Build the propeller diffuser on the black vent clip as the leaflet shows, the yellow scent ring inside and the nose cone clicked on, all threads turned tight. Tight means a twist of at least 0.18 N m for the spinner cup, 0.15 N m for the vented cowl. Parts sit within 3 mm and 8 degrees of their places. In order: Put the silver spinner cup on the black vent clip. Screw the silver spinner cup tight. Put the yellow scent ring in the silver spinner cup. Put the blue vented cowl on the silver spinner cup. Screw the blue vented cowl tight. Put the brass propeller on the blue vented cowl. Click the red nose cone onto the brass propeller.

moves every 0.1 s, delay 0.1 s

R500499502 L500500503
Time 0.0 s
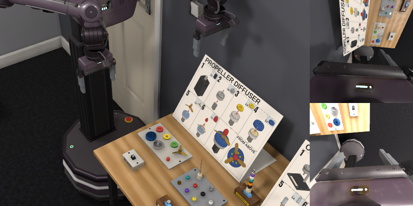C543 R453764557500600500418500442110e381676569 L550731568500600500418500443110e525668640

B500500496
B500500485
B500500471
B500500458
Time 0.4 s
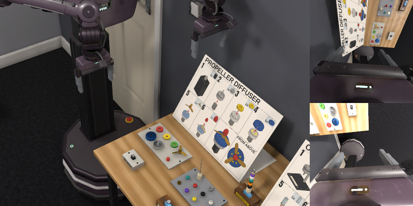C543 R449763557500600500416500445110e379676570 L548731565500600500416500445110e524669638

B500500447
B500500438
B500500432
B500500430
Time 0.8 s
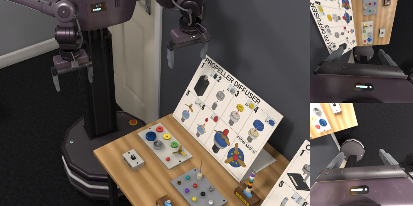C543 R429764557500600500408500460110e363676581 L526731548500600500408500461110e517669626

B500500430
B500500433
B500500440
B500500450
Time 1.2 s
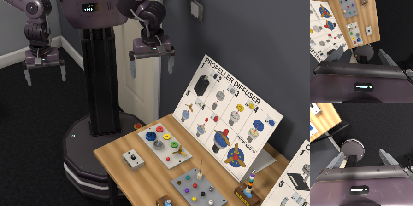C543 R404764563500600500402500481110e345676600 L497731532500600500402500481110e504669611

B500500461
R502499501 B500500474
B500500488
hold
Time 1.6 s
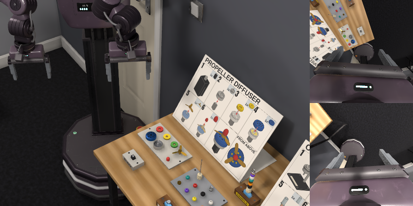C543 R392764567500600500400500491110e336675612 L482731527500600500400500491110e496669603

hold
hold
hold
hold
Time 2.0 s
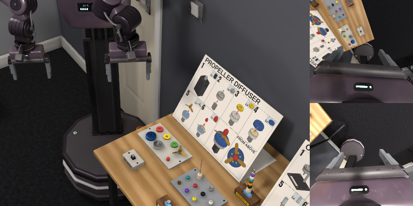C543 R392763567500600500400500491110e336675613 L482731527500600500400500491110e495669603

L504507505500500500460
L509516507500500500460e521499501
L515530510500500500460e533498504
L519541514e541504502
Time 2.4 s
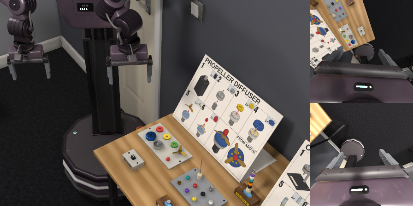C543 R392764567500600500400500491110e336676613 L484736529501600500400501492110e501668603

L520547515499500501460e543512499
L520550515499500501460e541520497
L520552516500500500473
L520551516500500500500
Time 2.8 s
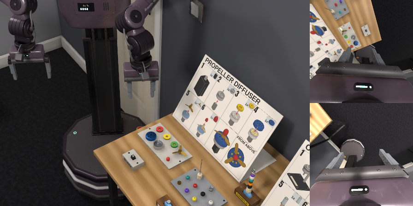C543 R392763567500600500400500491110e336676613 L493758535500600500400500491055e520672604

L521551516e530529497
L521552516e529534497
L520553515e526539497
L518553513e521538498
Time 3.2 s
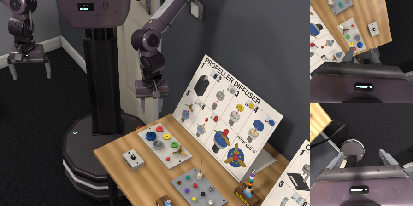C543 R392763567500600500400500491110e336676613 L502782541500600500400500492047e535685604

L514551510e514537497
L509546507
L505534505
L502521503
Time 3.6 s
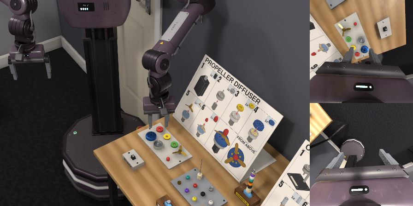C543 R392763567500600500400500491110e336675613 L507804545500600500400500491047e542700603

L500509501
hold
L500499501
hold
hold
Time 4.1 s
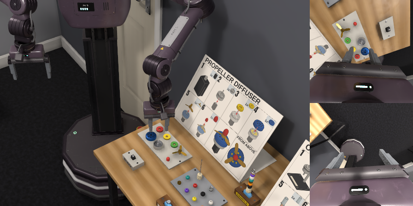C543 R392763567500600500400500491110e336675613 L508807545500600500400500491047e542703602

hold
L500499502
L500498503
hold
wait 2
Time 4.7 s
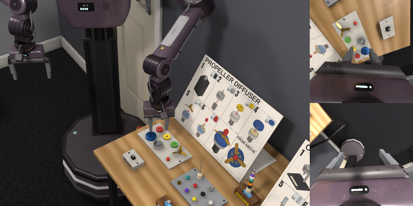C543 R392763567500600500400500491110e336675613 L508807545500600500400500491047e542703602

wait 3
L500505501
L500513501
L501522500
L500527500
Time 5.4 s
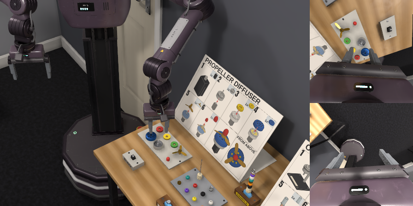C543 R392763567500600500400500491110e336675613 L508811545500600500400500491047e542705602

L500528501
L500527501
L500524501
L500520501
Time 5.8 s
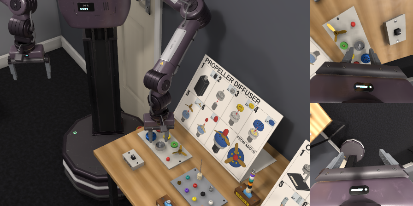C543 R392763567500600500400500491110e336675613 L508824545500600500400500491047e539712600

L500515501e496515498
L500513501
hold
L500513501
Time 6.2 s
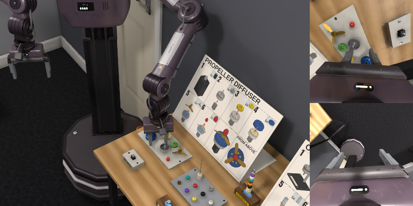C543 R392763568500600500400500491110e336676613 L508827545502600499400502491048e538717599

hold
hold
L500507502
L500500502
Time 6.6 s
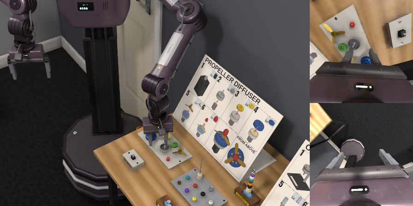C543 R392764568500600500400500491110e336676612 L508827545503600500400503491048e537717598

L501485501500501503500
L502471500499504503500
L509472497499515502500
L515483495500525500500
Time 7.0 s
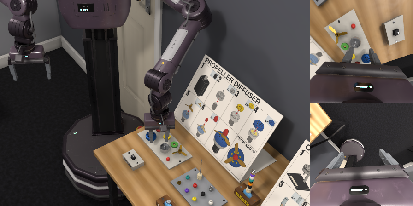C543 R392764567500600500400500491110e336676613 L509820544500600500400500497047e540713600

L514493494500522500500
L509499494500514500500
L505501497500507500500e498504498
Le500504499
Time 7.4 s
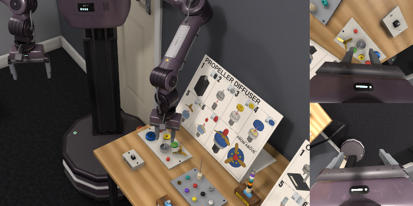C543 R392763567500600500400500491110e336676613 L514817541500600500403500525047e541710601

hold
L500499502
hold
hold
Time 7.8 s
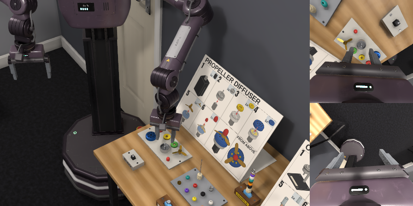C543 R392763567500600500400500491110e336676613 L514817541500600500403500526047e541710601

hold
hold
hold
L500507501
L500516501
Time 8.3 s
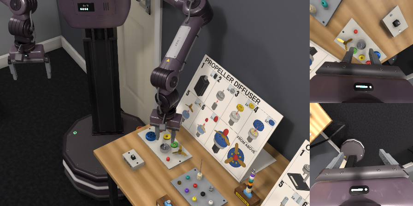C543 R392763567500600500400500491110e336676613 L514817541500600500403500526047e541711601

L500523501
L500525500
L500521501
L500513501
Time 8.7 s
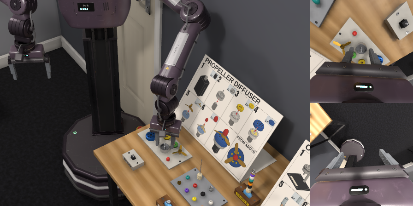C543 R392763567500600500400500491110e336676613 L514827541500600500403500526047e539716599

L500505501
L500501502
hold
hold
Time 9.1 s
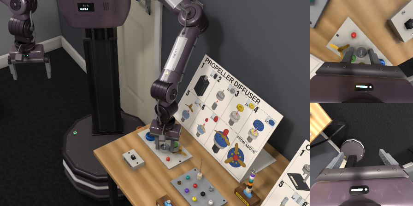C543 R392763567500600500400500491110e336676613 L514830541500600500403500526047e538719599

L500499501500500500483
hold
hold
hold
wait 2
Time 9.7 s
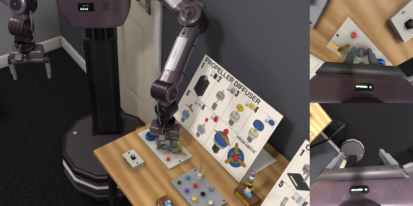C543 R392763567500600500400500491110e336676613 L514830541500600500403500526038e538719599

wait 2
L500490502500500500490
L499480501500499500500
L490469496500492500500
L478464491500484500500e488486493
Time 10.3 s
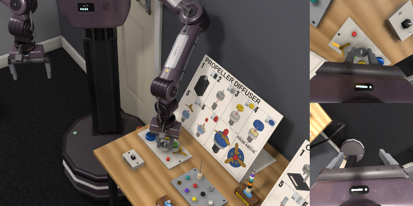C543 R392763567500600500400500491110e336676613 L514826541500600500403500525037e539716600

L462474484500473500500e473495484
L450488479501463500500
L448496478501461500500
L453499480500464500500
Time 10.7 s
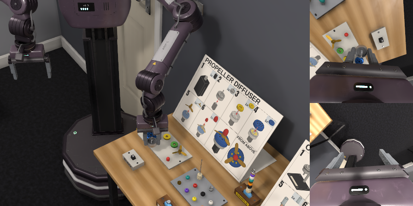C543 R392763568500600500400500491110e336676613 L498815534500600500401500485037e529715594

L470506488499477500500
L487512496499490500500
L498509500
hold
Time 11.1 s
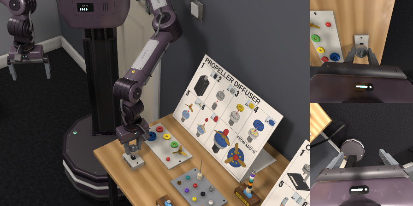C543 R392764567500600500400500491110e336676613 L484818527500600500413500450037e514721590

hold
hold
hold
hold
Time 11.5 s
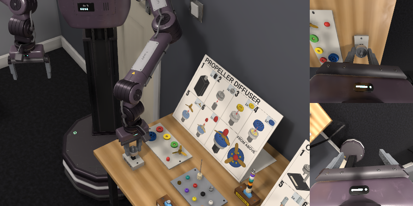C543 R392763567500600500400500491110e336676613 L484819527500600500413500450037e514722590

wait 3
L501499502
hold
L501499502
hold
hold
L501503502
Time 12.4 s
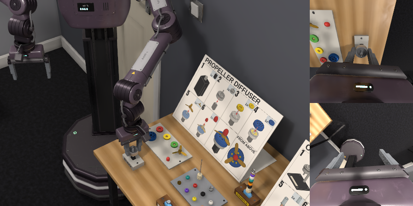C543 R392764567500600500400500491110e336676613 L484819527500600500413500450037e514722590

L501506503
L500508503
L500508502
L501506502
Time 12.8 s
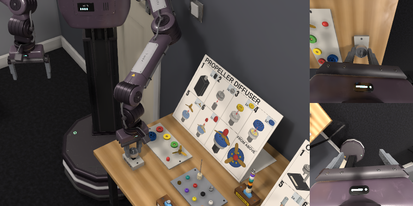C543 R392764567500600500400500491110e336676613 L484822527500600500413500450037e514723590

L501503501
L501502502
hold
L501500502
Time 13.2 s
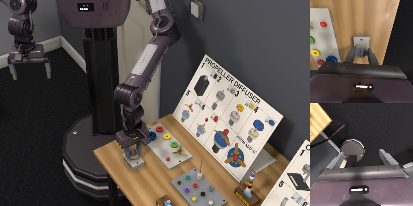C543 R392763567500600500400500491110e336676613 L484824527500600500413500450037e513724590

hold
L501500502500501500500
L501500502500507500500
L501500502500517500500
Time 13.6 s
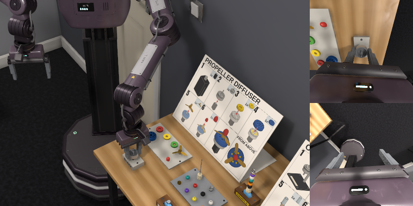C543 R392764567500600500400500491110e336676613 L484824527500600500412500452037e513724590

L501500502500533500500e493493498
L501500502500547500500
L501500502500553499500
L501500502500554499500
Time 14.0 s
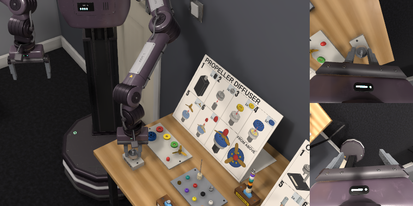C543 R392763567500600500400500491110e336675613 L484824527500600500400500507037e512721589

L501500502500553500500e495497500
L501500502500553500500
L501500503500554500500e497503499
L501500503500554500500
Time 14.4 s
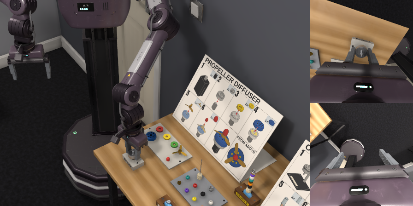C543 R392764567500600500400500491110e336676613 L484824527500600500438500578037e511718589

L501501503500553500500e496503498
L501501503500554499500e496506500
L501501503500554500500e497505500
L501501503501553500500e494503499
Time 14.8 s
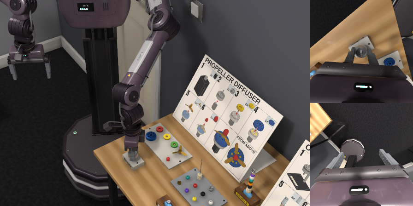C543 R392763567500600500400500491110e336676613 L484824527500600499516501599037e511718589

L501501503500554500500e496503498
L501501503500554500500e497504499
L501501503500553500500e496503498
L501501502500553500500e495503498
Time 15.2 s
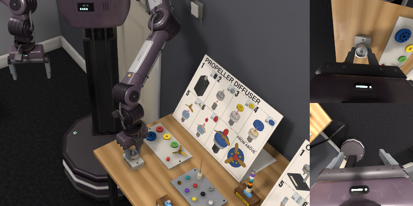C543 R392764567500600500400500491110e336676613 L484824527500600499584500555037e511718589

L502501502501554500500e494503500
L502501502500554499500e495504498
L501501503500554499500e496504500
L502501502500554500500e497504500
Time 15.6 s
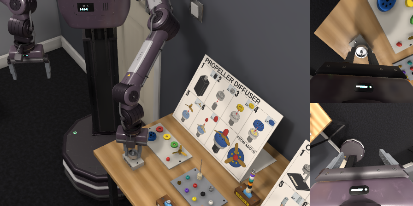C543 R392763567500600500400500491110e336676613 L484824527500600499597500475037e511718589

L502501502501553500500e495504501
L502501502500553500500e496504498
L501501502500554500500e496504500
L501501502500554500500e495503498
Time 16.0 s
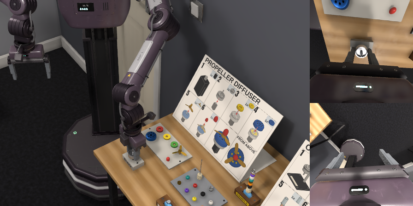C543 R392763567500600500400500491110e336676613 L484824527500600500547500412037e511718589

L501501502500554500500e495501499
L501501502500550499500
L501501502500530499500
L501501502500510500500
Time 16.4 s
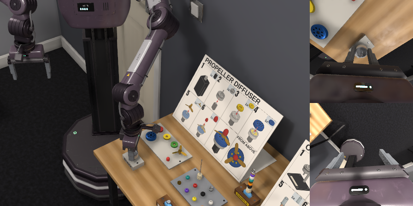C543 R392764567500600500400500491110e336676613 L484824527500600499474500403037e510717589

hold
hold
L501499501500500500500
hold
hold
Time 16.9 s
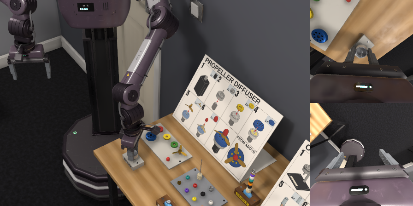C543 R392764567500600500400500491110e336676613 L484824527500600500470500405037e510716589

hold
L501500502500492500510
L501501502500481500507
L501501502500466500500
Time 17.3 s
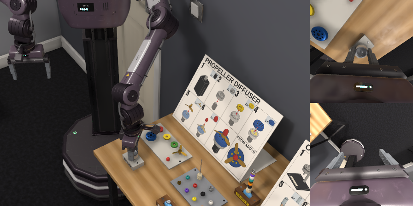C543 R392763567500600500400500491110e336676613 L484824527500600500479500402037e510716589

L502501502500453500500
L501499502500448500500
L501499503500447500500
L501499502499446500500
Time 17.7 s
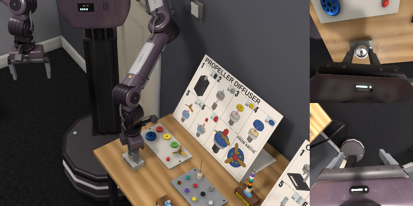C543 R392764567500600500400500491110e336676613 L484824527500600500548500412044e511721589

L501500502499446500500
L501500502500447500500
L501499502500447500500
L500499502500447500500
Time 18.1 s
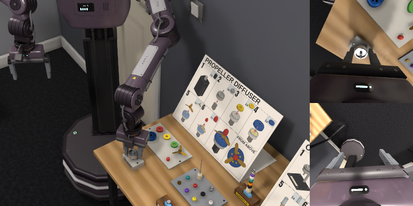C543 R392763567500600500400500491110e336676613 L484824527500600500597500476044e513726590

L501500502500446500500
L500499502499446500500
L500499502499447500500
L501499502500447500500
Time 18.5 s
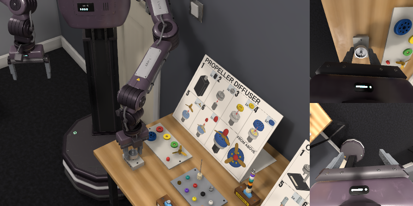C543 R392764567500600500400500491110e336676613 L484824527500600500583500556044e513731591

L501500502500447500500
L500500502500446500500
L500499502500446500500
L501499502500447500500
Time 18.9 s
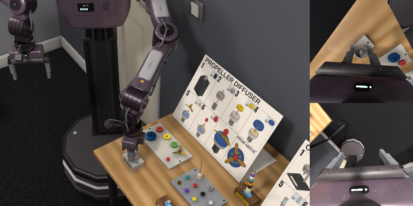C543 R392763567500600500400500491110e336676613 L484824527500600500515500599044e513734592

L501499502499447500500
L501499502499446500500
L501499502500446501500
L500499502500447501500
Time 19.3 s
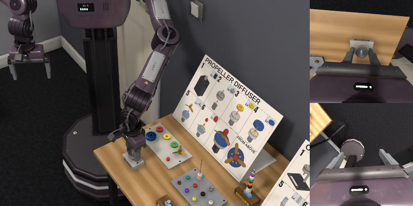C543 R392763567500600500400500491110e336676613 L484824527500600500437501578044e513738593

L500500502500447500500
L500499502500447500500
L501499502500447500500
L501499502500446500500
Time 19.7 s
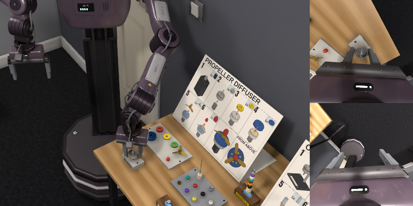C543 R392764567500600500400500491110e336676613 L484824527500600500400500506044e512741594

L500499503500450500500
L500499502500470500500
hold
L501499502499499500500
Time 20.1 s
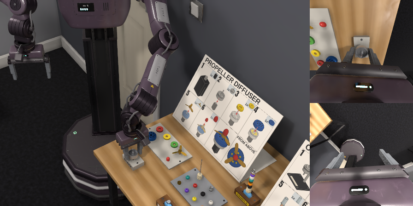C543 R392763567500600500400500491110e336676613 L484824527500600500413501450044e511743594

L501499502
L501499502500500501500
hold
L500499502500500500500
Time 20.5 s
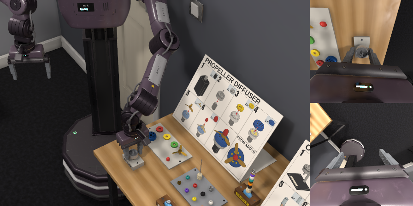C543 R392763567500600500400500491110e336676613 L484824527500600500413500450044e512743595

L500499502500501500489
L500499502500508500500
L501499502500518500500
L501499502500533500500
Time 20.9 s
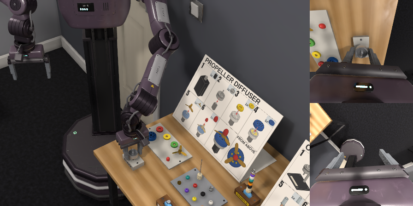C543 R392764567500600500400500491110e336676613 L484824527500600500409500458044e512743595

L501499502500546500500e498490496
L501499502500552500500
L501499502500553500500
L501499502500554500494
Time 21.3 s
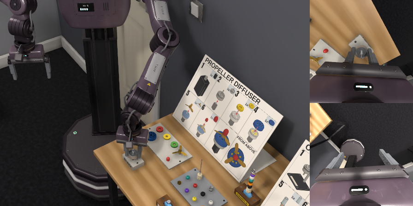C543 R392764567500600500400500491110e336676613 L484824527500600500404500527037e512740594

L501499502500554500500
L500499502500553500500
L500499502500553500500
L500499502500554500500
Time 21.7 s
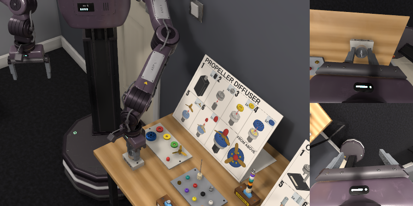C543 R392763567500600500400500491110e336676613 L484824527500600500455500589037e513737593

L500499503500554500500
L501499503500554500500
L501499503500553500500
L501499503501553500500
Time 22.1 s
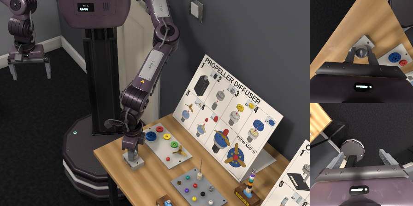C543 R392764567500600500400500491110e336676613 L484824527500600499536501593037e514735592

L501499503501554500500
L501499503500554500500
L501499503500554500500e495489496
L501499503500553500500
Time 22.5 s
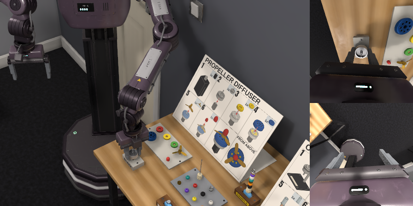C543 R392764567500600500400500491110e336676613 L484825527500600500593501536037e514731591

L501499503500553499500
L501499502500554499500
L502499502500554500500
L502499502500553500500
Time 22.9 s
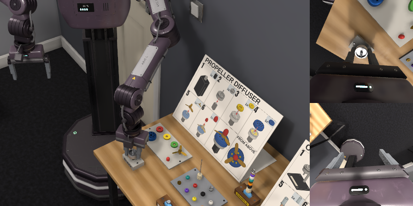C543 R392763567500600500400500491110e336676613 L484825527500600500590500456037e513726590

L502499502500553500500
L501499502500554499500
L501499502500554499500
L501499502500553500500
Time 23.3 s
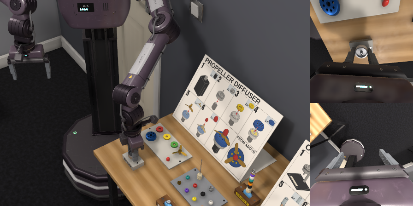C543 R392764567500600500400500491110e336676613 L484825527500600500528500404037e512722589

L501499502500549500500
L501499502500531500500
hold
L501499502500501500500
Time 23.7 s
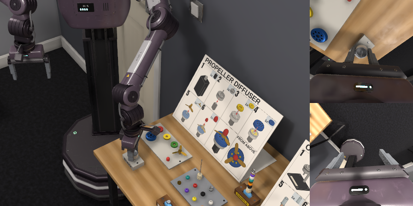C543 R392764567500600500400500491110e336676613 L484825527500600500470500404037e510717589

hold
L501499502500499500510
L501499502500492500507
L501499502500483500500
L502499501500467500500
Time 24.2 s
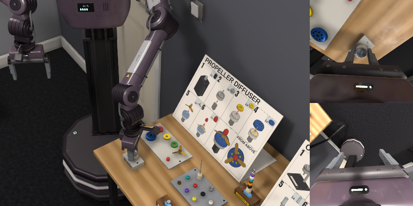C543 R392764567500600500400500491110e336676613 L484825527500600500475500403037e510717589

L501499501500453500500
L501499502499447500500
L501499502499446500500
L501500502500447500500
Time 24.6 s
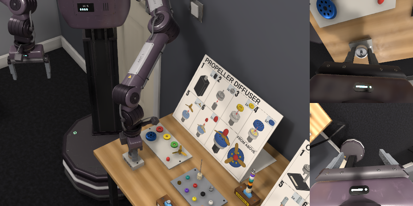C543 R392764567500600500400500491110e336676613 L484824527500600500539500408043e512722589

L501500502500447500500
L500499502500447500500
L501499502500446500500
L501499502499446500500
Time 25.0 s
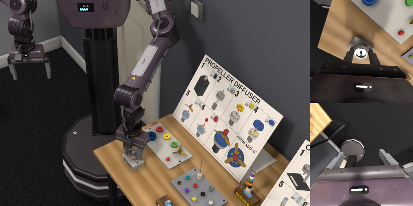C543 R392764567500600500400500491110e336676613 L484825527500600500594500466044e513727590

L501500502499447500500
L501500502500447500500
L501499502500447500500
L500499502500447500500
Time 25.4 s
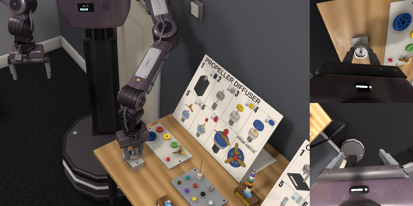C543 R392763567500600500400500491110e336676613 L484825527500600500588500547044e513731591

L500499501500446500500
L500499502500447500500
L501499502499447500500
L501500503499446500500
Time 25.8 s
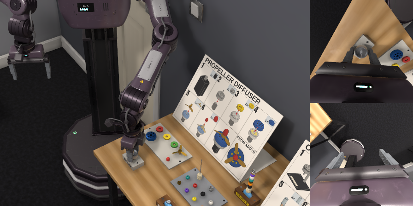C543 R392764567500600500400500491110e336676613 L484824527500600500525500597044e512735592

L501499503500446500500
L501499502500447501500
L500499502500447500500
L501500502500447500500
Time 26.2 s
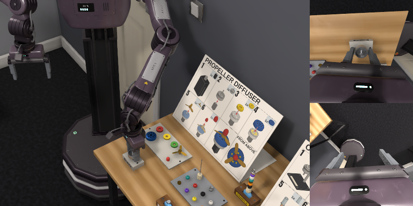C543 R392763567500600500400500491110e336676613 L484824527500600500446500584044e513738593

L500499502500446500500
L501499502500446500500
L500499502500447500500
L500499502500447500500
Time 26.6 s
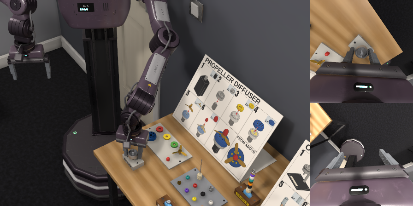C543 R392764567500600500400500491110e336676613 L484825527500600500401500516044e512741594

L500499502499450500500
L501499502499469500500e499499500
hold
hold
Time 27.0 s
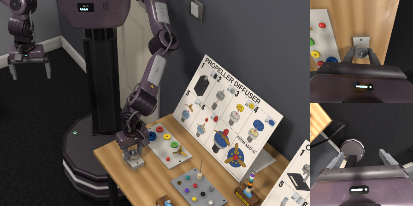C543 R392763567500600500400500491110e336676613 L484825527501600500413500451044e512743594

hold
L500499502500508500489
L501499502500518500500
L501499502500533500500
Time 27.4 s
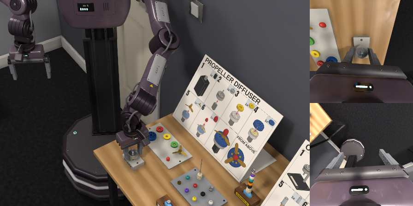C543 R392764567500600500400500491110e336676613 L484825527500600500411500455044e512742594

L500499502500547501500
L501499502500552500500
L501499502500553500500
L501499502500554500493
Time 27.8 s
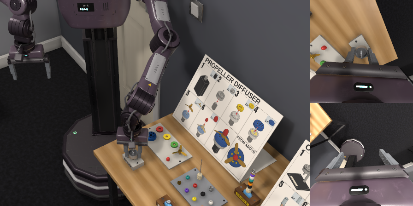C543 R392764567500600500400500491110e336676613 L484825527500600500401500517037e513740594

L501499502500554500504
L501499502500554500500
L501499503500554500500
L501499503500553499500
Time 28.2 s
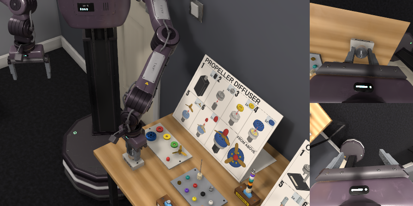C543 R392764567500600500400500491110e336676613 L484825527500600500446500584037e513738593

L501499503500553499500
L501499503500554500500
L501499503500554500500
L501499502500553500500
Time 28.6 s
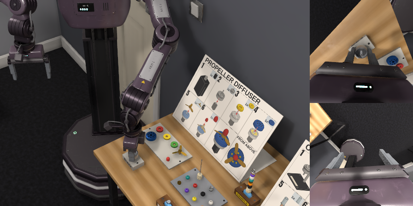C543 R392764567500600500400500491110e336676613 L484825527500600500526500597037e513735592

L501499502500553500500
L501499503500554499500
L501499503500554499500e493489495
L501499502500554500500
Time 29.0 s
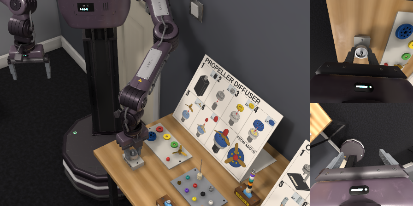C543 R392764567500600500400500491110e336676613 L484825527500600499589500546037e514732591

L501499502500554500500
L501499502500553499500
L501499502500553499500
L501499502500554500500
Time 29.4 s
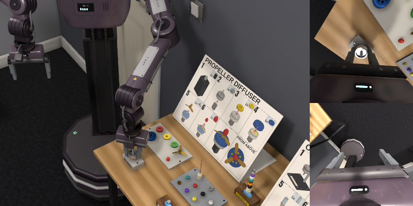C543 R392764567500600500400500491110e336676613 L484825527500600500594500466037e513727590

L501499502500554500500
L501499502500553500500
L501499502500553500500
L501499502500554500500
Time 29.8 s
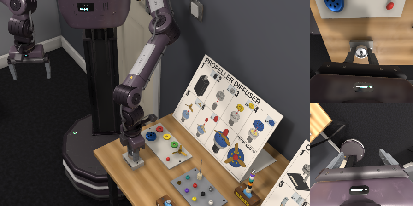C543 R392764567500600500400500491110e336676613 L484825527500600500538500408037e512722589

L501499502500550500500
L501499502500531500500
hold
hold
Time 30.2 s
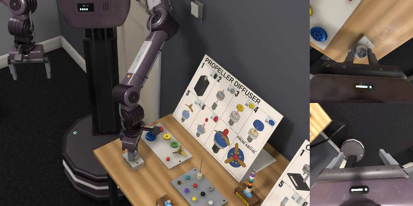C543 R392764567500600500400500491110e336676613 L484825527500600500471500404037e510718589

hold
L501499502500492500510
L501499502500482500507
L501499502500467500500
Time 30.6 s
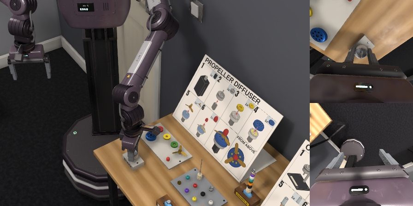C543 R392764567500600500400500491110e336676613 L484825527500600500475500403037e510718589

L501499501500453500500
L501500502500448500500
L501500502500447500500
L501499502500446500500
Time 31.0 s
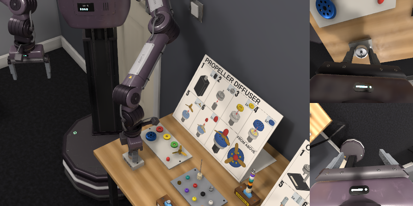C543 R392763567500600500400500491110e336676613 L484825527500600500538500408044e511722589

L501499502500446500500
L501499502500447500500
L501499502500447500500
L500500502500447500500
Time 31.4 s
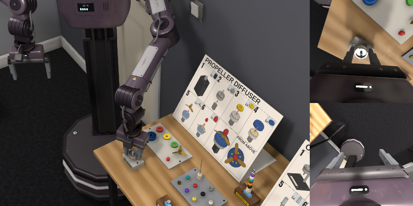C543 R392764567500600500400500491110e336676613 L484825527500600500594500466044e513727590

L501500502500446500500
L501499502500447500500
L501499502500447499500
L500499503500447500500
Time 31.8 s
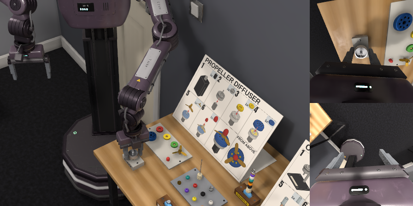C543 R392764567500600500400500491110e336676613 L484825527500600500588500547044e513732591

L500499502499447500500
L502499502500446500500
L501500502500446500500
L500500502500447500500
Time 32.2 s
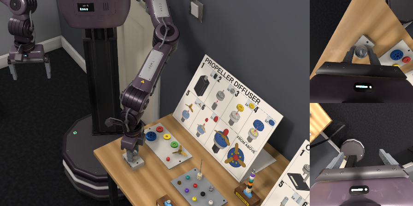C543 R392763567500600500400500491110e336676613 L484825527500600500525500597044e513735592

L500499502500447500500
L501499502500447500500
L500499502500447500500
L500499503500446500500
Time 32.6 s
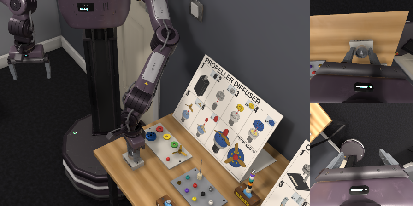C543 R392764567500600500400500491110e336676613 L484825527500600500446500584044e513738593

L501499502500446500500
L501499502500447500500
L500499502499447500500
L500499502499447500500
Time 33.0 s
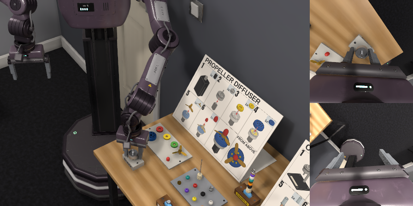C543 R392764567500600500400500491110e336676613 L484825527500600500401500516044e512741594

L501499502500450501500e496500499
L500499502500469501500
L501499502
hold
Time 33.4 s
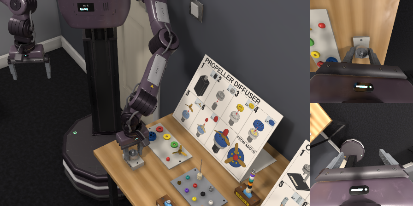C543 R392763567500600500400500491110e336676613 L484825527500600500413500451044e512743594

hold
L500499502500508500489
L500499502500518500500
L501499502500533500500
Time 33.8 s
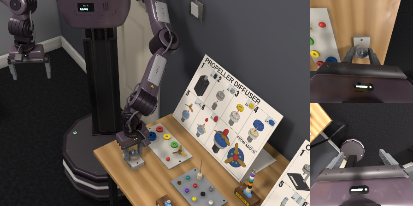C543 R392763567500600500400500491110e336676613 L484825527500600500411500454044e512743595

L501499502500547500500
L501499502500553500500
L501499502500553500500
L501499502500553500494
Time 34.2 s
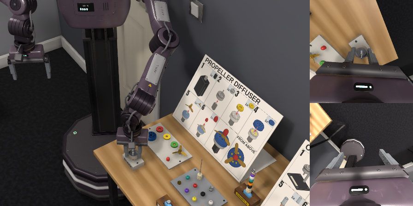C543 R392764567500600500400500491110e336676613 L484825527500600500402500518037e512741594

L501499502500554500500
L500499502499554500500
L500499502499554500500
L500499502500554500500
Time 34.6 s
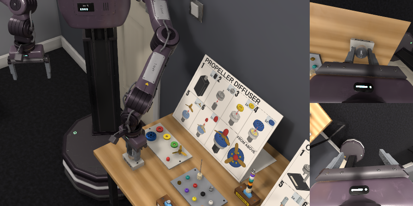C543 R392764567500600500400500491110e336676613 L484825527500600500446500584037e513738593

L500499502500553500500
L500499502500553500500
L501499503500554500500
L501499503500554500500
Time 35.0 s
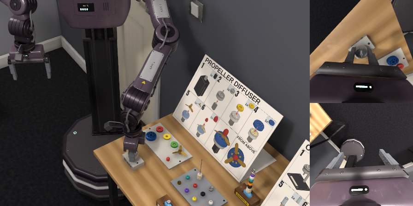C543 R392764567500600500400500491110e336676613 L484825527500600500526500597037e513735592

L501499503500553500500
L501499503500553499500e494490496
L501499503501554499500
L501499503501554500500
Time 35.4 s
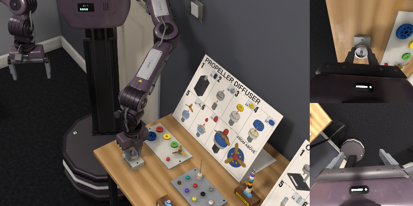C543 R392763567500600500400500491110e336676613 L484825527500600499589500546037e514732591

L501499503500553500500
L501499503500554500500
L501499503500554500500
L501499502500553500500
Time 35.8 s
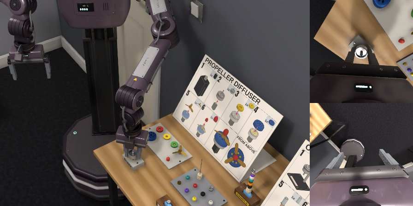C543 R392764567500600500400500491110e336676613 L484825527500600500594500465037e513728590

L502499502500554499500
L502499502500554499500
L502499502500553500500
L502499502500553500500
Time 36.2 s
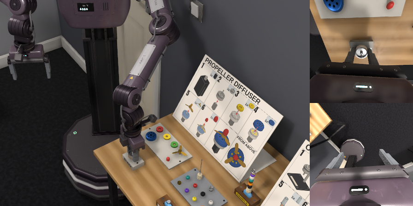C543 R392764567500600500400500491110e336676613 L484825527500600500537500407037e512723589

L502499502500550499500
L502499502500530499500
L502499502500510500500
hold
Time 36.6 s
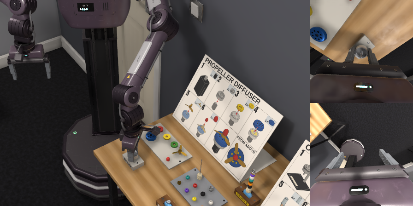C543 R392764567500600500400500491110e336676613 L484825527500600500471500404037e510718589

hold
L501499502500492499510
L501499502500481499507
L501499502500466500500
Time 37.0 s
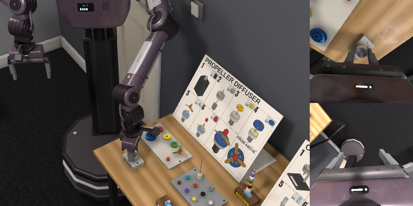C543 R392764567500600500400500491110e336676613 L484825527500600500474500403037e510719589

L501499502500453500500
L501499502500447500500
L501500502500446500500
L501499501500447500500
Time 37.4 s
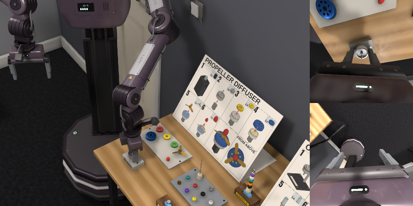C543 R392763567500600500400500491110e336676613 L484825528500600500539500408044e512723589

L501499502500447500500
L501499502499446500500
L501499502499446500500
L501499502500447500500
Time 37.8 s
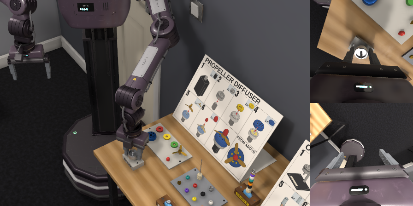C543 R392764567500600500400500491110e336676613 L484825527500600500594500467044e513728590

L501500502500447500500
L500500502500447500500
L501500502500446500500
L500499502500446500500
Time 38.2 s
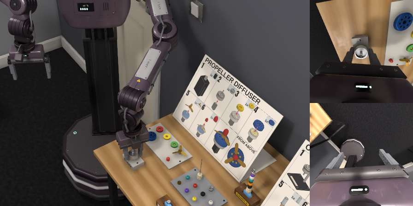C543 R392764567500600500400500491110e336676613 L484825527500600500589500547044e513732591

L500499502500447500500
L501499503500447500500
L501499503499447500500
L501499502499447500500
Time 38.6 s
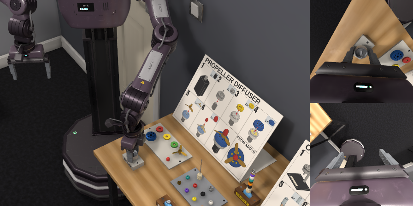C543 R392764567500600500400500491110e336676613 L484825527500600500525500597044e512736592

L501499502500447500500
L500499502500446500500
L500499502500446500500
L500499502500446501500
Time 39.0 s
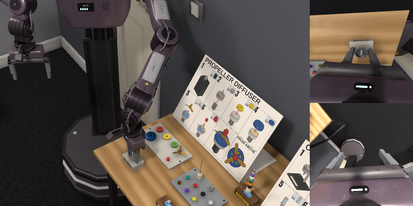C543 R392763567500600500400500491110e336676613 L484825527500600500446500584044e512739593

L501499502500447501500
L501500502500447500500
L500499502500447500500e494501499
L500499503500447500500
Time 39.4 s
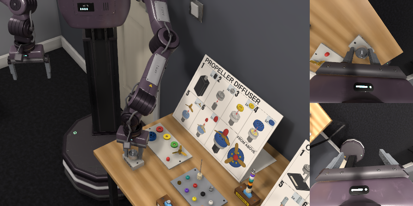C543 R392763567500600500400500491110e336676613 L484825527500600500401500516044e512742594

L501498502500450500500
L501500502500470500500
L501499502499490500500
hold
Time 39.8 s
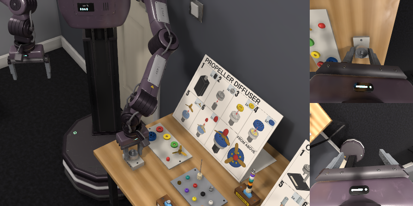C543 R392764567500600500400500491110e336676613 L484825527500600500413500451044e511743595

L501499502500500500500
hold
hold
L500499502500508500484
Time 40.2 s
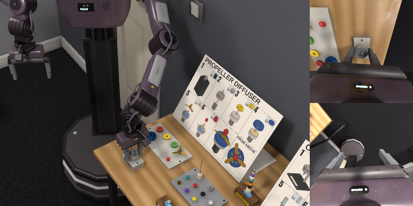C543 R392763567500600500400500491110e336676613 L484825527500600500413500450044e512743595

L500499502500518500500
L501499502500533500500
L501499502500547500500
L501499502500552500500
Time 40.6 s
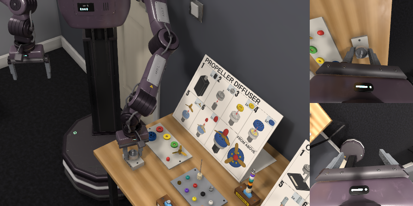C543 R392764567500600500400500491110e336676613 L484825527500600500403500477039e512742594

L501499501500553500500
L501499501500554500500
L501499502500554500500
L501499502500553500500
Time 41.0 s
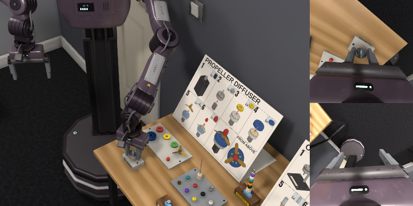C543 R392763567500600500400500491110e336676613 L484825527500600500417500556037e512740593

L500499502500554500500
L500499502500554500500
L500499502500553500500
L500499502500554500500e496490497
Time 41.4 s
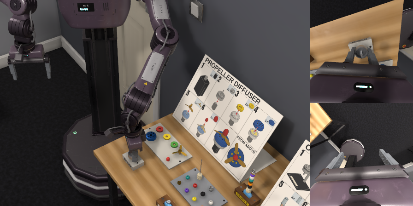C543 R392764567500600500400500491110e336676613 L484825527500600500485500599037e512737593

L500499502500554500500
L500499503500553500500
L501499503500553500500
L501499503500554500500
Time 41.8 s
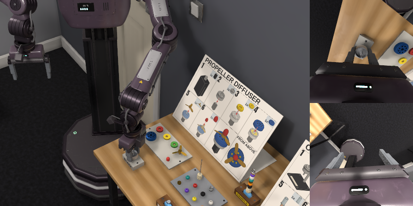C543 R392764567500600500400500491110e336676613 L484825527500600500562500578037e513734592

L501499503500553500500
L501499503501553500500
L501499503501554500500
L501499503500554500500
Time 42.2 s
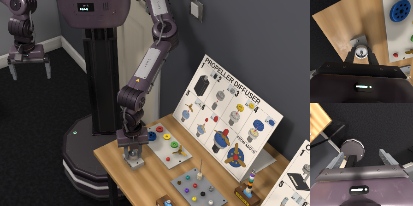C543 R392764567500600500400500491110e336676613 L484826527500600500600500506037e513730591

L501499503500554500500
L502499503500553500500
L502499503500553499500
L502499503500554499500
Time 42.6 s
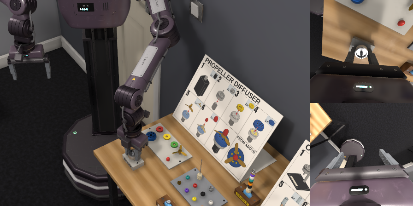C543 R392764567500600500400500491110e336676613 L484826527499600499572500431037e513726590

L502499502501554499500
L502499502501554499500e487488497
L502499502500551500500
L501499502500532500500
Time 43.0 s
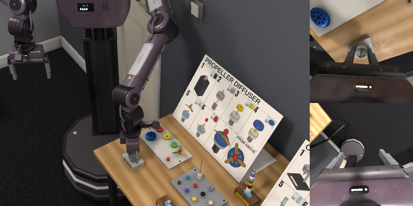C543 R392764567500600500400500491110e336676613 L484826527500600500498500400038e510720589

L500499502
hold
hold
hold
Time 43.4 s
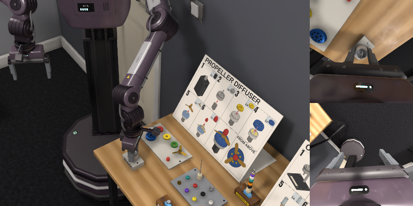C543 R392764567500600500400500491110e336676613 L484826527500600500472500404037e510718589

L501499502500501500510
L500499502500502500506
hold
L501499502
hold
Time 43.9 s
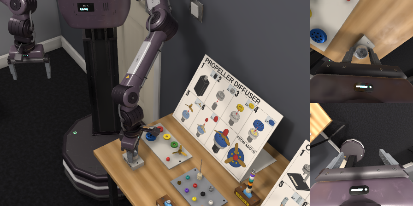C543 R392763567500600500400500491110e336676613 L484826527500600500470500405047e510718589

hold
hold
hold
hold
L501490502
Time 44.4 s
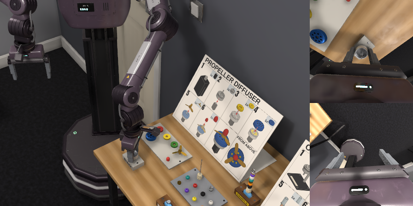C543 R392764567500600500400500491110e336676613 L484826527500600500470500405043e510718589

L502479503
L506468507
L513464513
L528476526
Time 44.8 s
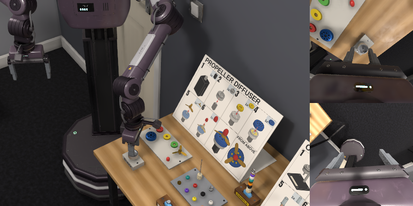C543 R392764567500600500400500491110e336676613 L486815529500600500470500405043e514712589

L542494539
L548503544
L547505544
L541511540
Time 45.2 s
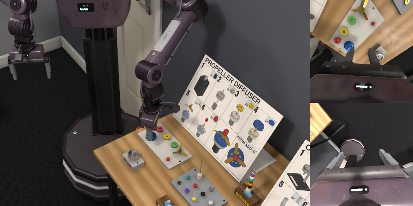C543 R392763567500600500400500491110e336676613 L504812545500600499470500405043e536704598

L535518534
L521520521
L508518509
L501511502
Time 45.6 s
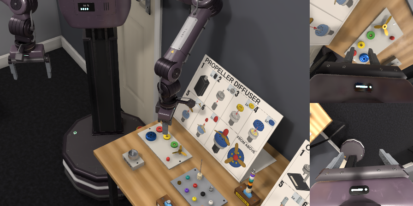C543 R393763568500600500400500491110e336676613 L516820557500600500470500405043e549706608

L500503501
hold
hold
L500499501
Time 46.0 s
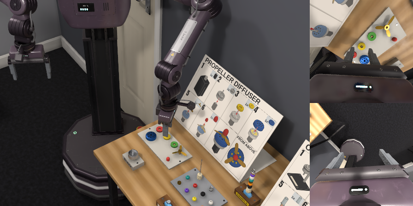C543 R392764567500600500400500491110e336676613 L517822557500600500470500405043e549707608

hold
L499500500
hold
L499499500
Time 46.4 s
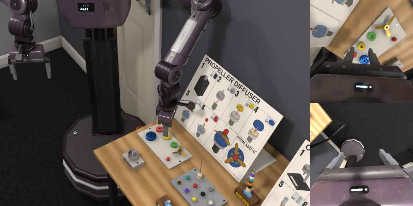C543 R392763567500600500400500491110e336676613 L516822557500600500470500405043e549707608

hold
hold
hold
L500509501500500500496
L500518501
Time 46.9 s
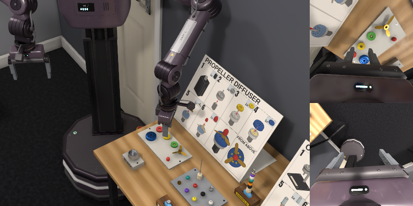C543 R392763567500600500400500491110e336676613 L516822557500600500470500405043e549707607

L500519502
L500514501
L500507501
L500502501
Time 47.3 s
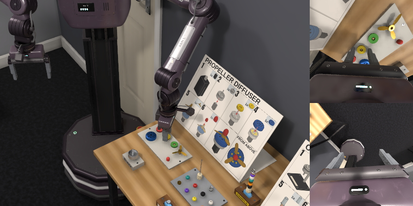C543 R392763567500600500400500491110e336676613 L516830557500600500470500405039e547711605

hold
hold
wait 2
L500499501500500501485
hold
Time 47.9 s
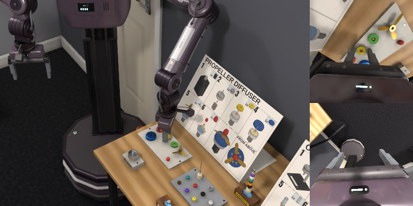C543 R392763567500600500400500491110e336676613 L516830557500600500470500405039e547712605

hold
hold
hold
L500499501499500499493
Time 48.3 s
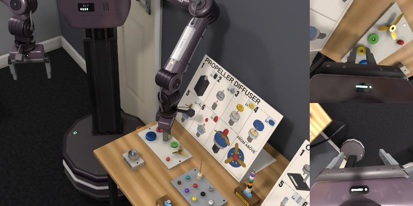C543 R392763567500600500400500491110e336676613 L516830557499600500470500405028e547712606

hold
L500499501500500500500
hold
hold
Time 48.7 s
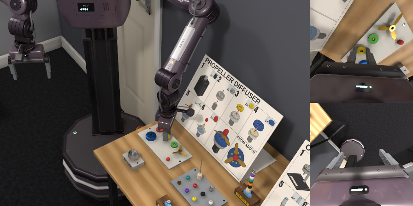C543 R392763567500600500400500491110e336676613 L516830557500600500470500405028e547712606

hold
L500491502
L500481501
L499469500500499500500
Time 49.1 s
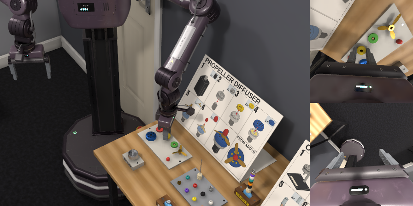C543 R392764567500600500400500491110e336676613 L516828557500600500470500405028e548711606

L496461499500496500500
L487462490500485500500
L477469480501473500500e481491485
L468481471501463500500
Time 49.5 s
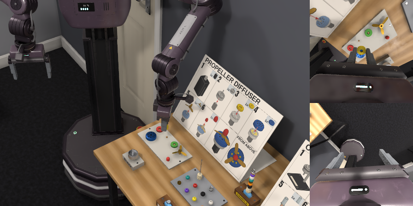C543 R393763568500600500400500491110e336676613 L512812554500600499486499401028e549704608

L462493465500457500500
L461498465500455500500
L461498466499454500500
L464498468499457500500
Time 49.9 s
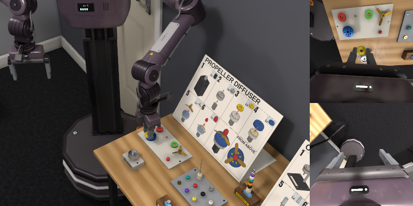C543 R392764567500600500400500491110e336676613 L496809538500600501550501414028e534707597

L469500472499462500500
L480507483499476500500
L491512494499490500500
L500509499
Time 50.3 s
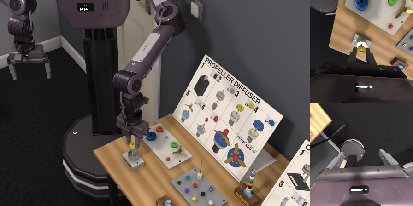C543 R392764567500600500400500491110e336676613 L484811528500600500584500446028e517715590

hold
L502499502500500500500
hold
hold
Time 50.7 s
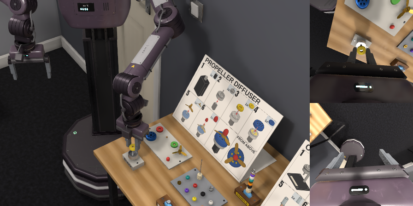C543 R392763567500600500400500491110e336676613 L484812527500600500585500447028e516716590

hold
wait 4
L501499502
L501499503
hold
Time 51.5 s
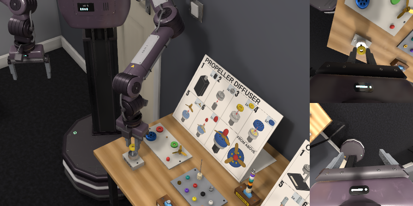C543 R392764567500600500400500491110e336676613 L484812527500600500585500447028e516716590

hold
hold
L501503501
L500506502
L500508502
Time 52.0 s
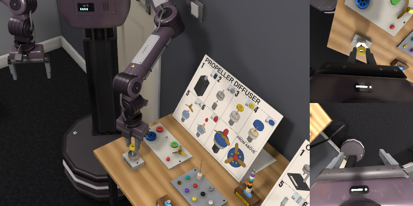C543 R392763567500600500400500491110e336676613 L484813527500600500585500447028e516716590

L501508502
L501510502
L500511502
L500509501
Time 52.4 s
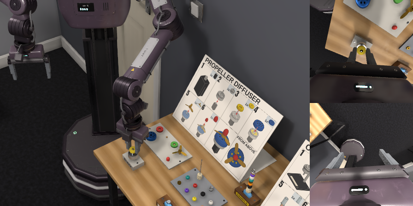C543 R392763567500600500400500491110e336676613 L484817528500600500585500447028e515719590

L501506501
L501503502
hold
hold
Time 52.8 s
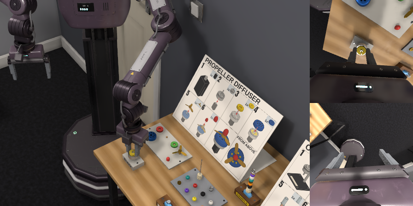C543 R392764567500600500400500491110e336676613 L484820527500600500585500447028e514721589

L501499502500500500510
L501499502500500500509
hold
hold
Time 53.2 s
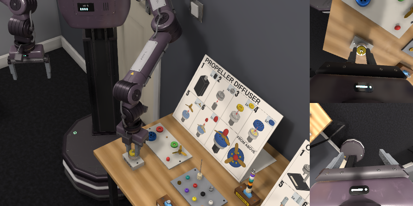C543 R392763567500600500400500491110e336676613 L484821528500600500585500447028e514721589

hold
hold
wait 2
L501490502500500500516
L502481504500498500500
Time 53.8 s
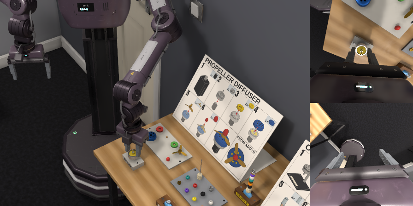C543 R392764567500600500400500491110e336676613 L484820528500600500585500447037e514721589

L509477517500488500500
L517478532500478501500
L526489544500468501500
L530501551500462500500e550498526
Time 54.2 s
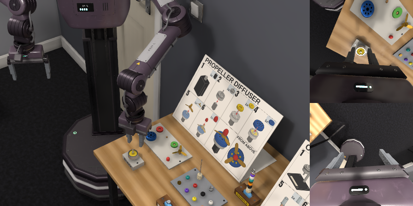C543 R392764567500600500400500491110e336676613 L487812534500600500593500462043e526716593

L528512551500463500500e541498525
L522517543500469500500
L513520526501481500500
L505518510501493500500
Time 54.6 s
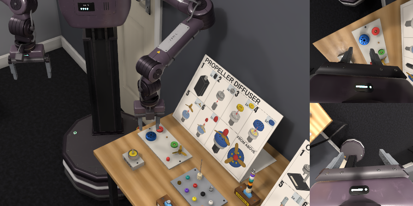C543 R393763568500600500400500491110e336675613 L499815555500600499599500515053e546716605

L501511503501498500500
hold
hold
hold
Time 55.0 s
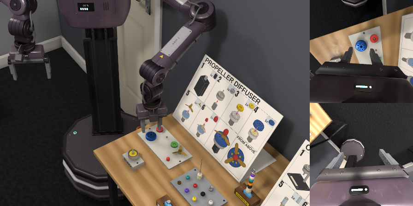C543 R392764567500600500400500491110e336675613 L501821557500600500597500522053e547719606

hold
hold
L500500500
hold
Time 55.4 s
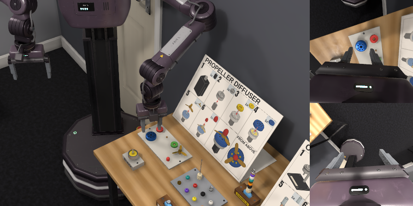C543 R392763567500600500400500491110e336675613 L501821558500600500597500522053e547719606

hold
hold
L500504501
L500510500
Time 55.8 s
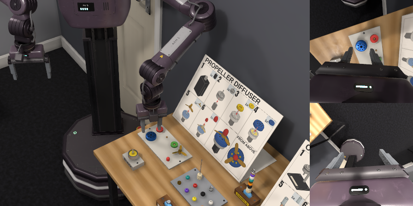C543 R392763567500600500400500491110e336675613 L501821557500600500598500522053e547719606

L500516500
L500519499499500500500
L499516500
L500509501
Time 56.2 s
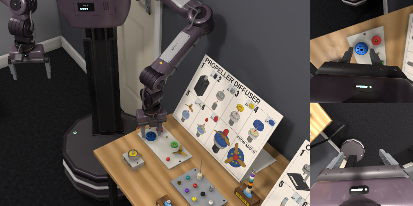C543 R392763567500600500400500491110e336675613 L501829557500600500598500522053e545723605

L500504502
hold
hold
L500499500500500500484
hold
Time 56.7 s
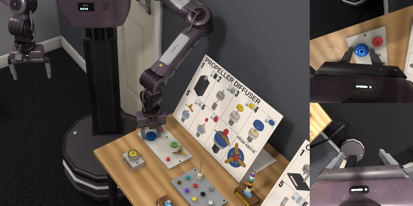C543 R392763567500600500400500491110e336675613 L500830557500600500598500522053e545724604

hold
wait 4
L501499501500500500490
hold
hold
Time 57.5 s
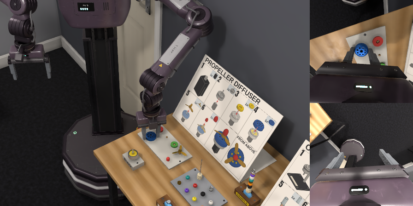C543 R392763567500600500400500491110e336675613 L501830557500600500598500522044e545724604

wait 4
L500491502
L500480502
L500467500500498500500
L498460499500494500500
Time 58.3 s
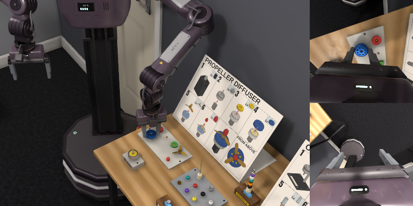C543 R392764567500600500400500491110e336675613 L501826557500600500598500522043e546722605

L495462494500480500500
L492470488500465500500e491487492
L490483484501457500500e482482485
L490494483501454500500e481490484
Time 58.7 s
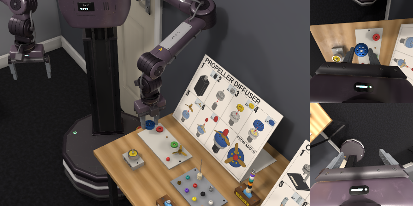C543 R392763567500600500400500491110e336675613 L499810554500600499586501551043e546716605

L490498482500453500500e481498486
L490499483499453500500e482500487
L490499484499453500500e481500488
L490499484500453500500e479503488
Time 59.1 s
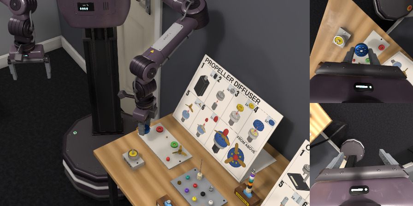C543 R392763567500600500400500491110e336675613 L494809545500600500531500595043e538713599

L489498483500452500500e477502488
L489498483499452500500e478501489
L490498483499453500500e477502491
L490498483500453501500e476504490
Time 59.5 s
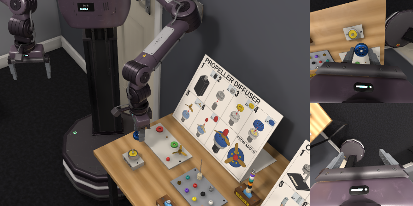C543 R392763567500600500400500491110e336676613 L489809537500600500459500591043e529713594

L490499483500453501500e474503489
L491501485499456500500e475504492
L494507490499470500500
L498512496500486500500
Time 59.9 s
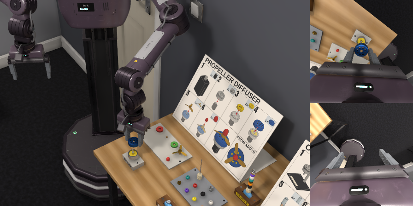C543 R392763567500600500400500491110e336675613 L485809529500600500409500542043e519714591

L500509500500495500500
hold
hold
hold
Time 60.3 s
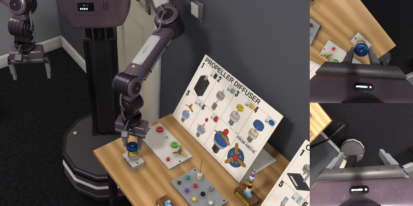C543 R392764567500600500400500491110e336675613 L484812528500600500405500530043e516717590

hold
hold
L501499502500499500500
hold
hold
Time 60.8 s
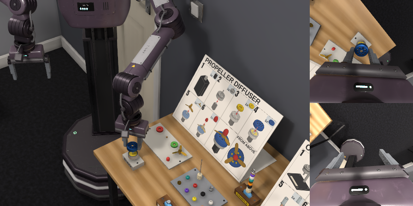C543 R392764567500600500400500491110e336675613 L484812528500600500404500530043e517717590

hold
hold
L501503501
L501507501
L501508501
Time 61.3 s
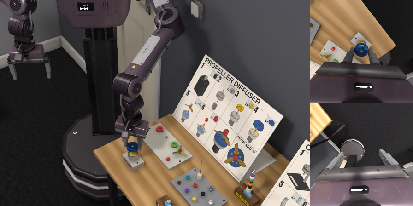C543 R392763567500600500400500491110e336675613 L484814528500600500404500529043e516717590

L502508501
L501510502
L500512502
L501510501
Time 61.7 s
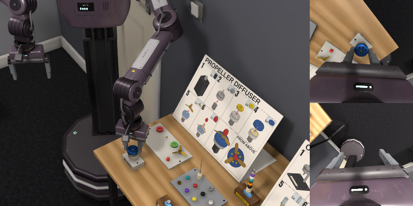C543 R392764567500600500400500491110e336675613 L484818528500600500404500529043e515720590

L501506501
hold
hold
L501500502500508501500
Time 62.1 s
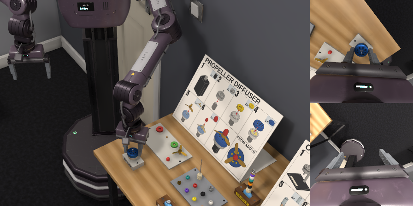C543 R392763567500600500400500491110e336675613 L484821528500600500404500529043e514722590

L501500502500519501500
L501500502500534500500
L501500501500549500500
L501500501500556500500e491488498
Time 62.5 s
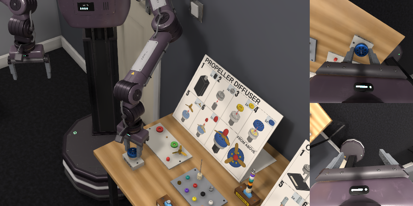C543 R392763567500600500400500491110e336675613 L484821528500600500423500564043e514721590

L501500501499557500500
L500500501499557500500e495497499
L500500501500557500500e494504499
L500500501500556500500e494503500
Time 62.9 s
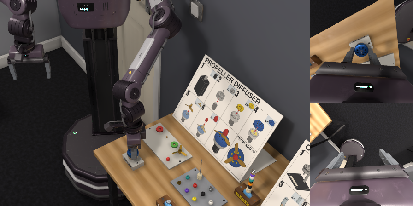C543 R392763567500600500400500491110e336676613 L484821527500600500501500600043e513716589

L500500501499556500500e496503498
L500500501499557500500e497503499
L500500501500557500500e494503499
L500500501500557500500e494503499
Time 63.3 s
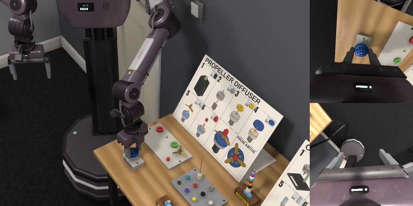C543 R392764567500600500400500491110e336675613 L484821527500600500577500564043e512716589

L500500501500557500500e495504499
L500500502499557500500e498503499
L500500502499557500500e499504500
L500500502500556500500e496503499
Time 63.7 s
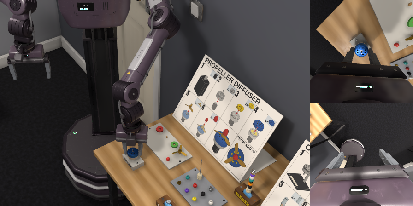C543 R392763567500600500400500491110e336675613 L484821527500600499598500481043e511716589

L500500502500553500500e496502498
L500500502500532500500
L501500502500511501500
hold
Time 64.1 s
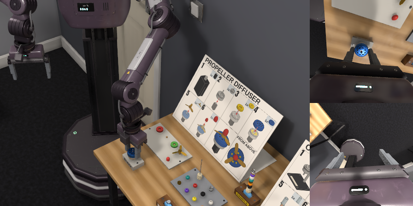C543 R392764567500600500400500491110e336676613 L484821527500600499569499428043e511716589

hold
L501500501500492500510
L501500501500481500507
L501500501500465500500
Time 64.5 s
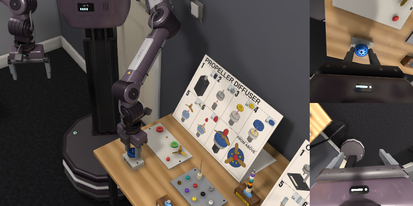C543 R392763567500600500400500491110e336676613 L484821527500600500574500433043e512716589

L501500502500450500500
L502499502500444500500
L503499502500443501500
L502499502500443501500
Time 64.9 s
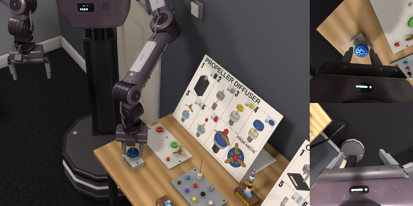C543 R392764567500600500400500491110e336676613 L484821527500600500600500503050e513721589

L502499502500443500500
L501499503500444500500
L500500503500444500500
L500500503500444500500
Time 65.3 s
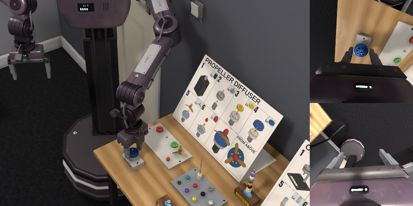C543 R392763567500600500400500491110e336676613 L484821527500600499562501579050e515726590

L500499502500443500500
L501499502500443500500
L500499503500444501500
L500500502500443501500
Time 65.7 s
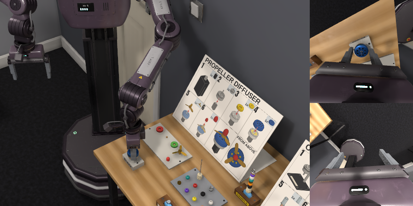C543 R392763567500600500400500491110e336676613 L484821527500600500479500598050e515731591

L501499502501443500500
L500499502500444500500
L500499502500448500500
L501499502500468500500
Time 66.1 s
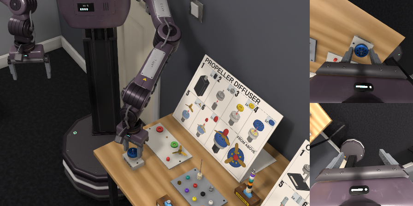C543 R392764567500600500400500491110e336676613 L484821527500600500412500547050e514735592

L500499502500489500500e495496498
hold
hold
L501499502500508501489
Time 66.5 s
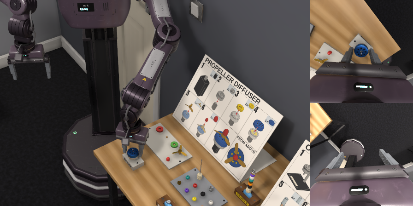C543 R392763567500600500400500491110e336676613 L484821527500600500404500529050e514735592

L501499502500518501500
L501499502500535500500
L501499502499550500500
L500499502499556500493
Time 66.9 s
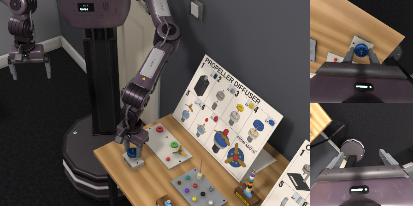C543 R392763567500600500400500491110e336676613 L484821527500600500424500565044e514734592

L500499502500556500500
L500499502500556500500
L500499502500557500500
L500499502500557500500e494485497
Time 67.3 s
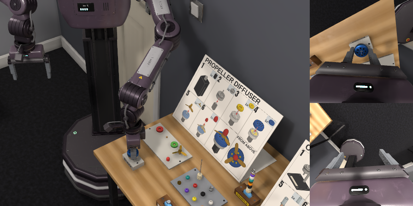C543 R392764567500600500400500491110e336676613 L484821527500600500500500600043e515731591

L500499502499557500500
L501499502499557500500
L501499502500556500500
L500499501500556500500
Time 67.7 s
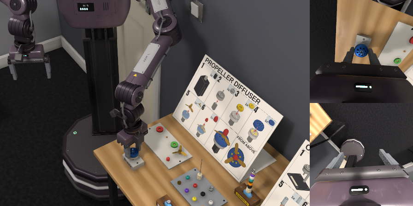C543 R392764567500600500400500491110e336675613 L484821527500600500578500563043e515725590

L500499501500557500500
L500499502499557500500
L500499502499557500500
L500499502500556500500
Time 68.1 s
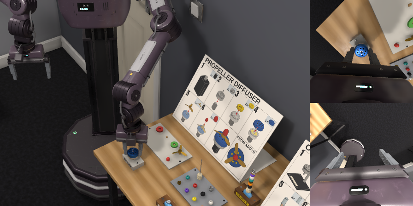C543 R392764567500600500400500491110e336675613 L484821527500600500598500481043e513720589

L500499502500552500500
L500499502500532501500
L501499502500511501500
hold
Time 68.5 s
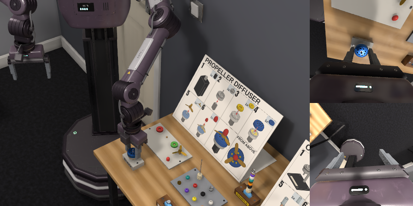C543 R392764567500600500400500491110e336675613 L484821527500600499569500428043e512716589

hold
L501499502501492500510
L501499502501481500507
L500499502500465500500
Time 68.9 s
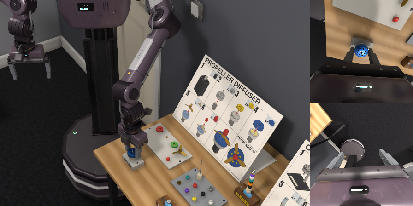C543 R392764567500600500400500491110e336675613 L484821527500600500575500434043e512716589

L501499502500451500500
L501499502500445500500
L501500502500444500500
L501500502500443500500
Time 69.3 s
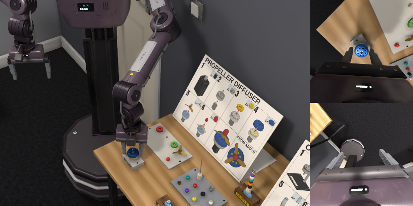C543 R392763567500600500400500491110e336675613 L484821527500600500600500503050e513721589

L501499502500443500500
L501499502500444500500
L501499502500444500500
L501499502500443500500
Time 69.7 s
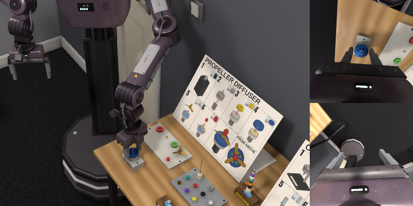C543 R392764567500600500400500491110e336675613 L484821527500600500562500579050e514726590

L501500502500443500500
L500500502500444500500
L500499502500444500500
L500499502500444500500
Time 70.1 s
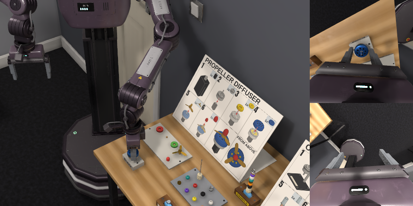C543 R392764567500600500400500491110e336675613 L484821527500600500479500598050e514731591

L501499502500443500500
L501499502500443501500
L501499503500448500500
L501500503500468500500
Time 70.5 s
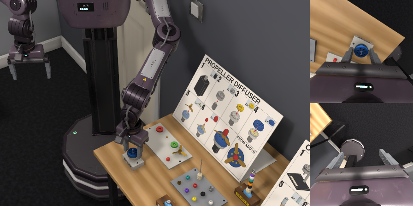C543 R392764567500600500400500491110e336675613 L484821527500600500412500547050e514735592

L500499502499489500500
hold
hold
L500499501500508500489
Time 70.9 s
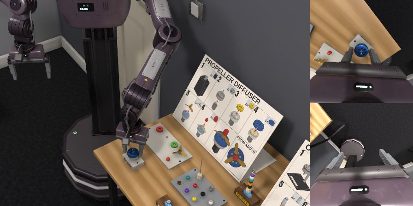C543 R392763567500600500400500491110e336675613 L484821527500600500404500529050e515736593

L500499501500518500500
L501499502500535500500e496492496
L501499502500550500500
L501499502500555500500
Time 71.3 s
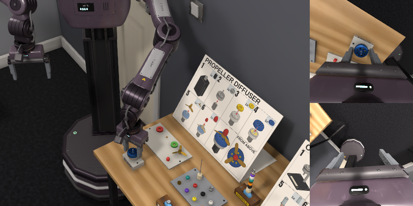C543 R392764567500600500400500491110e336676613 L484821527500600500424500565045e514734592

L501499502500556500500
L500499502500557500500
L500499502500556500493e495489497
L500499502500557500504e494484496
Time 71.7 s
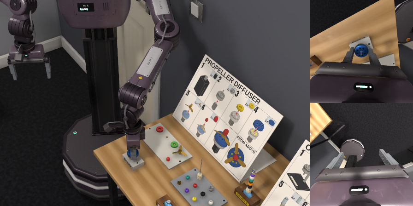C543 R392764567500600500400500491110e336676613 L484821527500600500501500600044e514731591

L501499502500557500500
L501499502500556500500
L501499502499557500500
L501499502499557500500
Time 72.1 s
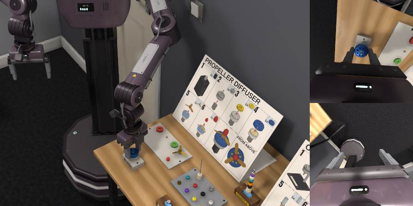C543 R392764567500600500400500491110e336676613 L484821527500600500577500563044e514725590

L501499502500556500500
L500499502500556500500
L500499502500556500500
L500499502500557500500
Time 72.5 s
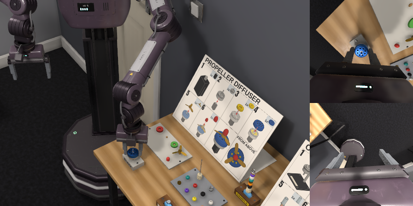C543 R392764567500600500400500491110e336676613 L484821527500600500598500481044e513720589

L500499502500553500500
L501499502500532500500
hold
L500499502500502501500
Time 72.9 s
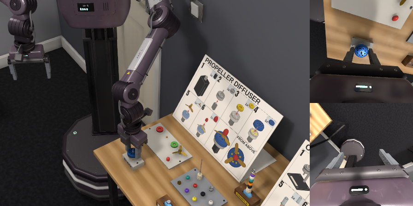C543 R392764567500600500400500491110e336676613 L484821527500600500569500428044e511715589

hold
L500499502500500500500
L500499502500498500510
L501499502500492500506
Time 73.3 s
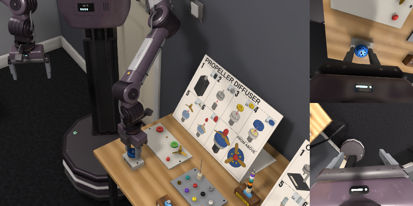C543 R392763567500600500400500491110e336676613 L484821527500600500569500428044e511715589

L501499502500483500500
L501499502500466501500
L501499501500450501500
L502500501500444500500
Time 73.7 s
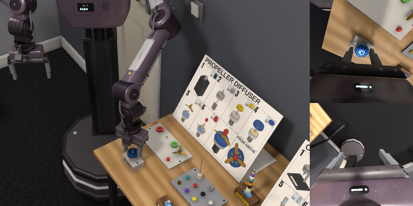C543 R392763567500600500400500491110e336676613 L484821527499600500592500460050e512717589

L501500502500444500500
L501499502500443500500
L501499502500443500500
L501499502500444500500
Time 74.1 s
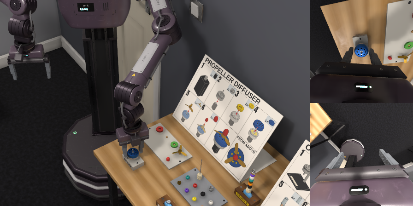C543 R392764567500600500400500491110e336676613 L484821527500600500589500545050e514723590

L501499502500444500500
L500499502500443500500
L500500502500443500500
L500500502500444500500
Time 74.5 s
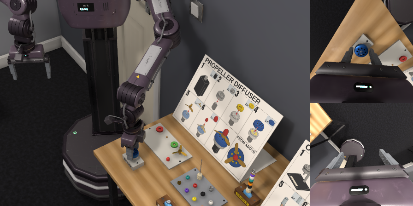C543 R392764567500600500400500491110e336676613 L484821527500600500522500598050e515728591

L500499502500444501500
L501499502500443501500
L501499502500443500500
L501500503500444500500
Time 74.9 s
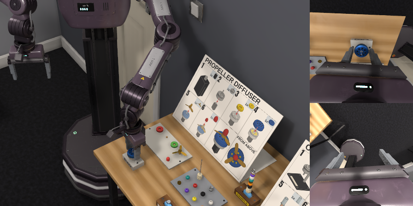C543 R392764567500600500400500491110e336676613 L484821527500600500439500579050e515733592

L501499502500448500500
L501499502500468500500
L500499502500489500500
hold
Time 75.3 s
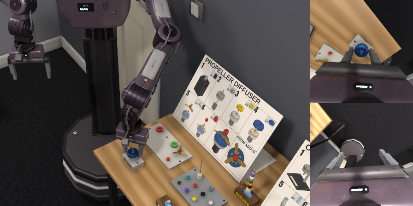C543 R392764567500600500400500491110e336676613 L484821527500600500405500530050e514736593

hold
L500499501500509500489
L500499502500519500500
L501499502500534501500e498492497
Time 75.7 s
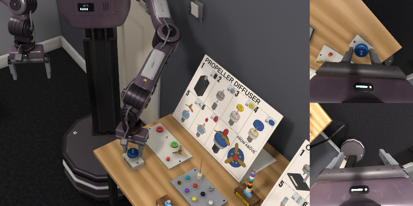C543 R392763567500600500400500491110e336676613 L484821527500600500408500538050e514736592

L501499502500549501500
L501499502500556500500
L500499502499557500493
L500499502499556500504
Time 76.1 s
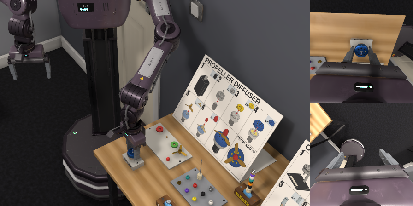C543 R392764567500600500400500491110e336676613 L484821527500600500458500591044e514732592

L500499502500557500500
L500499502500557500500
L500499502499556500500
L501499502499557500500
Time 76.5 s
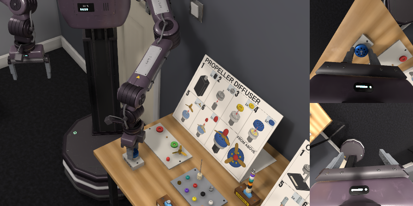C543 R392764567500600500400500491110e336676613 L484822527500600500543500590044e514729591

L501499501500557500500e492488497
L501499501500556500500
L500499501499556500500
L500499502499556500500
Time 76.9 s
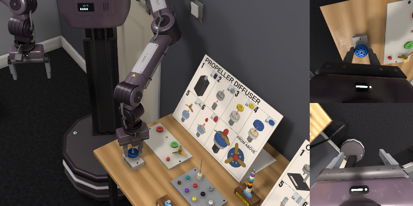C543 R392763567500600500400500491110e336676613 L484822527500600500597500525044e513724590

L500499502500557500500
L500499502500557500500
L500499502500553500500
L500499502500532500500
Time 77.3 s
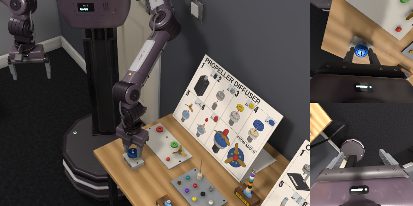C543 R392764567500600500400500491110e336676613 L484822527500600500581500442044e512718589

L500499502500511501500
hold
hold
L501499502500492500510
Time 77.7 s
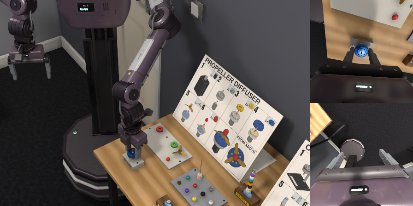C543 R392764567500600500400500491110e336676613 L484822527500600500569500427044e512717589

L501499502500481500506
L501499502500465501500
L500499502500451501500
L500499502500445500500
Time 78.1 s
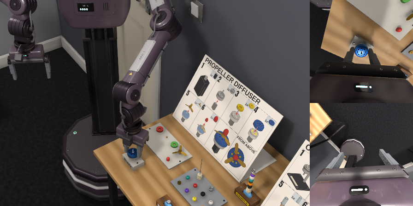C543 R392764567500600500400500491110e336676613 L484822527500600499592500460049e513719589

L502499502500443500500
L501499502500443500500
L501500501500443500500
L500500502500444501500
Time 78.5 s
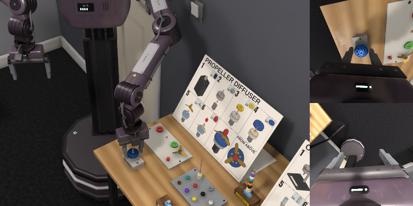C543 R392763567500600500400500491110e336676613 L484821527500600499589500545050e514724590

L501499502500444501500
L501499502501443500500e493507501
L501499502501443500500
L500499502500444500500
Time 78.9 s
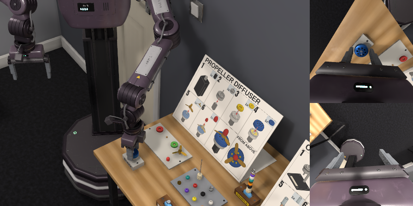C543 R392763567500600500400500491110e336676613 L484822527500600500522500598050e514729591

L501499502500444500500
L501500503500443500500
L501499502500443500500
L501499502500444500500
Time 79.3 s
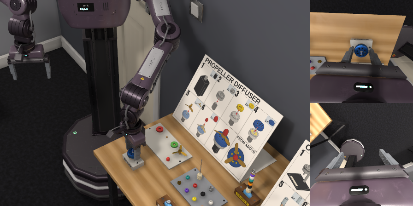C543 R392764567500600500400500491110e336676613 L484822527500600500439500579050e514733592

L500499502500448500500
L500500502500467500500
hold
L500499502
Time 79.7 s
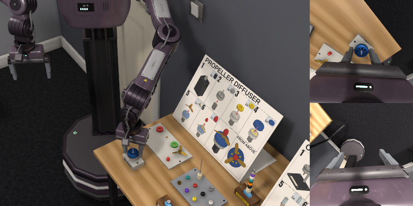C543 R392764567500600500400500491110e336676613 L484822527500600500404500529050e514736592

hold
L501499502500501500485
L501499502500508500500
L501499502500518500500
L501499502500534501500
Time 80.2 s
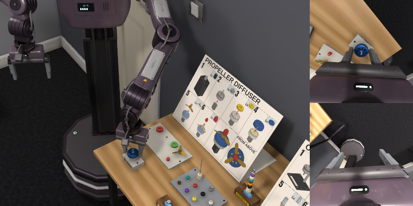C543 R392764567500600500400500491110e336676613 L484822527500600500406500535050e514736592

L501499502500549500500
L500499502499555500500e497489495
L500499502500556500500
L500499502500557500500
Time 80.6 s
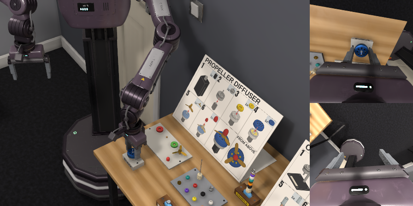C543 R392764567500600500400500491110e336676613 L484822527500600500448500586044e514733592

L500499502500557500500
L500499502500557500500
L500499502500557500500
L500499502500557500500
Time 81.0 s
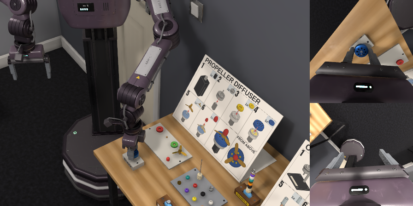C543 R392764567500600500400500491110e336676613 L484822527500600500533500594044e514729591

L500499502499556501500
L501499502500556501500
L501499502500557500500
L500499502499557500500
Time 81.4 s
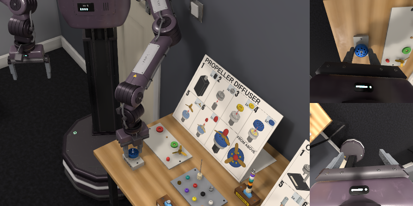C543 R392763567500600500400500491110e336676613 L484822527500600500594500535044e514724590

L500499502500557500500e492487498
L501499501500557500500
L500499501499554500500
L500499502500534500500
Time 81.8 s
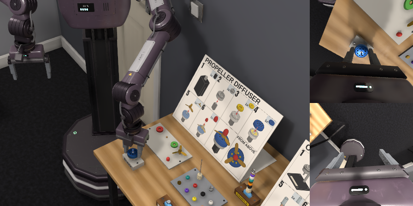C543 R392764567500600500400500491110e336676613 L484822527500600500587500451044e512719589

hold
hold
hold
L501499502500506501500
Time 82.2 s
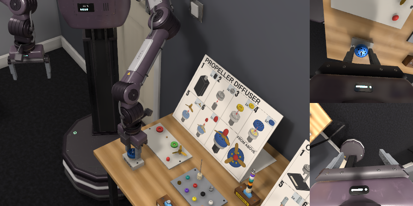C543 R392764567500600500400500491110e336676613 L484822527500600500569500428044e511717589

L501499502500510501500
L500499502500507500500
hold
hold
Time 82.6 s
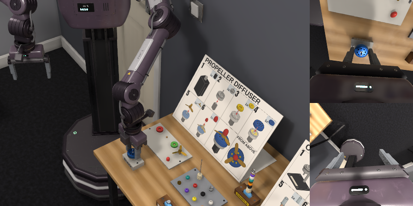C543 R392763567500600500400500491110e336676613 L484822527500600500563500422043e511716589

L501499502500500500511
hold
hold
hold
L501499501
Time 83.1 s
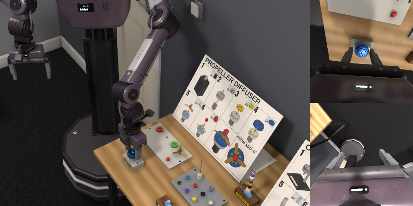C543 R392764567500600500400500491110e336676613 L484822528500600500563500422054e511716589

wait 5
L501499502
hold
hold
L501499502
hold
hold
L501491502
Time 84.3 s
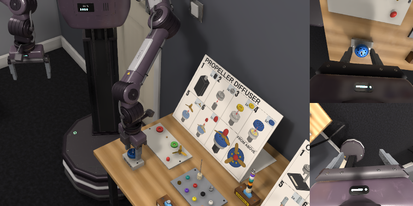C543 R392764567500600500400500491110e336676613 L484822528500600500563500422054e511716589

L502482502500499500500
L506473502500490500500
L511470503500480501500
L517480504500469501500
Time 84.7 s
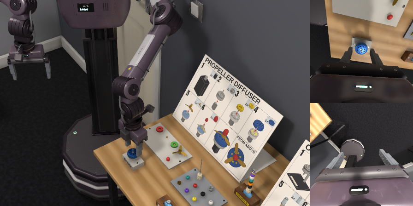C543 R392764567500600500400500491110e336676613 L485815528500600500568500426054e514712589

L521493505500459500500
L522501505500456500500
L522501504500456500500
L522501505500456500500
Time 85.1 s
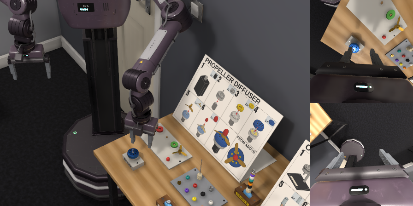C543 R392763567500600500400500491110e336676613 L493810529500600499597500475054e523712592

L522501505500455500500
L522501505500455500500
L522501505500455500500e509503504
L522501505500456500500
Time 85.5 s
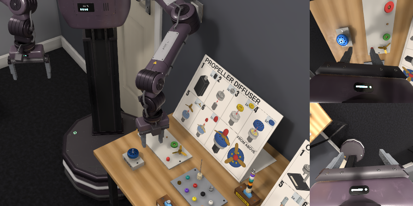C543 R392763567500600500400500491110e336676613 L503810530500600500590500543054e531716595

L522500504500456500500
L522501505500455501500e509502504
L522501505500456501500
L522500505500456500500
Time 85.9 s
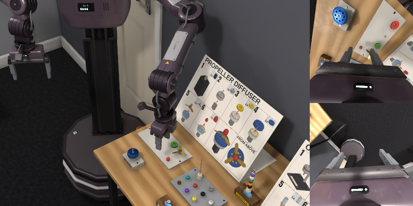C543 R392764567500600500400500491110e336676613 L513811532499600500542501591054e537717598

L521501505500455500500e506502502
L521501504500455500500e505501504
L521501504500456500500e505506503
L521506505501457500500
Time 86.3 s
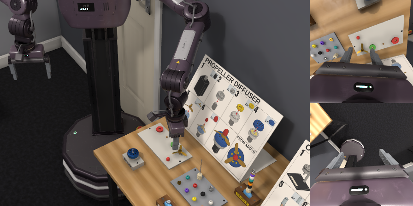C543 R392764567500600500400500491110e336676613 L522812533500600499474501597054e541718601

L520509504500459500500
L513513504500473500500
L506514503500488500500
L501508501500496500500
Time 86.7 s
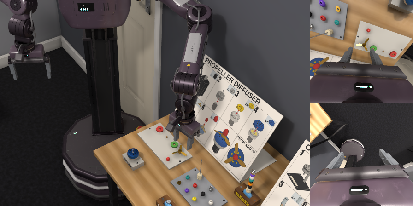C543 R393763567500600500400500491110e336676613 L531816534500600500426500568054e544722603

L499502501
hold
hold
hold
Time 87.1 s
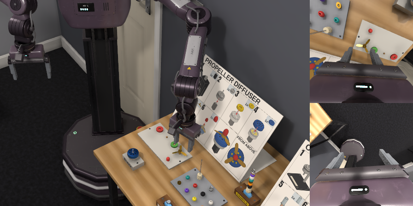C543 R392763567500600500400500491110e336676613 L531819534500600500424500565054e543724603

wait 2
L499498501
hold
L499499502
hold
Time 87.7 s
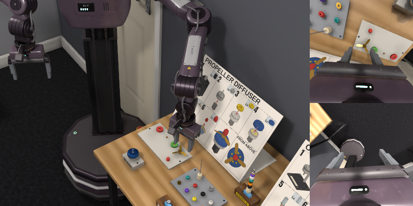C543 R392763567500600500400500491110e336676613 L531818534500600500424500565054e543724603

hold
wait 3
L500505501
L500511501
L500516501
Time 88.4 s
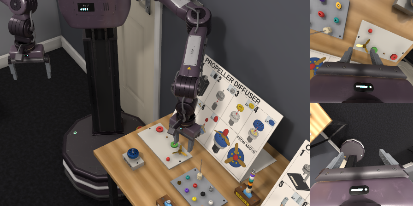C543 R392763567500600500400500491110e336676613 L531819534500600500424500565054e543724603

L499519501
L499516502
L500510502
L500504502
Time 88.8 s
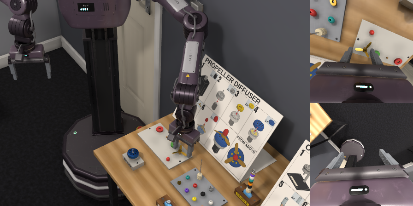C543 R392763567500600500400500491110e336676613 L531827534500600500424499565054e540728602

hold
hold
L500499501
hold
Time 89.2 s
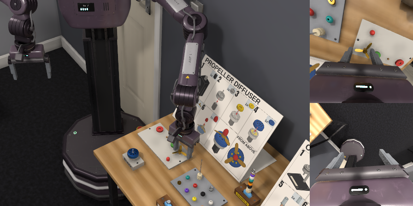C543 R392763567500600500400500491110e336676613 L531828534500600500424500565054e540729602

L499499501500500500484
L500499502
L500499502
hold
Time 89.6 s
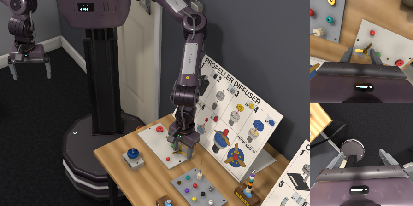C543 R392763567500600500400500491110e336676613 L531828534500600500424500565052e540729602

hold
L500499501500500500494
hold
hold
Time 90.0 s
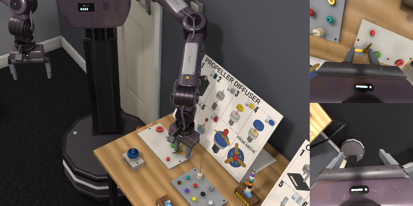C543 R392763567500600500400500491110e336676613 L531828534500600500424499565042e540729602

L500492502
L499483502
L498471501
L494463500e503481500
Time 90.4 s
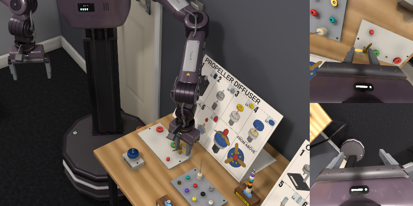C543 R392764567500600500400500491110e336676613 L531824534500600500424500565042e541727602

L480465498500502500500e495477494
L466473495500503500500e484475487
L454484492500504500500e474483482
L448493491500505500500e468492479
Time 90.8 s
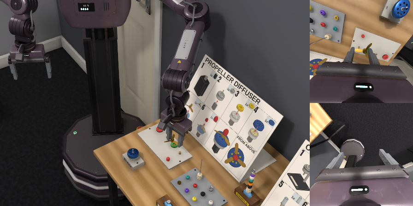C543 R393763567500600500400500491110e336676613 L520810532500600499426500567042e541717601

L446498491500506500500e463497480
L447498491500506500500
L450498492500505500500
L455501493500504500500
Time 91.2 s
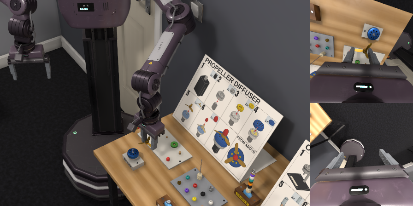C543 R392764567500600500400500491110e336675613 L496809527500600500432500573042e526715593

L472507496499503500500
L490512500
L500508501
L501502502
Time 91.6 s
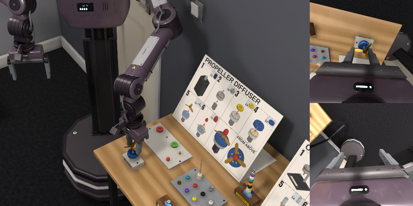C543 R392764567500600500400500491110e336675613 L485813525500600500435500576042e515718590

hold
hold
hold
hold
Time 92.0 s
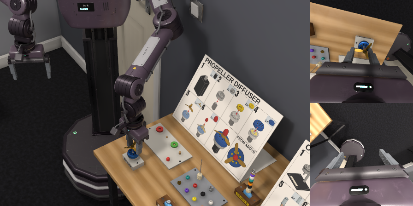C543 R392763567500600500400500491110e336675613 L485813525500600499435500576042e515718590

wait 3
L501500502
L502500502
hold
hold
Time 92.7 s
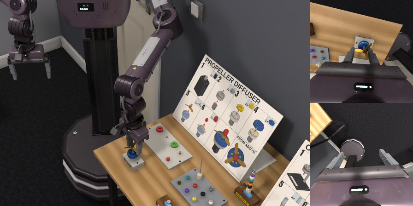C543 R392764567500600500400500491110e336675613 L486813525500600499435500576042e515718590

hold
L502502502
L502506502
L502508502
L501508502
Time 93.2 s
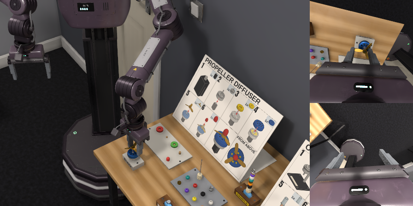C543 R392763567500600500400500491110e336675613 L486815525500600500435500576042e515719590

L501508502500500500500
L500506502
L500503501
hold
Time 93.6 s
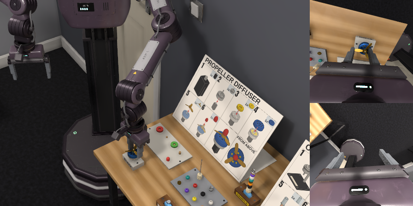C543 R392764567500600500400500491110e336675613 L486818525500600500435500576042e514721590

L501499502
hold
L501499502500500500512
L501499502
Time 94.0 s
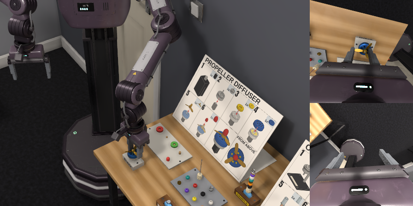C543 R392764567500600500400500491110e336675613 L486819525500600500435500576042e513721589

hold
hold
hold
hold
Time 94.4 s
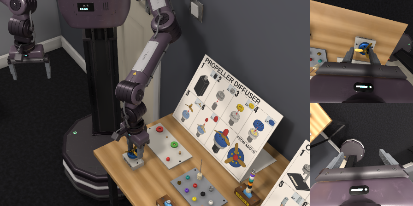C543 R392764567500600500400500491110e336675613 L486819525500600500435500576052e513721589

hold
hold
L501492502
L504484502
L518480503
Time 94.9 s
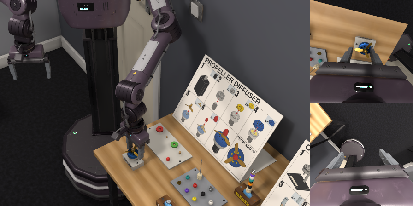C543 R392764567500600500400500491110e336675613 L486817525500600500435500576054e514721589

L534482506
L548491506
L554503507e525496509
L550513506e518503507
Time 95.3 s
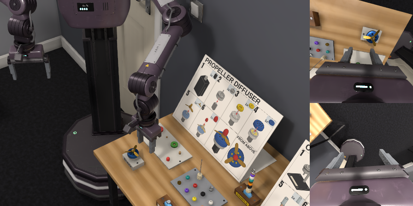C543 R392763567500600500400500491110e336675613 L499811527500600500435500576054e525716592

L540518505
L524519504
L508515502
L501509503
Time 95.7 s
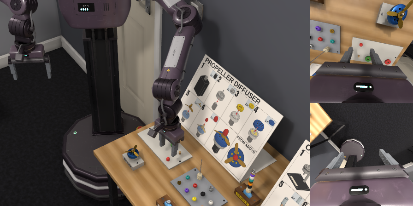C543 R393763567500600500400500491110e336676613 L517818528500600500435500576054e532719596

L500502502
hold
hold
L500505501500500500470
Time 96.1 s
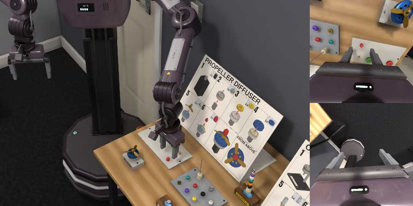C543 R392763567500600500400500491110e336676613 L517821528500600500435500576054e531720595

L500511501
L499516502
L499519502
L500516502
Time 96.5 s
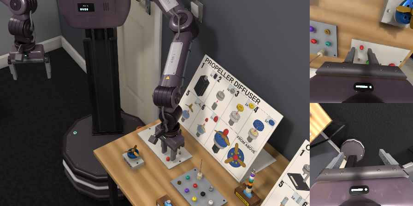C543 R392763567500600500400500491110e336676613 L517826528500600500435500576031e530723595

L500509501
L500504502500500500500
hold
L500499502
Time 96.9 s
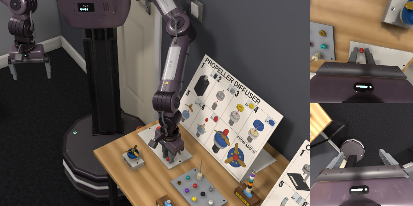C543 R392763567500600500400500491110e336676613 L517831528500600500435500576024e527727594

hold
hold
hold
L500499502500500500484
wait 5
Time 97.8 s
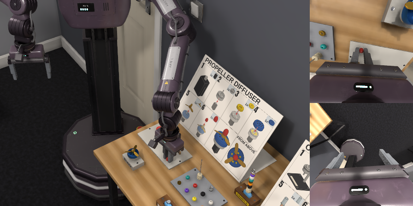C543 R392763567500600500400500491110e336676613 L517831528500600500435500576013e527727594

hold
hold
L500491501
L500482501
L500470502
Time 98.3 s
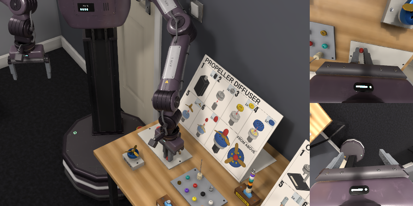C543 R392764567500600500400500491110e336676613 L517828528500600500435500576013e528726594

L497462503
L485462502
L471467501e490483493
L457479501e479488491
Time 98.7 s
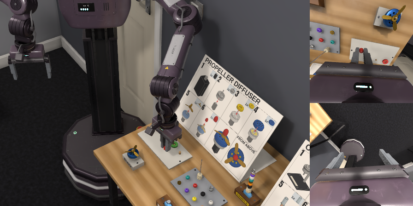C543 R393763567500600500400500491110e336676613 L512813528500600500435500576013e532718596

L448491500
L446498500
L452501500
L470507501
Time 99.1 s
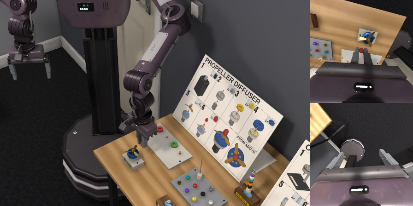C543 R392764567500600500400500491110e336675613 L490809527500600500435500576013e522715591

L488512502
L498508502
hold
hold
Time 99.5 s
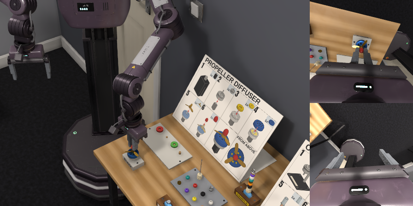C543 R392763567500600500400500491110e336675613 L484813527500600500435500576013e516718590

hold
hold
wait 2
L501503501
L500507501
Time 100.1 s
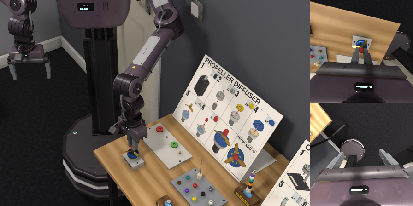C543 R392764567500600500400500491110e336675613 L484813527500600500435500576013e516718590

L500507502
L501504502
L501504502
L501504502
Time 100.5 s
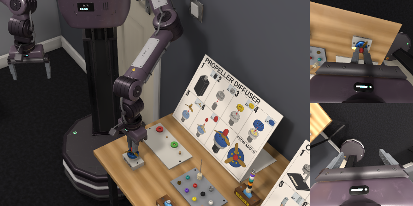C543 R392764567500600500400500491110e336675613 L484816527500600500435500576013e515719590

hold
L501504502
L501505502500500500500
hold
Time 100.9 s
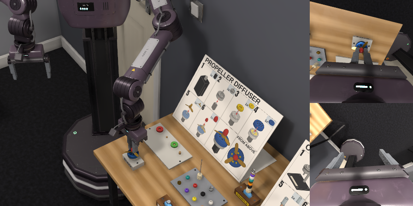C543 R392763568500600500400500491110e336675613 L484816527500600500435500576013e515720590

L501502502
L501500502
L501499502
hold
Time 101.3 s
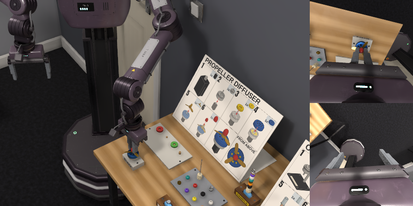C543 R392764567500600500400500491110e336675613 L484816527500600500435500576013e515720590

hold
L501499502500500500513
hold
L500500502
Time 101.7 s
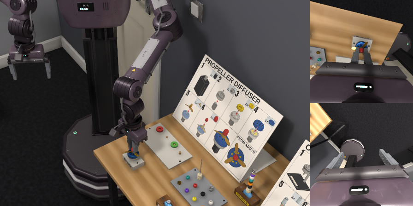C543 R392763567500600500400500491110e336675613 L484816527500600500435500576013e515720590

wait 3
L501499502
hold
hold
L501493502500500500534
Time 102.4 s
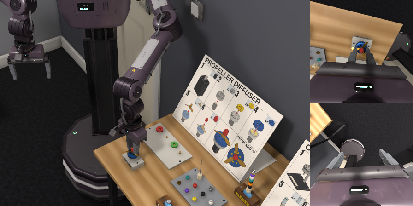C543 R392763567500600500400500491110e336675613 L484816527500600500435500576026e515720590

L501486502
L501476502
L501468501
L501465502e500475500
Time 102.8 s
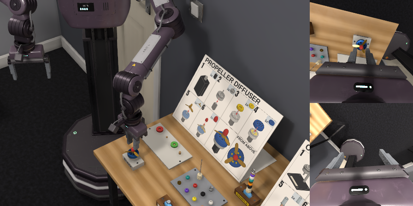C543 R392764567500600500400500491110e336675613 L484808527500600500435500576031e516717590

L500467502e499470501
L501474502e497479501
L501483502e495488500
L501493501
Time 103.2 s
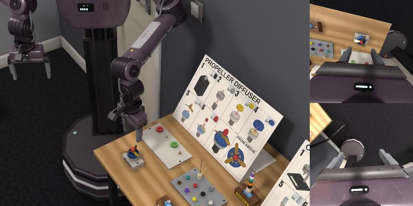C543 R392763567500600500400500491110e336676613 L484796528500600500435500576060e518706591

L500498501
hold
hold
L501499502
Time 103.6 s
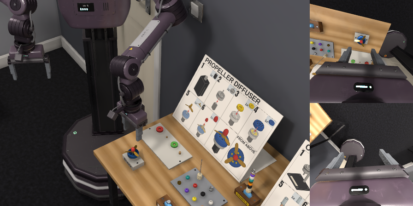C543 R392764567500600500400500491110e336676613 L484795527500600500435500576060e517704591

hold
hold
hold
hold
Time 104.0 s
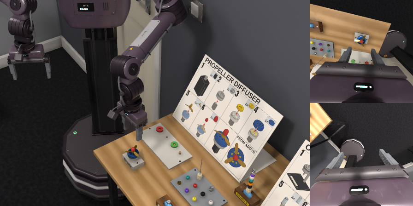C543 R392763567500600500400500491110e336676613 L484795527500600500435500576060e517704591

hold
hold
hold
hold
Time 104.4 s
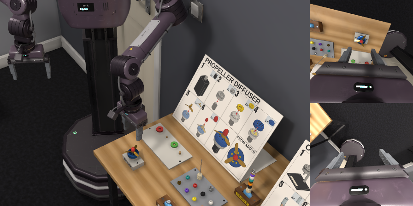C543 R392763567500600500400500491110e336676613 L484795527500600500435500576060e517704591

done
